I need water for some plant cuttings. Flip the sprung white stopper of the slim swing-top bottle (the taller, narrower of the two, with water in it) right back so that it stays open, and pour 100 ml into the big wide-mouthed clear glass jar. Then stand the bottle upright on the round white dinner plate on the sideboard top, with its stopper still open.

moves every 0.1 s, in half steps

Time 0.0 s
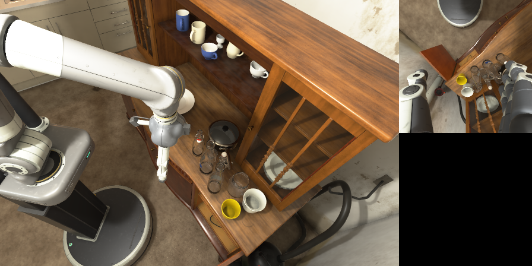C555 R488651338500600500517500599152t500408676i530590678m500590678r470590678e394554333

Rt500501500i500499500m500499500r500499500
R502502501t500502501
R505504504500504500500t500509504i500496502m500496502r500496502
R512508508500506500500t500503500i500499500m500499500r500499500
R518512510500510500500t500511504i500494502m500494502r500494502
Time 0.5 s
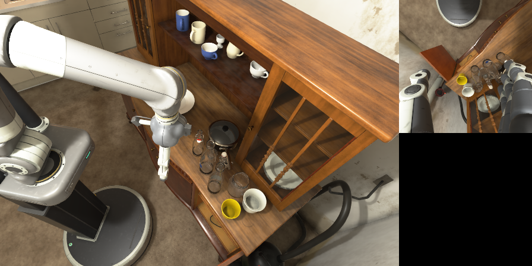C555 R490652338500600500519500598151t500413678i530588679m500588679r470588679e396554333

R521516513501512498500t500499498i500499499m500499499r500499499
R523518513501512498500t500499498i500498499m500498499r500498499
R521516513500512500500i500499499m500499499r500499499
R523516513502514501500t500501498i500497499m500497499r500497499
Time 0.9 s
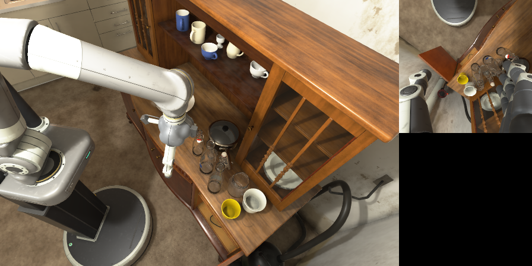C555 R495655341500600500529500596147t500414677i530584679m500584679r470584679e401555334

R523516513503514499500t500503499i500497499m500497499r500497499
R523518513501512498500t500504499i500496499m500496499r500496499
R523516513501512498500t500503500i500496500m500496500r500496500
R523518513501514498500t500504500i500495500m500495500r500495500
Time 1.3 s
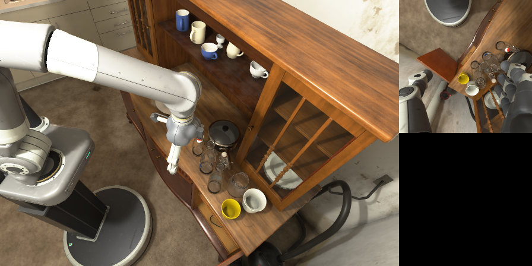C555 R500659344501600501538499592138t500418676i530579678m500579678r470579678e407557335

R523518513501514498500t500506500i500495500m500495500r500495500
R523516513501512498500t500503500i500495500m500495500r500495500
R523516513501512498500t500507500i500495500m500495500r500495500
R523518513500514500500t500502500i500495500m500495500r500495500
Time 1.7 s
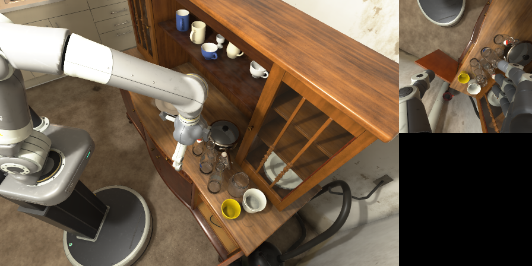C555 R505663347501600501548498588126t500423676i530573678m500573678r470573678e412559336

R523516513502514501500t500508499i500495500m500495500r500495500
R523516513503512499500t500502499i500495500m500495500r500495500
R524516512501512498500t500507499i500495500m500495500r500495500
R523518513501514498500t500502501
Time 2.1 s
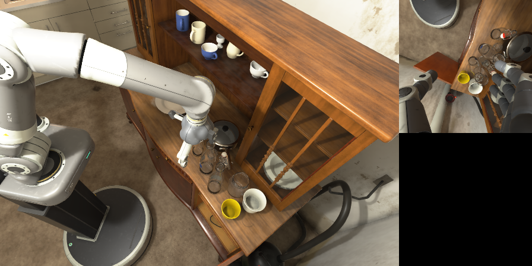C555 R510667350501600501556498583115t500429676i530567678m500567678r470567678e418562337

R523518513501514498500t500513502i500492501m500492501r500492501
R523518513501512498500t500503500i500495500m500495500r500495500
R523516513501512498500t500504499i500495500m500495500r500495500
R523516513501514498500i500496500m500496500r500496500
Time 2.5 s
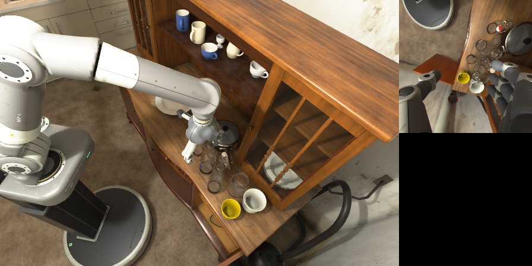C555 R516671354502600502565497576102t500435676i530561678m500561678r470561678e423565339

R523516513501514498500t500502500i500499500m500499500r500499500
R523518513502512501500t500509500i500494500m500494500r500494500
R523516513503512499500t500503500i500496500m500496500r500496500
R523518513501512498500t500504500i500495500m500495500r500495500
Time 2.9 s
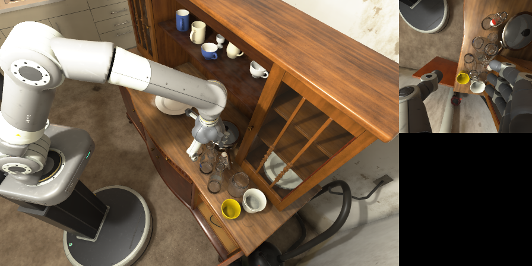C555 R521675357503600502572497569092t500440676i530556678m500556678r470556678e429568341

R523516513501514498500t500502500i500495500m500495500r500495500
R523518513500514500500t500504500i500495500m500495500r500495500
R525516514501512498500t500509500i500495500m500495500r500495500
R523518513501512498500t500505500i500497500m500497500r500497500
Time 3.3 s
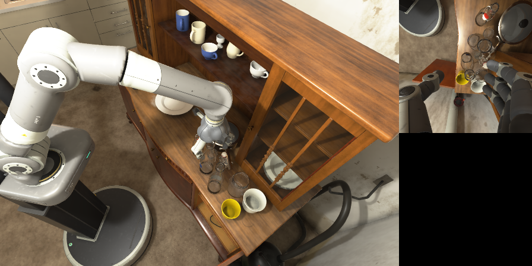C555 R526679360503600502579496562083t500444676i530551678m500551678r470551678e434572343

R521516513501514498500t500513499i500492499m500492499r500492499
R521518513501514498500t500504500i500495500m500495500r500495500
R523516513501512498500t500505500i500495500m500495500r500495500
R523518513502512501500t500503500i500499500m500499500r500499500
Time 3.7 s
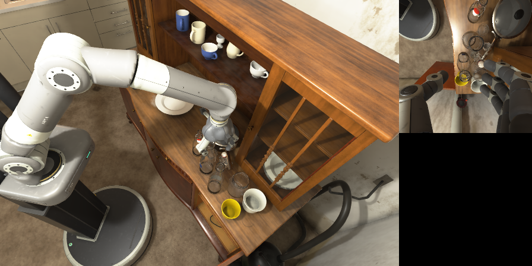C555 R531682363504600502585495553070t500452676i530545678m500545678r470545678e438576346

R523516513502514501500t500512499i500495500m500495500r500495500
R523518513501514498500t500501500i500499500m500499500r500499500
R523518513501512498500t500509499i500494500m500494500r500494500
R523516513501512498500t500503500i500496500m500496500r500496500
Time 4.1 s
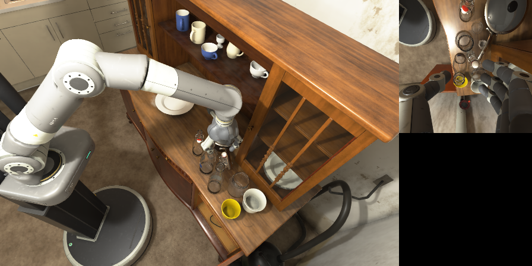C555 R537686366505600502590495544060t500458676i530542678m500542678r470542678e443580348

R523516513501512498500i500495500m500495500r500495500
R521516513501512498500t500505500
R518512510501510498500t500511498i500495499m500495499r500495499
R513508506500506500500t500502500i500499500m500499500r500499500
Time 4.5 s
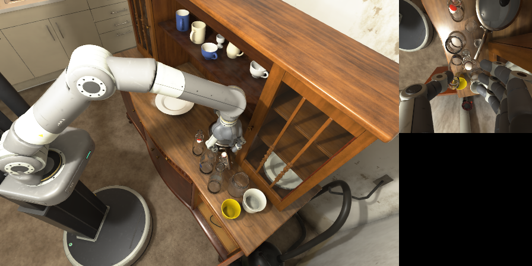C555 R541690369506600502593494536049t500464675i530536678m500536678r470536678e447585350

R506504502500504500500t500497500
hold
Rt500496501
hold
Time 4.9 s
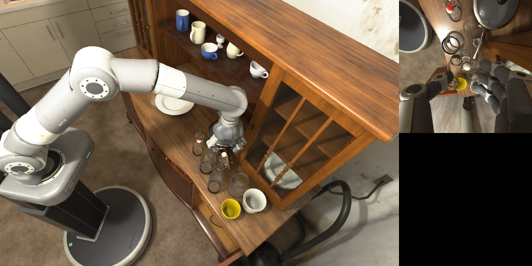C555 R542690369505600502594494534050t500462675i530536678m500536678r470536678e448586351

Rt500500501i500499500m500499500r500499500
R502508501t500502500
R504520501t500506499i500497500m500497500r500497500
R506538500t500503499i500499500m500499500r500499500
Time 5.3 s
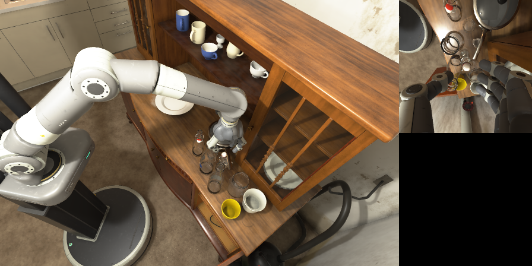C555 R542692369506600502594494534048t500463676i530535678m500535678r470535678e448587351

R509552499t500508498i500496499m500496499r500496499
R509556499t500501500i500499500m500499500r500499500
R505552497t500504500i500498500m500498500r500498500
R503546499t500499501i500500501m500500501r500500501
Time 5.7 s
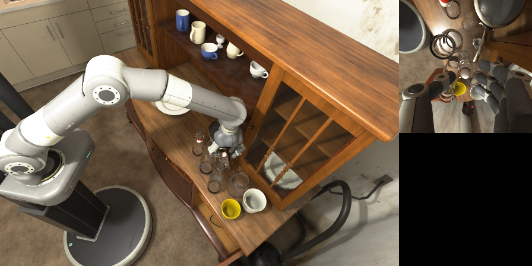C555 R544704369505600502594495534042t500468675i530533678m500533678r470533678e453592352

R500540500t500498501
R500532500t500497501
R500524500
R500512500
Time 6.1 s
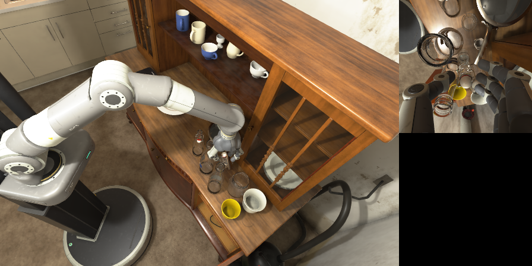C555 R544711369505600502594494534044t500466676i530533678m500533678r470533678e455596352

hold
hold
Rt500505500i500494500m500494500r500494500
Rt500512500i500487500m500487500r500487500
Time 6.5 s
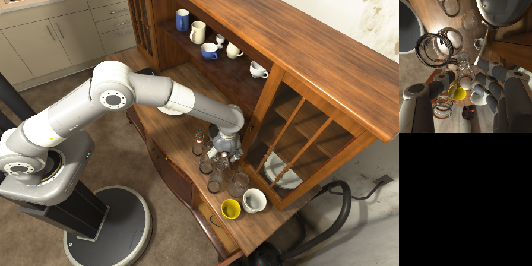C555 R544712369506600502594494534039t500468676i530530678m500530678r470530678e455596352

Rt500512500i500487500m500487500r500487500
Rt500511500i500489500m500489500r500489500
Rt500508497i500496498m500496498r500496498
Rt500518492i500492496m500491496r500492496
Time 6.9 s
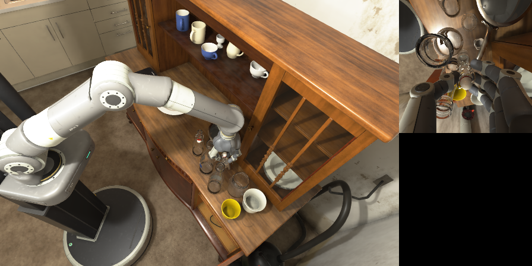C555 R544712369506600502594494534021t500478676i530518677m500522679r470518677e455596352

Rt500526487i500489494m500485493r500489494
Rt500519491i500493497m500486494r500493497
R498498499t500511496i500498500m500483495r500498500
Rt500503500i500504503m500483496r500504503
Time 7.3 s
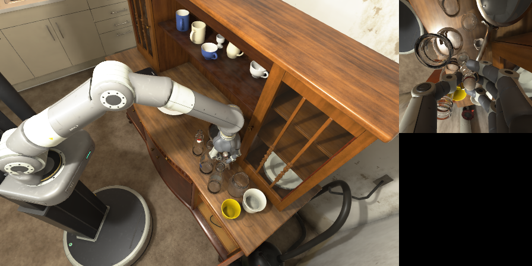C555 R544712369506600502594494534019t500483674i530511674m500525679r470511674e455596352

hold
Rt500505498m500485496
Rt500508497i500499500r500499500
Rt500507497i500500501m500488496r500500501
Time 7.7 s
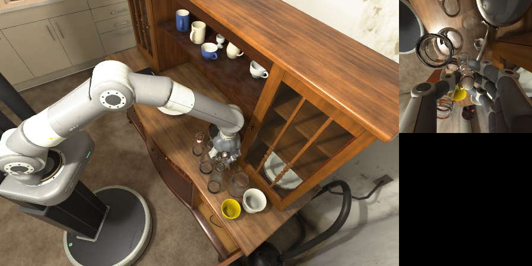C555 R544712369506600502594494534020t500480675i530513676m500523679r470513676e455596352

R500494500501500498500t500506498
R500488500i500501500r500501500
R500472500501500496500
R499456497t500508497i500500499r500500499
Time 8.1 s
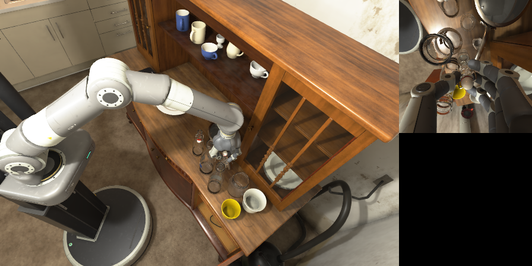C555 R544708369508600502594492534020t500480675i530514676m500523679r470514676e454594351

R499436497t500509497i500499500m500487496r500499500
R500420500t500511496i500498500m500486496r500498500
R500408500t500513495i500497499m500485495r500497499
R498406499499500502500t500513495i500497499m500484495r500497499
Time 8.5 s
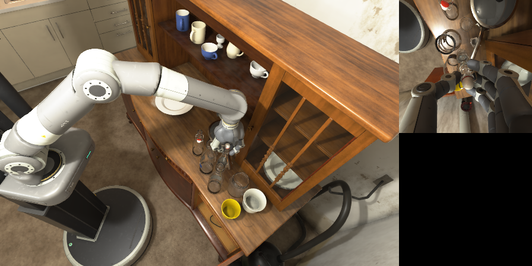C555 R544691369508600502594492534019t500481675i530511676m500523679r470511676e449587350

R500408500499500504500m500483494
R500418500t500511496m500483495
R500440500t500509496i500500501m500485495r500500501
R500462500499500502500t500508497i500501501m500486496r500501501
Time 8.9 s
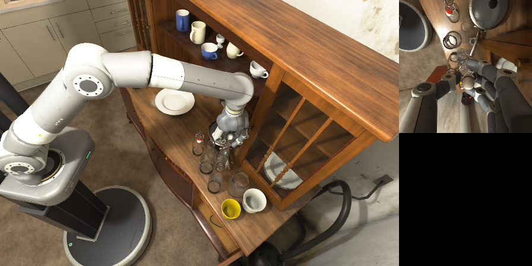C555 R544676369506600502594493534019t500481675i530510676m500524680r470510676e445583350

R501480498m500487496
Rt500506498i500502500r500502500
Rt500505498m500488496
hold
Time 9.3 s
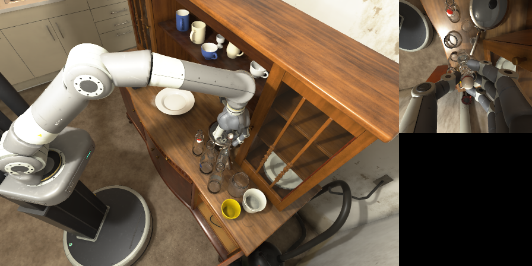C555 R544674369506600502594494534020t500480676i530512676m500523680r470512676e446583350

R498496499t500505499i500501501m500486496r500501501
R498488499t500507498m500486495
R500478500t500508497
R500466500t500509497i500499500m500488496r500499500
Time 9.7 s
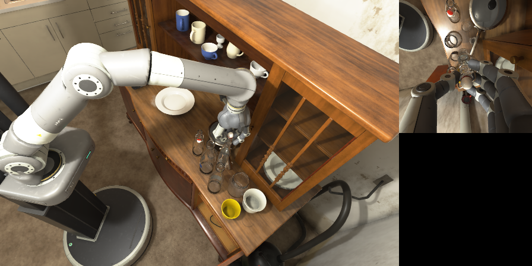C555 R544672369506600502594494534020t500479676i530513677m500522679r470513677e445583350

R498454499t500508497m500489496
R498440499t500507498i500500499r500500499
R498430499t500506498i500501500m500490497r500501500
R499418502t500505498
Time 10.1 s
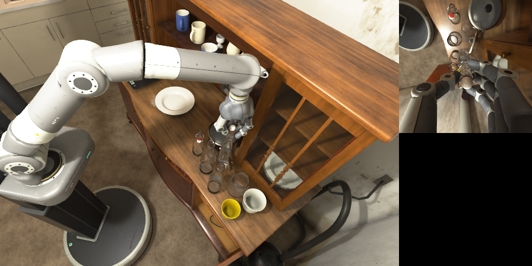C555 R544658369506600502594494534020t500479676i530513677m500522679r470513677e443581349

R497410503t500506498m500489496
R490410512m500488496
R483414520500502500500
R478426531499504502500
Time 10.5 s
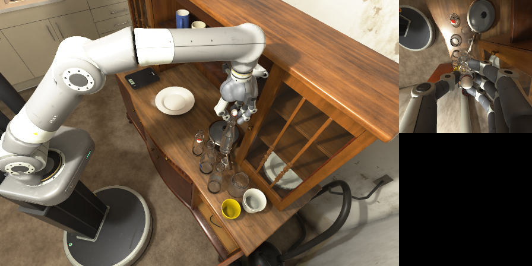C555 R542639372506600502594494533020t500479676i530513677m500522679r470513677e442579350

R471438539499506502500
R464452550500506500500
R456464560500506500500
R447478569499508502500
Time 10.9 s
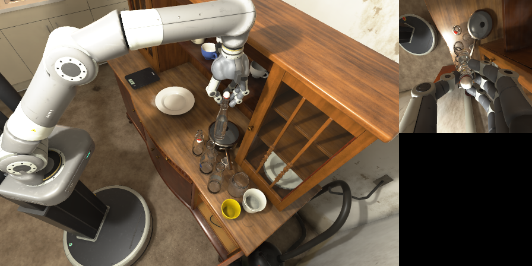C555 R533630384506600501596494529020t500479676i530513677m500522679r470513677e437576354

R444486579499508502500
R440494584500508500500
R438498585500510500500
R437504583500510500500
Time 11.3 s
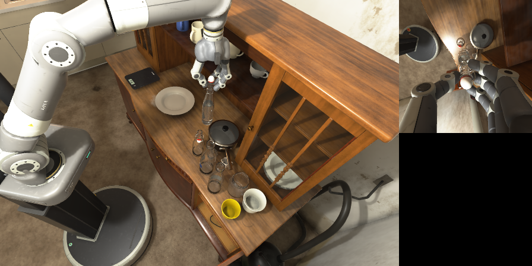C555 R520630403506600501597494522020t500479676i530513677m500522679r470513677e428572360

R442512578500508500500
R446524573501508503500
R452534567501508503500
R456546560500506500500
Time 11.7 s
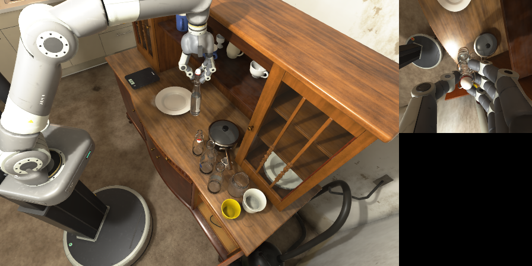C555 R509637418505600500599495516020t500479676i530513677m500522679r470513677e423570365

R461558553500504500500e478498523
R465570546502504501500t500506498m500490496
R471580541
R474588536500502500500
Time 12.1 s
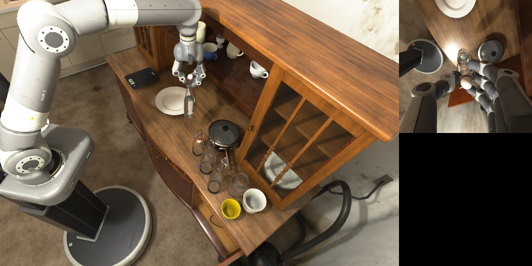C555 R502654429505600500599495513020t500479676i530513677m500522679r470513677e420571370

R475594532501504498500
R476596530m500489496
R476596530502502501500
R478594529502502501500
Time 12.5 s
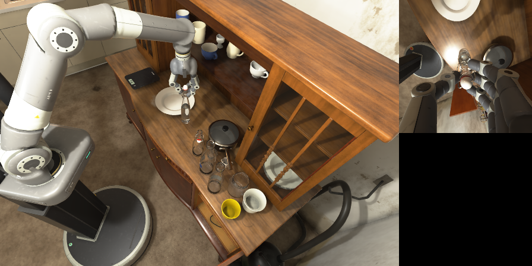C555 R497676436505600500599495511020t500478676i530513677m500522679r470513677e421574375

R479592527
R480584525501502498500
R483578520
R486572517
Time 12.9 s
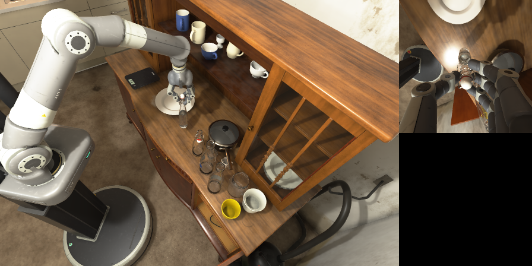C555 R493695441505600500599495510020t500478676i530513677m500522679r470513677e424580382

R490564514500502500500
R493552510
R494544505
R497532501
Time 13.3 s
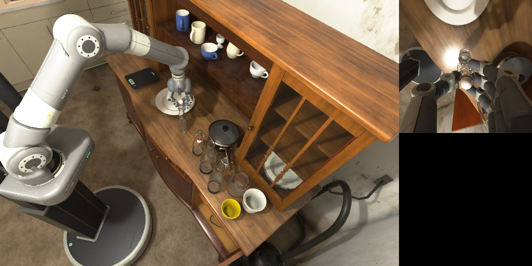C555 R491707443505600499599495509020t500478676i530513677m500522679r470513677e426585386

R498522499
R498516499
R500512500
R501506498
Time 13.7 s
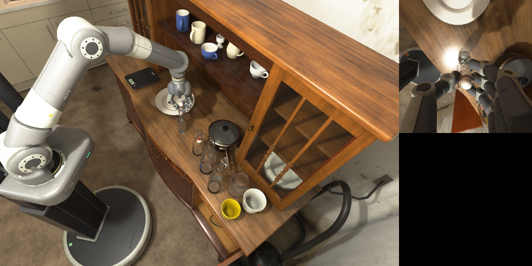C555 R491711443505600500599495509020t500478676i530513677m500522679r470513677e428587387

hold
R498498499
hold
hold
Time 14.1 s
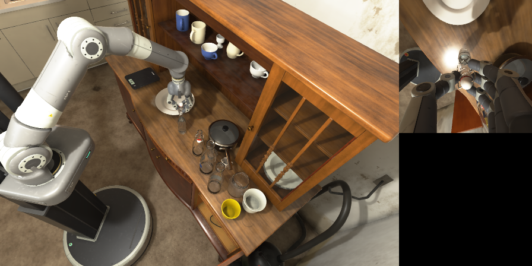C555 R491711443505600500599495509020t500478676i530513677m500522679r470513677e428587387

hold
R499500497t500505499m500492498
Rt500501499m500498499
Rt500499500i500501500m500501500r500501500
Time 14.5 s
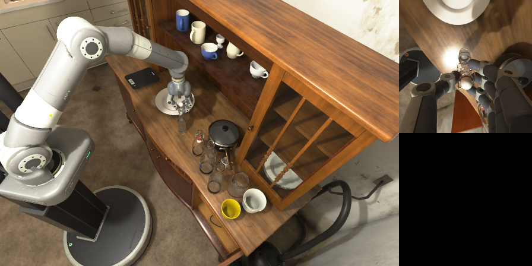C555 R491711443505600500599495509021t500478676i530513677m500523679r470513677e428587387

Rt500498500i500503500m500502500r500503500
Rt500496500i500504500m500503500r500504500
Rt500495500i500506500m500504500r500506500
R500500500t500488500i500515501m500511499r500515501
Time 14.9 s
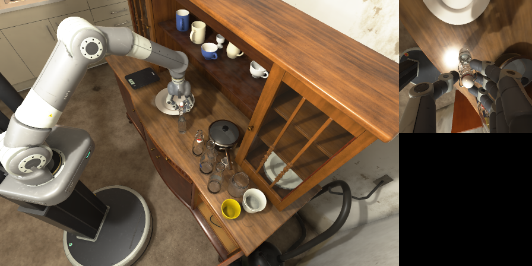C555 R491711443505600500599495509030t500474677i530518677m500527679r470518677e428587387

Rt500489499i500516501m500511498r500516501
Rm500507499
Rm500501499
Rm500498500
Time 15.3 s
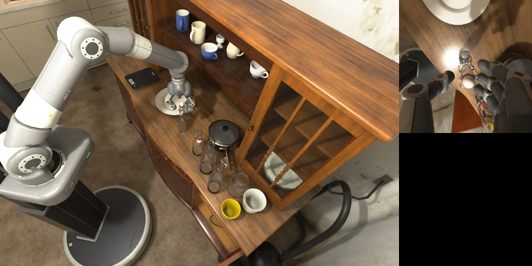C555 R491712443505600500599495509047t500464676i530533678m500535678r470533678e428587387

Ri500501500r500501500
hold
hold
R501490498t500499500i500502500m500501500r500502500
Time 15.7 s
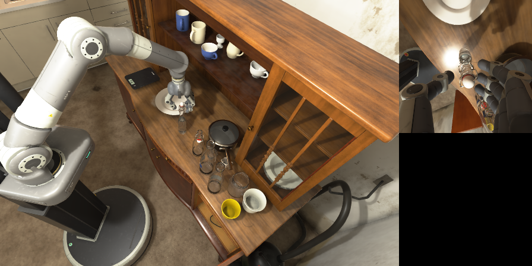C555 R491711443505600500599495509046t500464676i530533678m500534678r470533678e428587387

R501478498t500497500i500503500m500503500r500503500
R500462500i500503500r500503500
R498452499502502501500i500503500m500503500r500503500
R499450496505506504500
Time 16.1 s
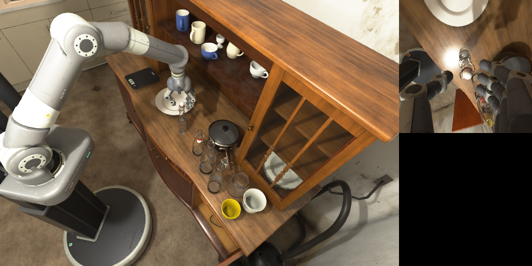C555 R491703443505600501600495508052t500461676i530537678m500537678r470537678e426584385

R501456490510514507500t500498500
R504474487521528515500m500501500
R501492482530540520500i500501500m500501500r500501500
R505500476537546524500
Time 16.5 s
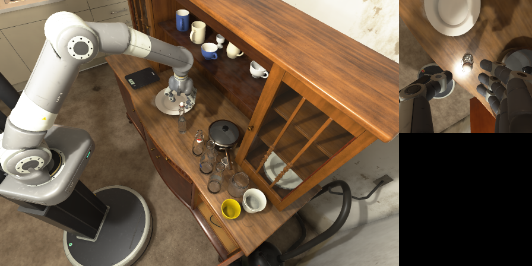C555 R491698440496598518599507484054t500460676i530538678m500538678r470538678e428579376

R502504473540550527500t500499500i500501500m500501500r500501500
R503508471540552527500i500501500m500501500r500501500
R502510473540552527500t500498500i500502500m500502500r500502500
R501510475540552527500e526494429
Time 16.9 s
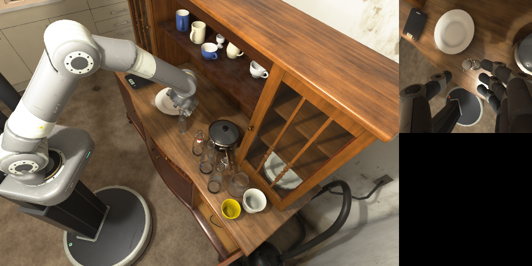C555 R492699436490587549582535455056t500459676i530539678m500539678r470539678e434577361

R502510473540552525500i500501500m500501500r500501500
R499508475538550524500
R499508477535546523500
R499508483526536517500
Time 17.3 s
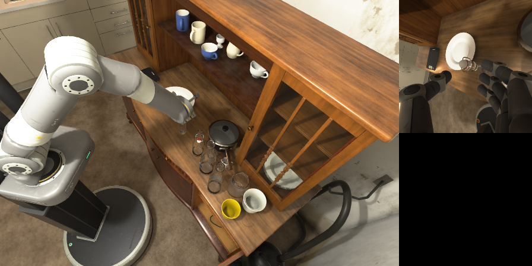C555 R492701431498570572555561442057t500458676i530539678m500539678r470539678e440577346

R499506489518522510500
R499502496509510505500
hold
hold
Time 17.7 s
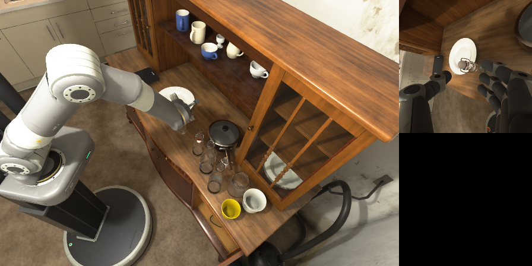C555 R492701430501565576549566442058t500458676i530539678m500539678r470539678e442578341

R500510513
R500520527t500503500i500498500m500498500r500498500
R501526538t500502500
R502528540t500505500i500497500m500497500r500497500
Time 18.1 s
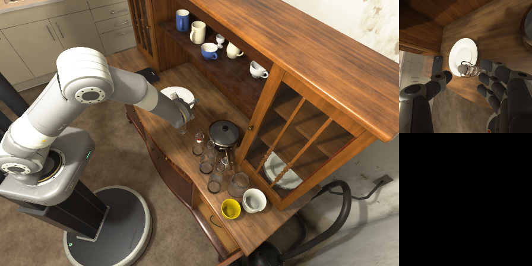C555 R492706437501565576549566443055t500460676i530538678m500538678r470538678e445582343

R500526534t500502500
R500522527t500506500i500497500m500497500r500497500
R501516517501502503500t500502500i500497500m500497500r500497500
R501508509505500504500t500506499i500497500m500497500r500497500
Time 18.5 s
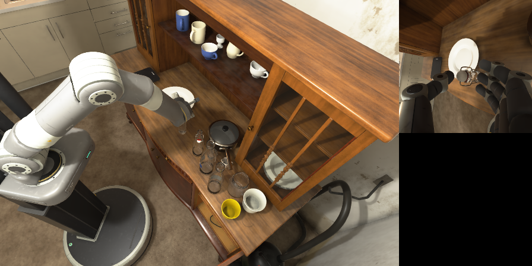C555 R492710442501565576548567443047t500464676i530535678m500535678r470535678e449586347

R499504502505500504500t500502500i500497500m500497500r500497500
R501502498505500504500t500505499
R501502498507500504500t500513497i500493499m500493499r500493499
R501502498508500507500t500501500i500499500m500499500r500499500
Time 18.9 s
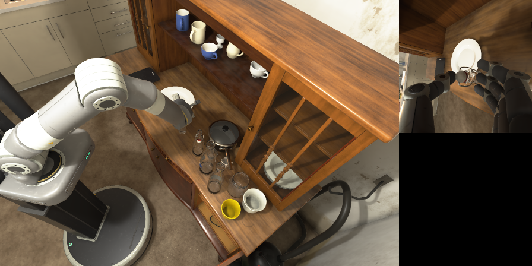C555 R493710442498561579545571446038t500470674i530530678m500532678r470530678e451589345

R501502498508500507500t500502500i500499500m500498500r500499500
R501504498510500507500
R503504497510500509500t500505499i500497499m500495499r500497499
R503504497510500509500t500506498
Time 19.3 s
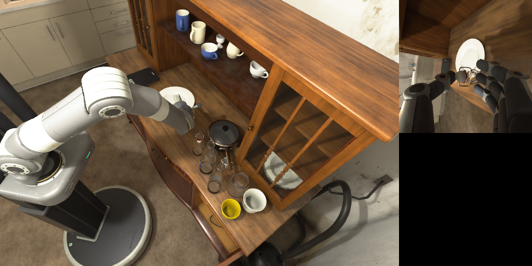C555 R493711441495555583541577451038t500469675i530529677m500531678r470529677e455593342

R501506498510500509500t500507498m500495499
R501506498510500509500t500507499i500497500m500495500r500497500
R503502497510500507500t500503500i500498500r500498500
R503500499509500505500t500503500i500497500m500497500r500497500
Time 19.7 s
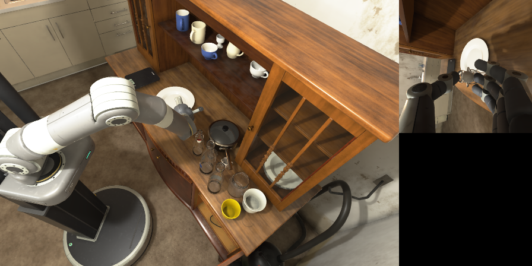C555 R493712441492549587536583457027t500476674i530526677m500526678r470526677e458597340

R501500498t500503500i500497500m500497499r500497500
Rt500495502i500501501m500500501r500501501
Rm500501501
hold
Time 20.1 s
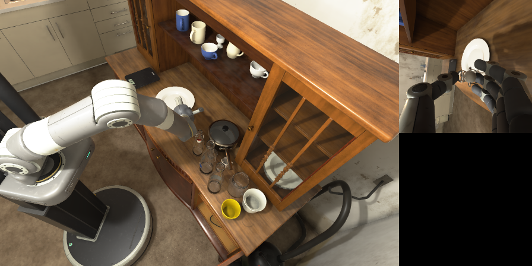C555 R493712441492548587536583458030t500473675i530526678m500526678r470526678e459598339

R500500500
R500500500
R503500497
R507500492498500499500t500498500i500501500m500502500r500501500
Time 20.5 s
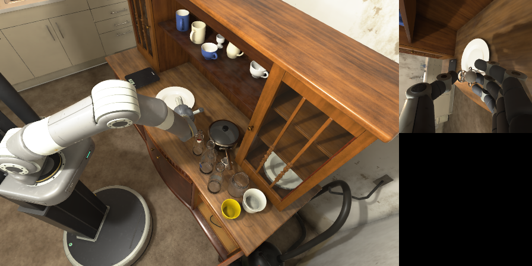C555 R494712440492548587536583458031t500472676i530526678m500527678r470526678e459598339

R511498485496500499500
R514498483495500496500t500498500i500502500m500503500r500502500
R516498482m500501499
R517498480497500497500
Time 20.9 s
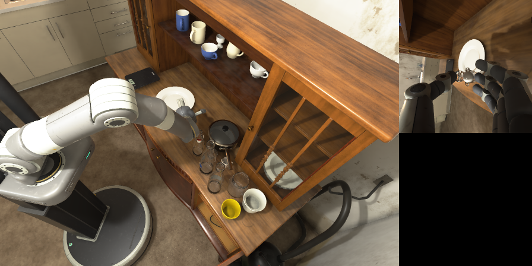C555 R497712437493551586537581455036t500470676i530528678m500529678r470528678e458597338

R517494480497500497500m500499500
R514488483497500497500t500499500i500501500m500500501r500501500
R508482488497500495500
R503480490500502494500t500497500i500502500m500502500r500502500
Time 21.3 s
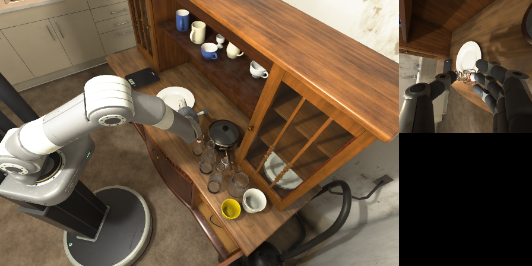C555 R500709433495553585540579454037t500469676i530529678m500529678r470529678e456594338

R494486494501508484500t500498500
R484494497500510473500e490484459
R478500495499512468500e491488455
R476500495501512471500t500498500i500502500m500502500r500502500e491488476
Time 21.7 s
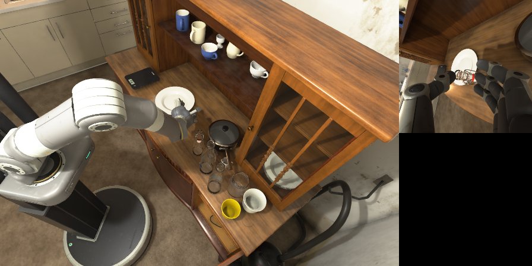C555 R497707432512552585551570450040t500467676i530531678m500531678r470531678e454591330

R475504499500510473500e488484505
R477504501500510473500e486482531
R479504500501510471500e483482549
R482504499499512470500t500498500i500502500m500502500r500502500e484484560
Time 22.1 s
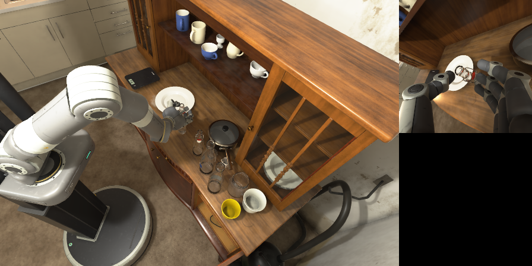C555 R492708432528547583561558446043t500466676i530532678m500532678r470532678e451587336

R477506499500514466500t500498500e485490577
R471506499500516458500e488502595
R468508501500518454500t500497500i500502500m500502500r500502500e496520595
R471512499500518454500t500497500i500503500m500503500r500503500e510542583
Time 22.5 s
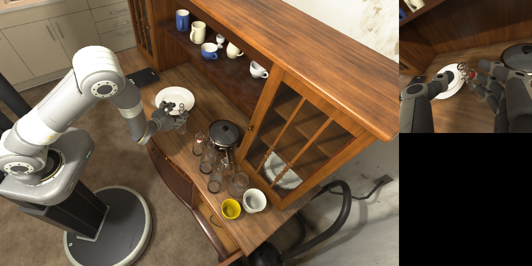C555 R486709432551535579569538438048t500463676i530534678m500535678r470534678e448587354

R471516497501518456500e523564576
R473526498500516458500t500496500i500504500m500504500r500504500e536584566
R479544500500514466500e540600560
R483560501501510475500t500495500i500505500m500505500r500505500
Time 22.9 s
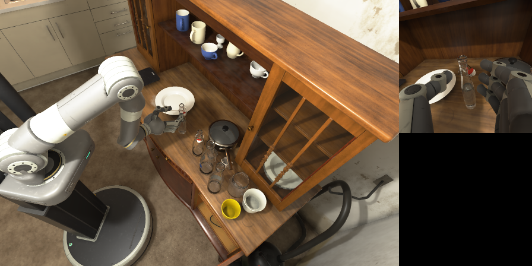C555 R482716431567520572570518430055t500460676i530538678m500538678r470538678e454604368

R485566502502508480500t500496500
R487568502503508482500t500494500i500505500m500505500r500505500
R487570500501508482500i500504500m500504500r500504500
R485570500501506482500t500495500i500505500m500505500r500505500
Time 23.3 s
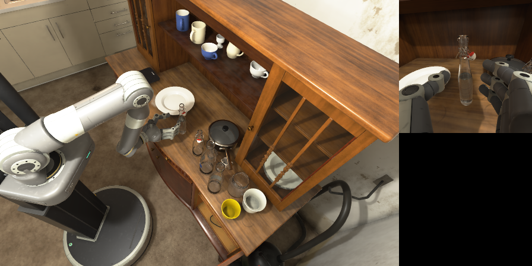C555 R479731431573509568568508427066t500455676i530543678m500543678r470543678e457627382

R485568500501506482500t500496500i500504500m500504500r500504500
R487562500501508484500
R492550500500506487500
R494534498500504492500
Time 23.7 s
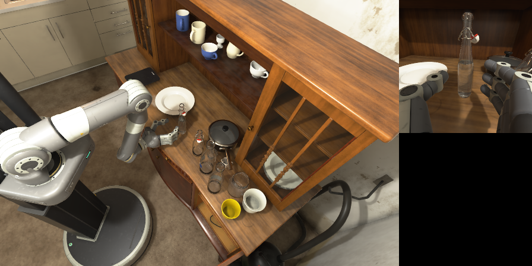C555 R477744431576501565565501424071t500452676i530546678m500546678r470546678e452647394

R496516499
hold
hold
hold
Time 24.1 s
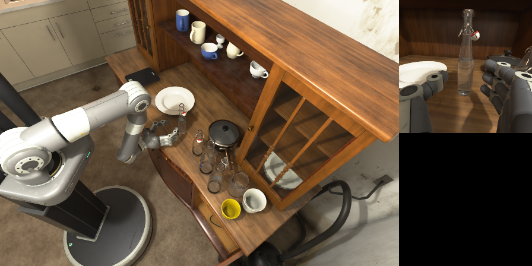C555 R476745431576500565565500424072t500452676i530546678m500547678r470546678e450650396

R509504505t500501500i500499500m500499500r500499500
R517508514
R527514521t500504500i500498500m500498500r500498500
R532516527t500502500i500498500m500498500r500498500
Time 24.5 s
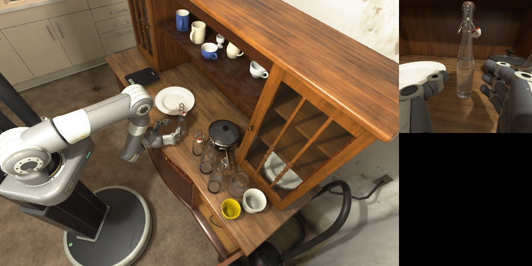C555 R481747434576499565565501424069t500453676i530545678m500545678r470545678e453651393

R533514529t500504500i500498500m500497500r500498500
R529508528t500501500m500498500
R526502523t500503500i500498500r500498500
R525500520t500499500i500499500r500499500
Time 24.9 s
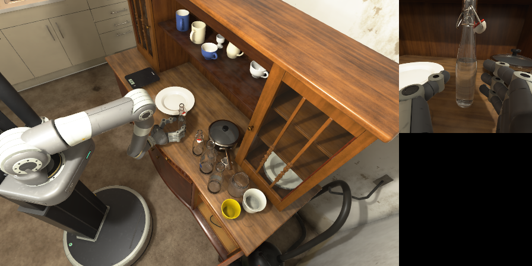C555 R487749440576500565565501424065t500455676i530544678m500544678r470544678e456653389

R521500515t500499500
R512500510t500499500
R505498506
hold
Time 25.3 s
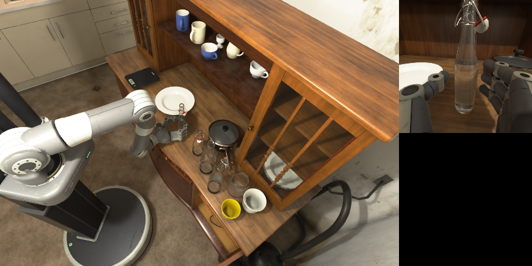C555 R490749442576500565565501424066t500455676i530544678m500544678r470544678e457653387

hold
Rt500504500i500496500m500496500r500496500
Rt500512500i500488500m500488500r500488500
Ri500488500m500488500r500488500
Rt500512500i500488500m500487500r500488500
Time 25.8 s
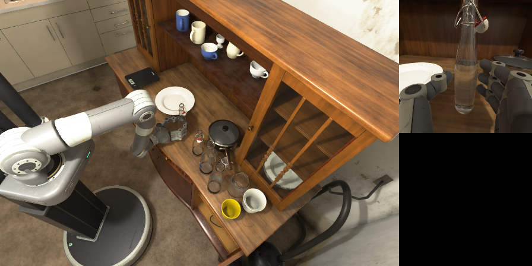C555 R490749442576500565565501424049t500462676i530535678m500535678r470535678e457652387

Rt500503499i500498499m500498499r500498499
Rt500511496i500496498m500494498r500495498
Rt500523492i500491497m500488496r500489497
Rt500530488i500486496m500484495r500484496
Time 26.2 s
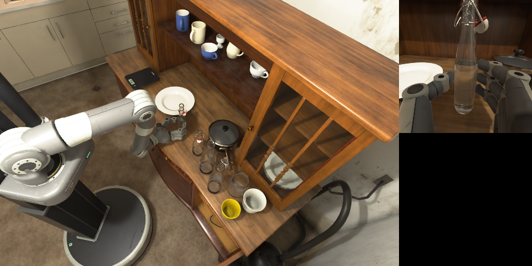C555 R490749442576500565565501424042t500467675i530531677m500532678r470532678e457652387

Rt500529489i500486496m500484495
Rt500530489i500484496m500481495r500482495
hold
hold
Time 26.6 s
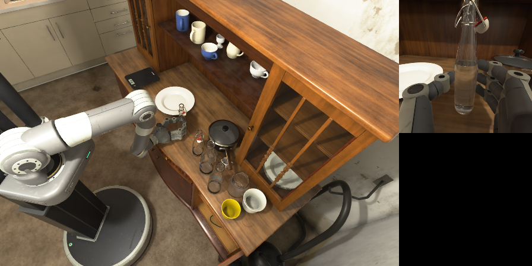C555 R490749442576500565565501424040t500468674i530530677m500532678r470532678e457652387

R500490500
R500478500
R500460500
R499450497
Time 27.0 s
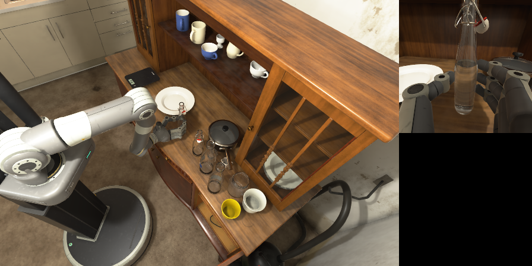C555 R490744442576500565565501424040t500468674i530530677m500532678r470532678e457648386

R501454498
R500468500
R500484500
hold
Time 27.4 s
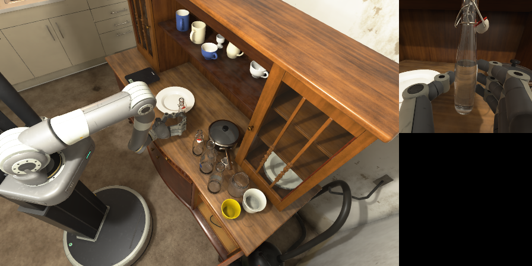C555 R490737442576500565565501424040t500468674i530530677m500532678r470532678e457641385

hold
hold
R505482491498502499500
R512462481496502499500
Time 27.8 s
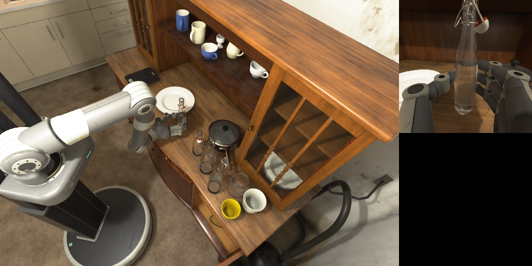C555 R490736441577501564564500423040t500468674i530530677m500532678r470532678e457640385

R521436467495502496500
R527416452492502498500
R532400445490502497500
R533394441490504497500
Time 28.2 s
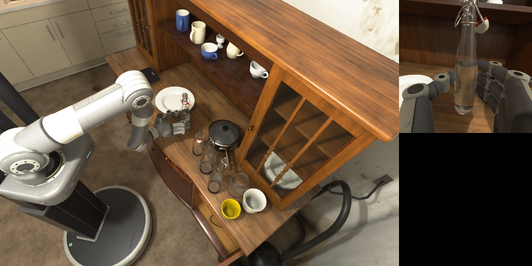C555 R496719432577503563563494423040t500468674i530530677m500532678r470532678e458620376

R533394441492504498500
R534392444493504496500
R534392444491504495500
R535392442490504497500
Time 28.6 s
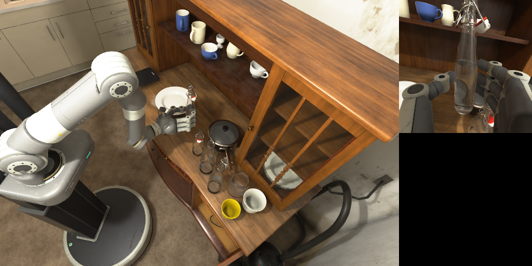C555 R503696419579506560561488421040t500468674i530530677m500532678r470532678e451594362

R533394441490502497500
R533396441491502495500
R537402436489504495500
R540414431487506496500
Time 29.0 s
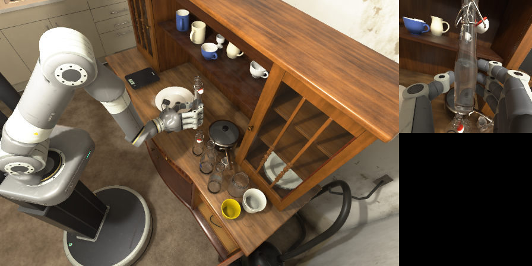C555 R511674406581509558559480422040t500468674i530530677m500532678r470532678e434573348

R548440421481508494500
R553466410477510493500
R560486401475510492500
R562494396471510491500
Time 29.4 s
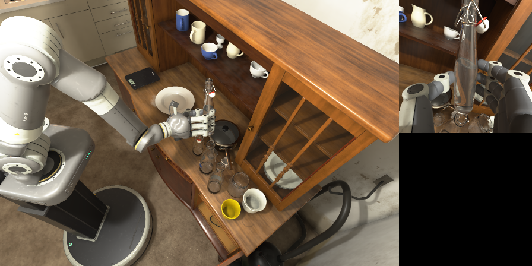C555 R523666386585514551552464423040t500468674i530530677m500532678r470532678e425565341

R562496394469510492500
R562496396471512493500
R559498397471512491500
R559504397473510492500
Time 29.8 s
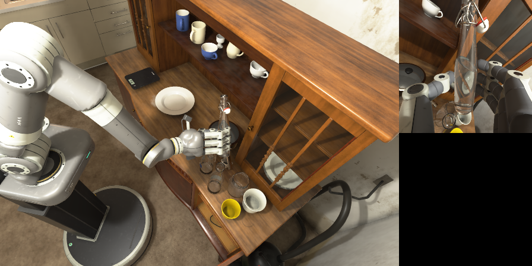C555 R537666363589519540544444430040t500468675i530530677m500531678r470531678e426566336

R555520404475510494500e534522477
R550542413478508495500
R542568425485506495500
R539588435487506496500
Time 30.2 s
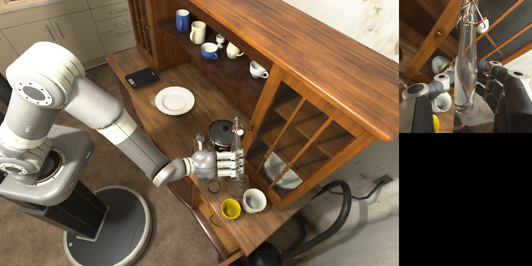C555 R548675343592522532538432438040t500468675i530530677m500531678r470531678e437574331

R535598440489506496500
R533600439490504497500
R533600439490504497500
R534600437489506496500
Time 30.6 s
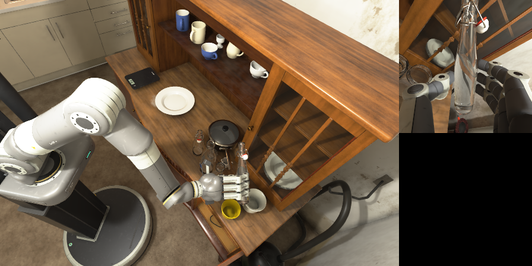C555 R556697329594522528534426442040t500468675i530530677m500531678r470531678e454592327

R534600437489506496500e555592471
R533598439490504497500e549596469
R533594441490504497500e541596475
R531590447486504498500
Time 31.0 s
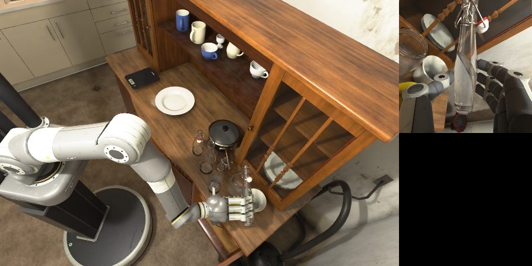C555 R564719315595522523531420448040t500468675i530530677m500531678r470531678e466613321

R523574461482504499500
R513552477478504497500
R506530494471502497500
R501516504469502499500
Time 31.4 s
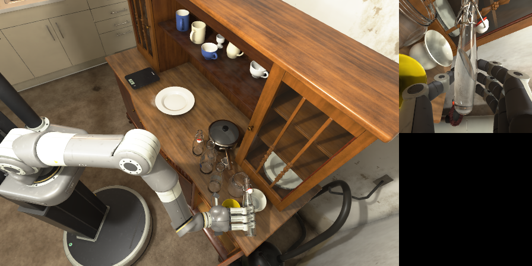C555 R568732309595523518529412462040t500467675i530530677m500531678r470531677e470626322

R500506506477502499500
R498504506486502498500e503504530
R499500502492500500500
R499498502
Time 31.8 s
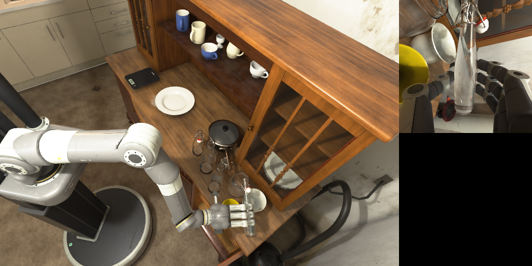C555 R568734310596525515528408474040t500467675i530530677m500531678r470531677e471627328

hold
hold
hold
hold
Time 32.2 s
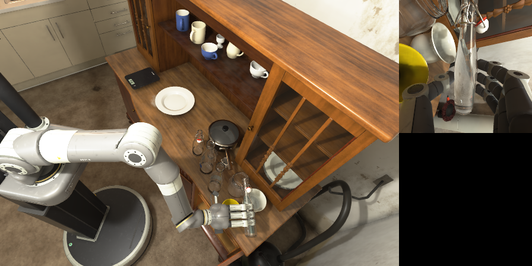C555 R568734310596525515528408474040t500467675i530530677m500531678r470531678e471627328

hold
hold
hold
hold
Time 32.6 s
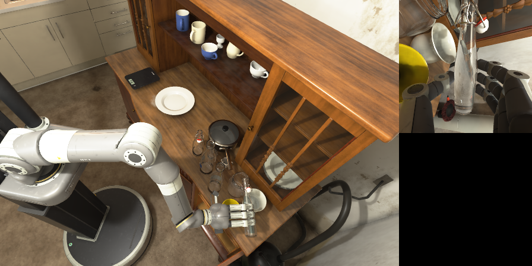C555 R568734310596525515528408474040t500467675i530530677m500531678r470531678e471627328

hold
hold
hold
hold
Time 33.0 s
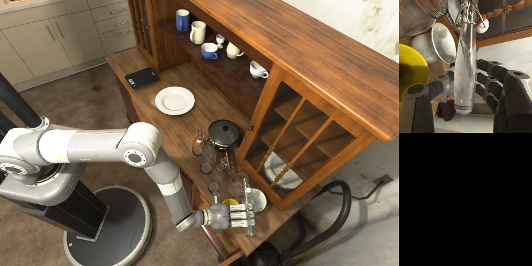C555 R568734310596525515528408474040t500467675i530530677m500531678r470531677e471627328

hold
hold
hold
hold
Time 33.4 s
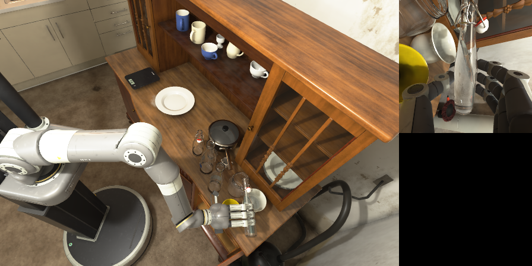C555 R568734310596525515528408474040t500467675i530530677m500531678r470531678e471627328

hold
hold
hold
hold
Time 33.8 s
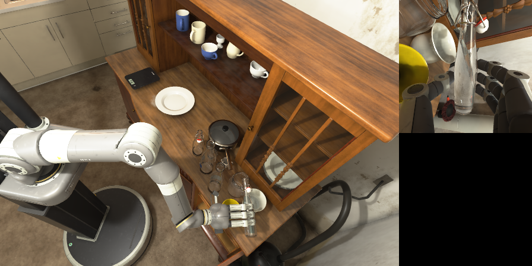C555 R568734310596525515528408474040t500467675i530530677m500531678r470531678e471627328

hold
hold
hold
hold
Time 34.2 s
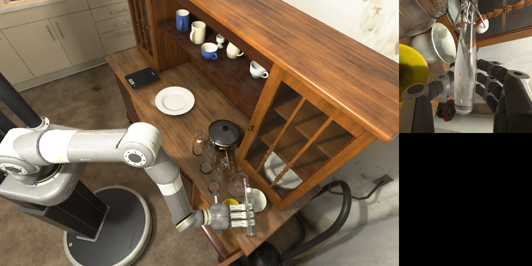C555 R568734310596525515528408474040t500467675i530530677m500531678r470531677e471627328

hold
hold
hold
hold
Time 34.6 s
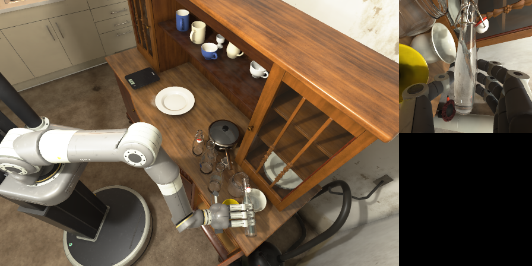C555 R568734310596525515528408474040t500467675i530530677m500531678r470531677e471627328

hold
hold
hold
hold
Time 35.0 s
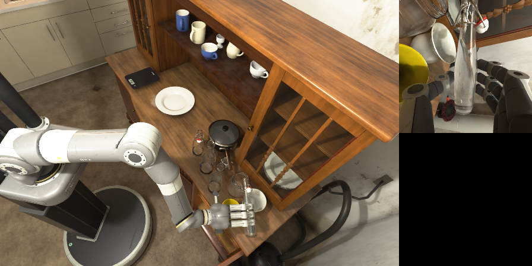C555 R568734310596525515528408474040t500467675i530530677m500531678r470531678e471627328

hold
hold
hold
hold
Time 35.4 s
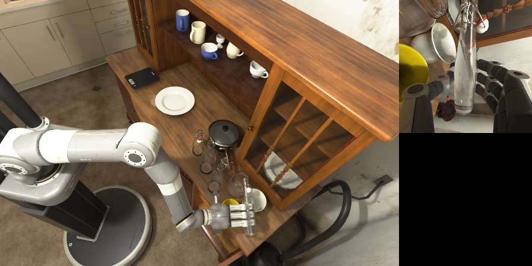C555 R568734310596525515528408474040t500467675i530530677m500531678r470531678e471627328

hold
hold
hold
hold
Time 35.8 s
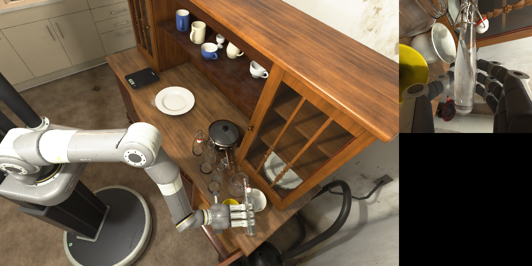C555 R568734310596525515528408474040t500467675i530530677m500531678r470531678e471627328

hold
hold
hold
hold
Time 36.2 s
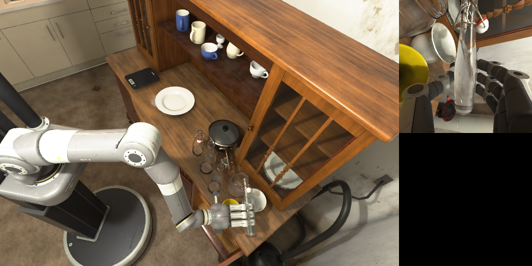C555 R568734310596525515528408474040t500467675i530530677m500531678r470531678e471627328

hold
hold
hold
hold
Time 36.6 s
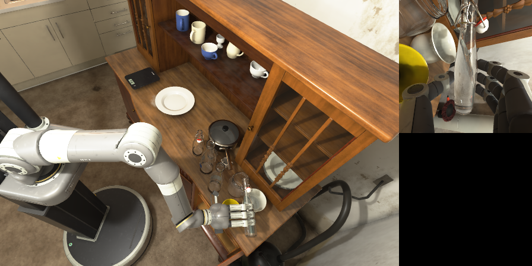C555 R568734310596525515528408474040t500467675i530530677m500531678r470531678e471627328

hold
hold
hold
hold
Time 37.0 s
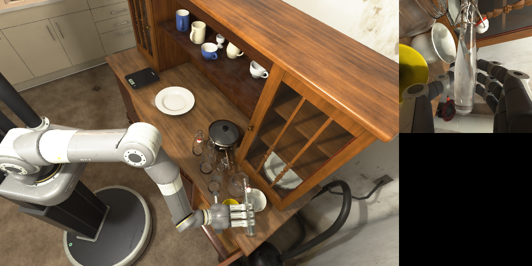C555 R568734310596525515528408474040t500467675i530530677m500531678r470531677e471627328

hold
hold
hold
hold
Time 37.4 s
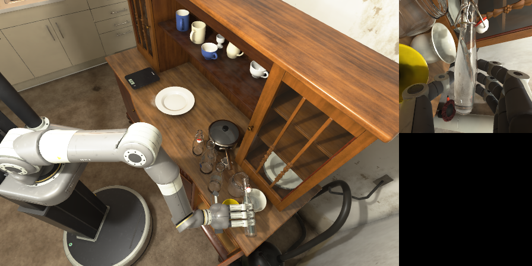C555 R568734310596525515528408474040t500467675i530530677m500531678r470531677e471627328

hold
hold
hold
hold
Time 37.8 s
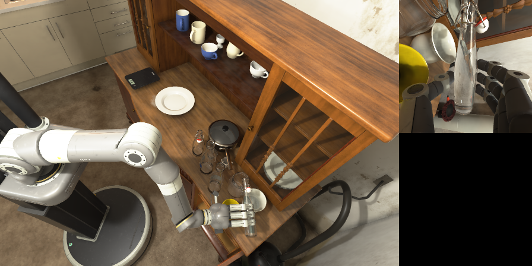C555 R568734310596525515528408474040t500467675i530530677m500531678r470531677e471627328

R499496502494500498500e502504520
R498496506488500498500e501502536
R498496508486500498500e501502538
R499494504488500498500e500502534
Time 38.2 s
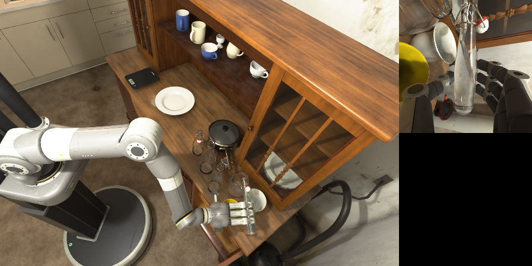C555 R568733311596525513527406480040t500467675i530530677m500531678r470531678e471627333

R499494497490502499500e500504534
R499494497490502499500e499504529
R500496500492500500500e500508527
R501496498494500498500e500510527
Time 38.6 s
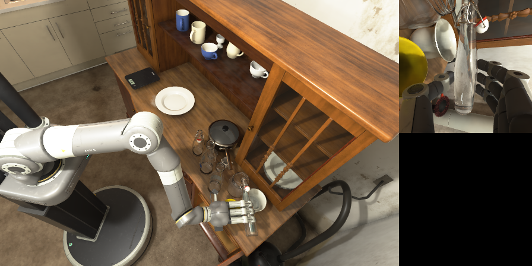C555 R568733311596526511527405487040t500467675i530530677m500531678r470531677e471629340

R501496498494500498500e500510527
R498496499494500500500e499506525
R498496499494500500500e499508525
R498496499494502498500e499510525
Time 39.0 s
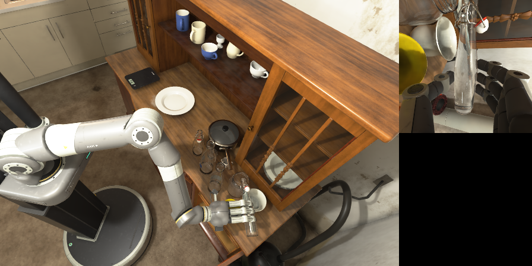C555 R568733310596526510527404492040t500467675i530530677m500531678r470531677e471631346

R500496500494502498500e499512525
R500496500494500500500e497512529
R498496499494500500500e497508522
R498496499e498510520
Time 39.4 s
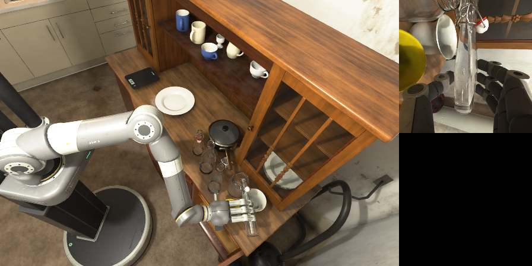C555 R568732310596526509527404496040t500467675i530530677m500531678r470531678e470633351

R500496500498500499500
R500496500498500499500
hold
R498496499
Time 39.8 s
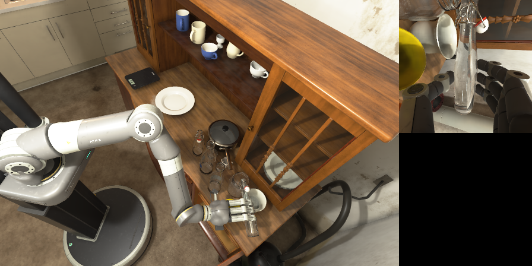C555 R568732310596526508526404497040t500467675i530529677m500531678r470531677e470633353

hold
R499496502498500499500
hold
R498496499
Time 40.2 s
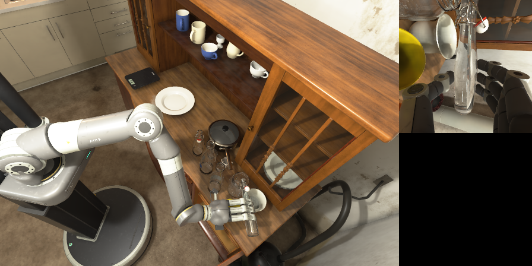C555 R568732311596526508526404498040t500467675i530529677m500531678r470531677e470633353

R498496499
R500496500498500499500
R500496500
hold
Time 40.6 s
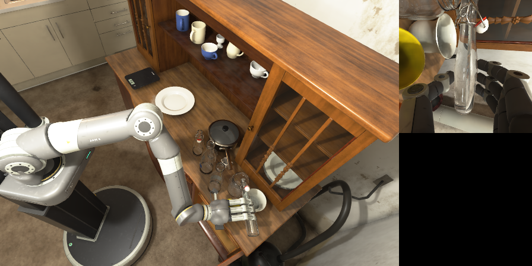C555 R568731311596526508526404499040t500467675i530529677m500531678r470531677e470633354

R498496499
R498496499
R498496499498500499500
R500496500
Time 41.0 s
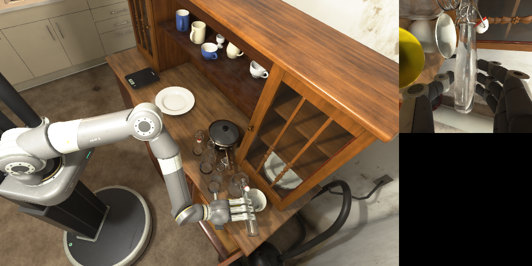C555 R568731310596526508526403499040t500467675i530530677m500531678r470531678e470633354

hold
hold
R498496499498500499500
hold
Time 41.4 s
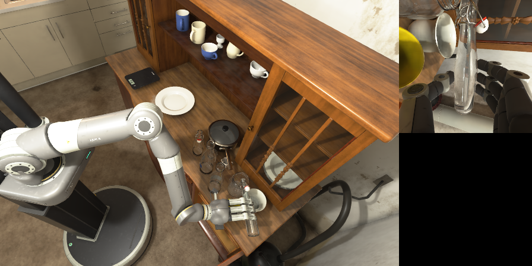C555 R568731310596526507526403500040t500467675i530529677m500531678r470531677e469633354

hold
R500496500
hold
R498496499498500499500
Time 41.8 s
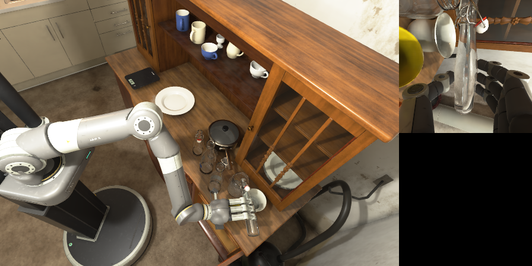C555 R568730310596526507526403501040t500467675i530530677m500531678r470531677e469632354

R498496499
hold
Re500508508
hold
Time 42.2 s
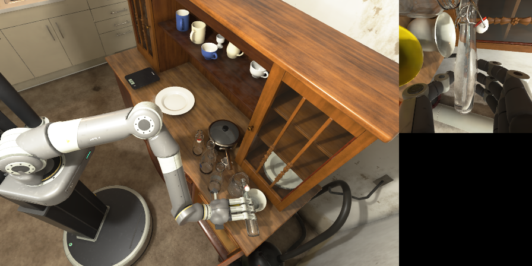C555 R568730310596526507526403502040t500467675i530530677m500531678r470531677e469633355

R499496502498500499500e496510520
Re497516524
hold
hold
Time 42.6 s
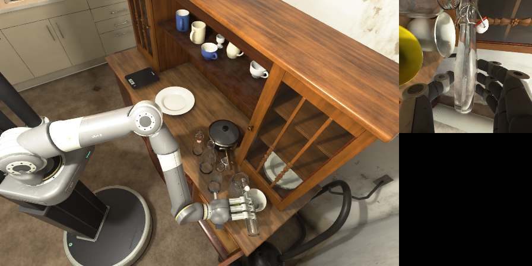C555 R568730311596526507526403502040t500467675i530530677m500531678r470531677e469635359

hold
hold
hold
hold
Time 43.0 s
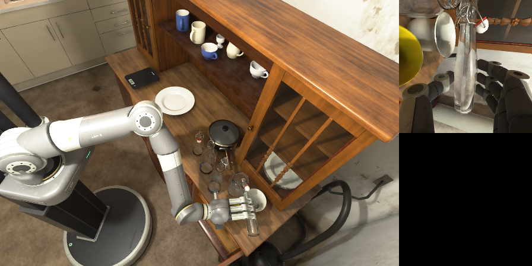C555 R568730310596526507526403502040t500467675i530530677m500531678r470531677e469635359

hold
hold
hold
hold
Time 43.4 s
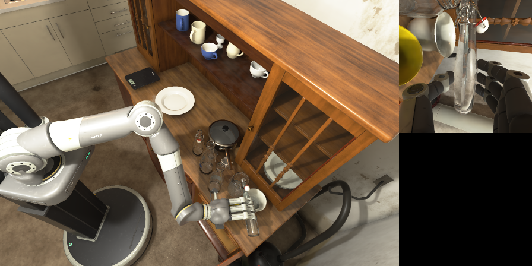C555 R568730310596526507526403502040t500467675i530530677m500531678r470531677e469635359

hold
hold
hold
hold
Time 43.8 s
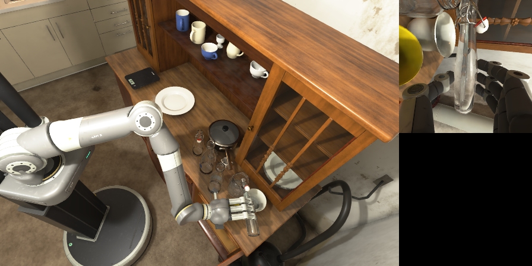C555 R568730310596526507526403502040t500467675i530530677m500531678r470531677e469635359

hold
hold
hold
hold
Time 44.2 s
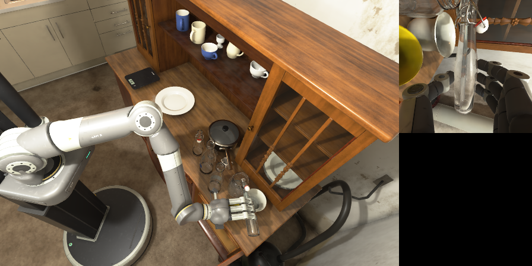C555 R568730310596526507526403502040t500467675i530530677m500531678r470531677e469635359

hold
hold
hold
hold
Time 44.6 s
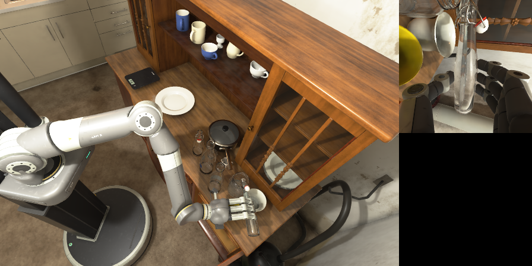C555 R568730310596526507526403502040t500467675i530530677m500531678r470531677e469635359

hold
hold
hold
hold
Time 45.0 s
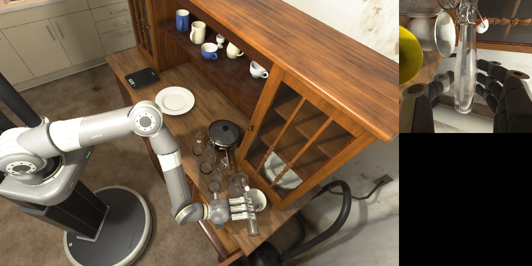C555 R568730310596526507526403502040t500467675i530530677m500531678r470531678e469635359

hold
R498506499506500500500
R498512499513500500500
R501514498520500502500
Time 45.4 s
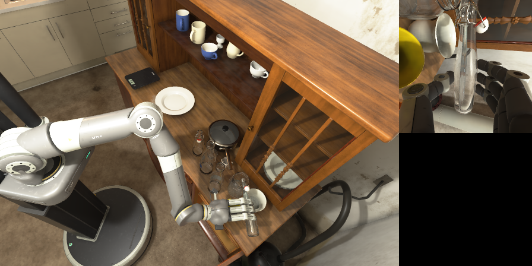C555 R568731310596525508526403498040t500467675i530530677m500531678r470531677e469636357

R500510500527500502500
R499506497531500501500
R499504496535500502500
R499498491539500504500
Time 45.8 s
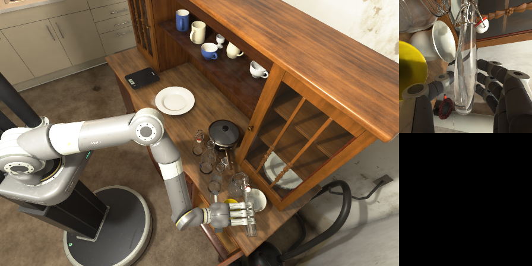C555 R568733310596525513527407476040t500467675i530530677m500531678r470531677e471636350

R499488489539498504500
R500484492535498502500
R500484494529500503500
R499490497516500501500
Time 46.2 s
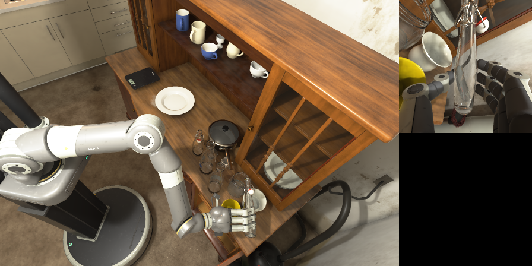C555 R568731308595522520529417452040t500467675i530530677m500531678r470531677e472634342

hold
hold
hold
R487486509504498501500
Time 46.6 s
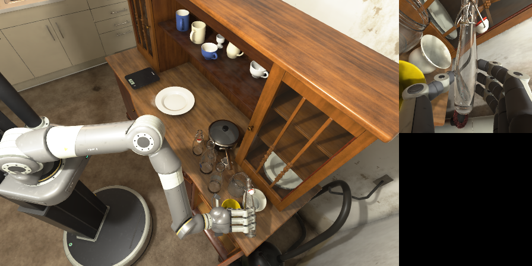C555 R568730308595522521529418450040t500467675i530530677m500531678r470531677e472634341

R472468516508494502500
R454444528513490504500
R436426537517488507500
R424414543520486508500
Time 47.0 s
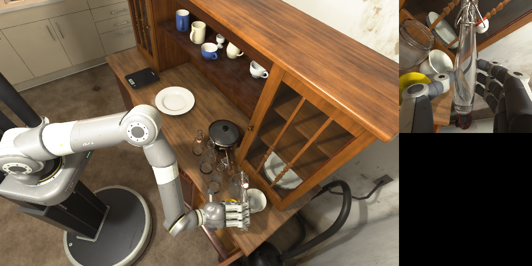C555 R559720314593523528536424445040t500467675i530530677m500531678r470531677e469621344

R420410549522486509500
R420408549524486510500
R420408549524484510500
R418408548524482510500
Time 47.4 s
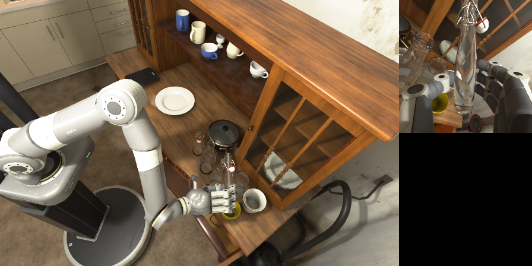C555 R541700325588524541547438437040t500467675i530530677m500531678r470531677e459600345

R418408548524482510500
R420410549525484508500
R420412549523484507500
R423422554522484509500
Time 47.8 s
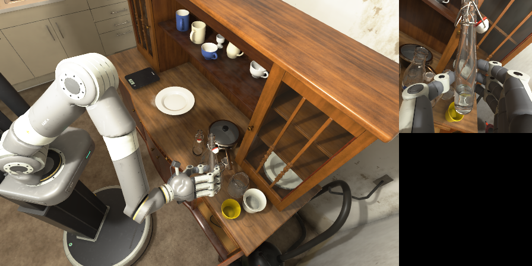C555 R523681336581522554557453433040t500467675i530530677m500531678r470531677e444580342

R431438562520484508500
R444472581517486505500e460472515
R455506599515490505500
R465532613511492504500
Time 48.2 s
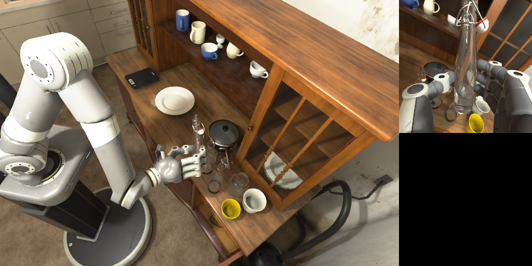C555 R510674353575518564565465433040t500467675i530530677m500531678r470531678e435573345

R469542614510492503500
R469548614510494503500
R470548616510494503500
R470548618509494505500e519542567
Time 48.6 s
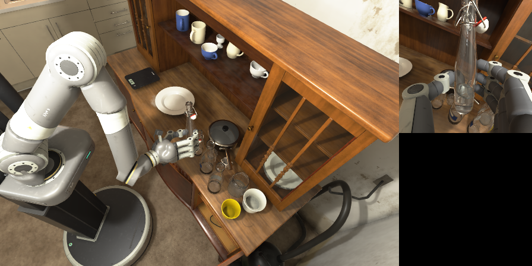C555 R503685379572515568569471434040t500467675i530530677m500531678r470531678e439579356

R468548616509494505500e515544572
R469548614508494502500
R469548614508494502500
R471548615509494505500
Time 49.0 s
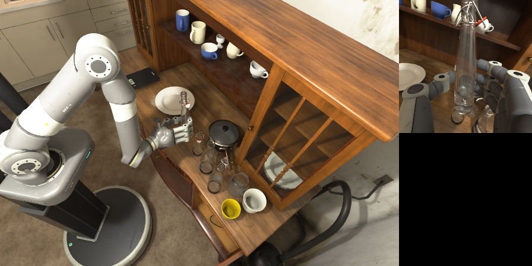C555 R497696405568512572573477435040t500467675i530530677m500531678r470531678e442590372

R471546615509494505500
R468546616507494504500
R468546616508494502500
R469548614510494503500
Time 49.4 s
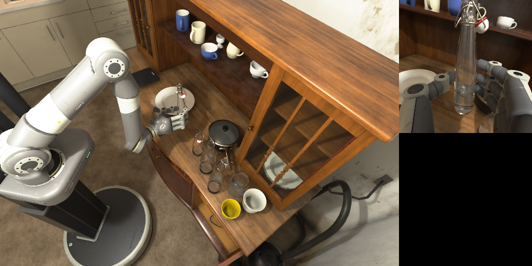C555 R490706431565509575576484437040t500467675i530530677m500531678r470531678e442601385

R471548615509494505500
R471546615507494504500
R469546614507494504500
R469546614507494504500
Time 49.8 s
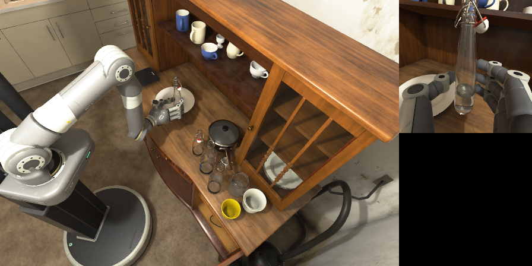C555 R483717456562506578579490439040t500467675i530530677m500531678r470531678e441614396

R471546615509494505500
R471546615509494505500
R471546615508494502500
R472544611508494502500
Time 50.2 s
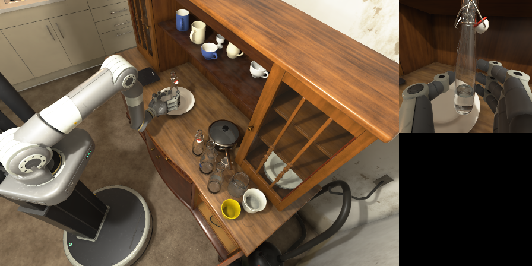C555 R477728482559502581581497441040t500467675i530530677m500531678r470531678e439630404

R475540601507494504500
R483528574503494503500
R488516546502496501500
R495506524
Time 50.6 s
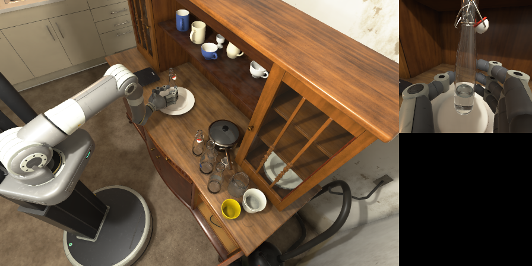C555 R472735499556500583583501444040t500467675i530530677m500531678r470531678e436642409

hold
hold
hold
R501496498
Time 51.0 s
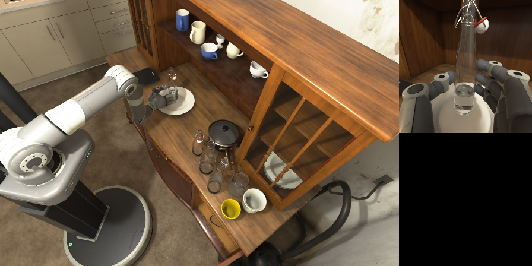C555 R472736500556500583583501444040t500467675i530530677m500531678r470531678e436643409

hold
R501496498
hold
hold
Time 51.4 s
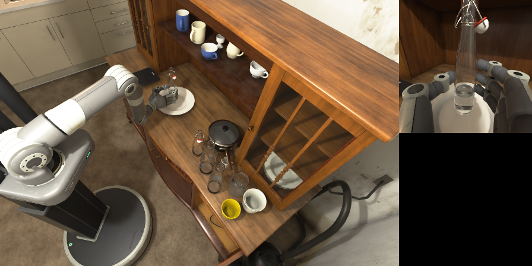C555 R472735500556500583583500444040t500467675i530530677m500531678r470531678e436642409

hold
R499508496
R498522493
R497536491
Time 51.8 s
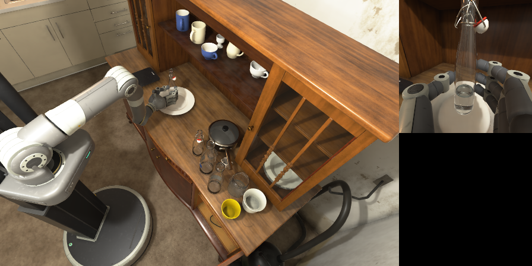C555 R472738499556500583583500444040t500467675i530530677m500531678r470531678e436645409

R497540489
R497534491
R497524495
R501514498
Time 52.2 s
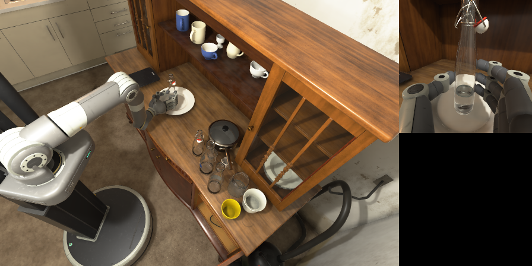C555 R472746498556500583583500444040t500467675i530530677m500531678r470531678e436652410

R501510498
hold
hold
R498500499t500523492i500488497m500487497r500487497
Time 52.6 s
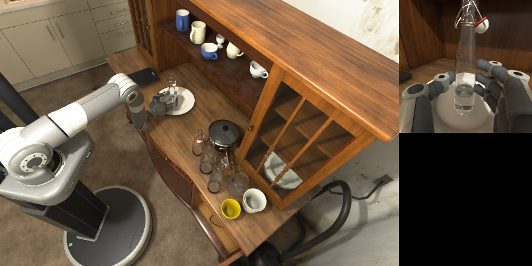C555 R472747498556500583583500444040t500467675i530530677m500531678r470531678e436653409

Rt500508498i500496499m500495499r500496499
Rt500499500i500501500m500501500r500501500
Rt500498500i500502500m500502500r500502500
Rt500497500i500503500m500503500r500503500
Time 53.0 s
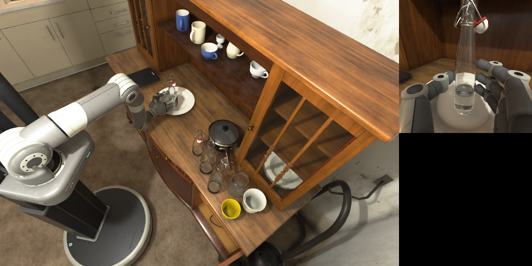C555 R472747498556500583583500444045t500465675i530531678m500533678r470533678e435653410

Rt500497500i500504500m500504500r500504500
Rt500491500i500509500m500508500r500508500
Rt500492501
Rt500494501i500506500
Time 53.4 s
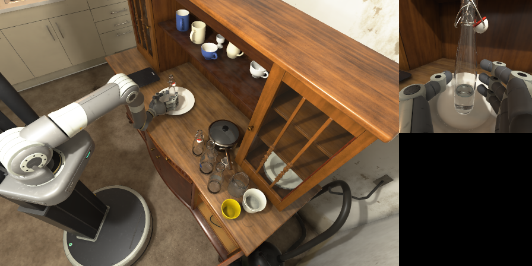C555 R472747498556500583583500444058t500459675i530539678m500540678r470540678e435653410

hold
Rt500496500i500504500m500504500r500503500
R496498492m500503500r500503500e494494505
R489496482t500496500i500504500m500504500r500504500
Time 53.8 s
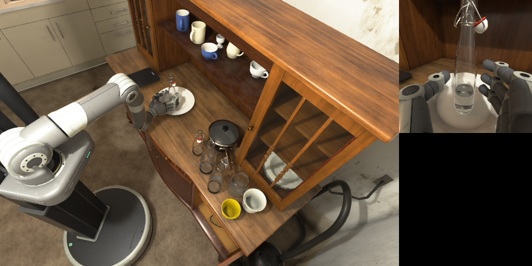C555 R471747497556500583583500444065t500455676i530543678m500543678r470543678e435653410

R481496473t500496500i500504500m500504500r500504500
R477494466t500496500i500504500m500504500r500504500
R473492458t500495500i500505500m500505500r500505500
R471486453
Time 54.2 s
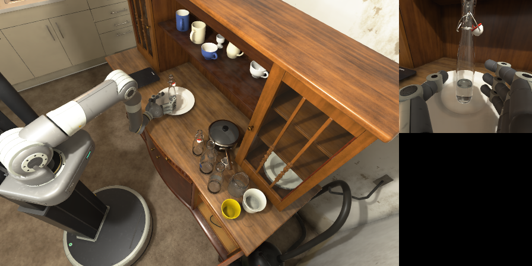C555 R466746490556500583583500444074t500451676i530547678m500548678r470548678e434649411

R465478450t500494500i500505500m500505500r500505500
R462472446502500501500
R469474457
R482482469
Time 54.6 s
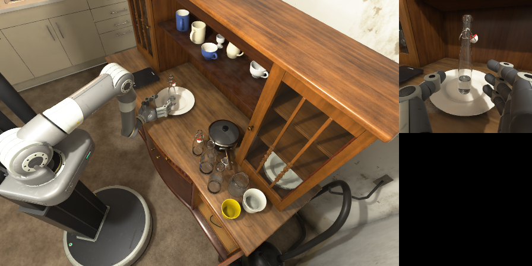C555 R459741479556500583583501444083t500446676i530552678m500552678r470552678e431642412

R492492485
R497498497
hold
hold
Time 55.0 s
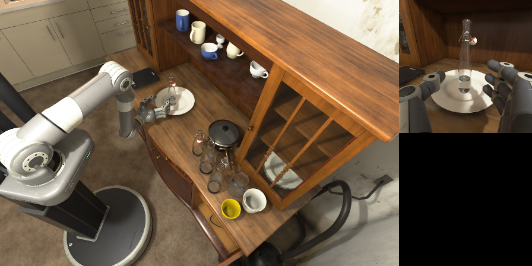C555 R458740477556500583583501444084t500445676i530552678m500552678r470552678e431642413

hold
hold
hold
R500502500
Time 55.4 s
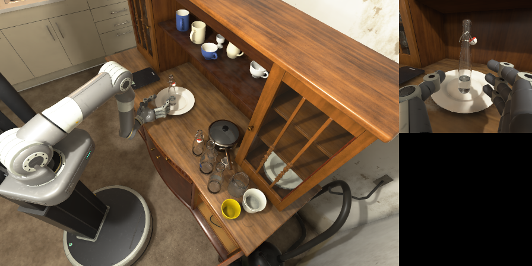C555 R458740477556500583583501444084t500445676i530552678m500552678r470552678e430642413

hold
hold
hold
hold
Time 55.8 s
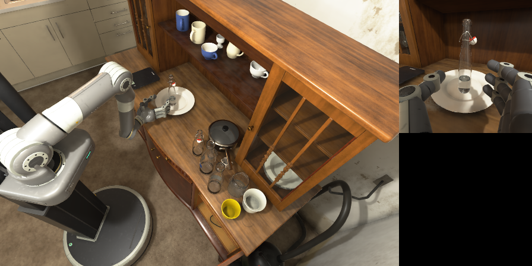C555 R458740477556500583583501444084t500445676i530552678m500552678r470552678e431642413

hold
hold
hold
hold
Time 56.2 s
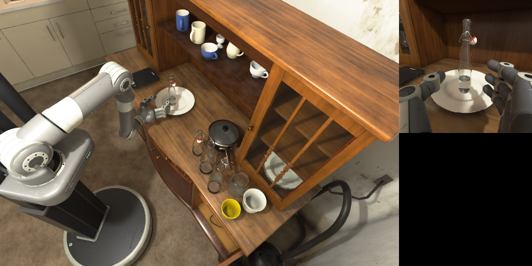C555 R458740477556500583583501444084t500445676i530552678m500552678r470552678e431642413

hold
hold
hold
hold
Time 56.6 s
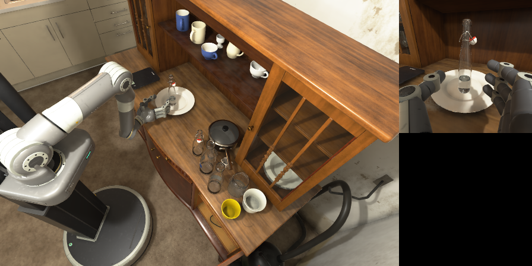C555 R458740477556500583583501444084t500445676i530552678m500552678r470552678e431642413

hold
hold
hold
hold
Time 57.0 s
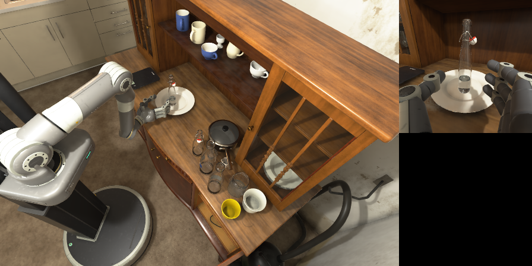C555 R458740477556500583583501444084t500445676i530552678m500552678r470552678e431642413

done
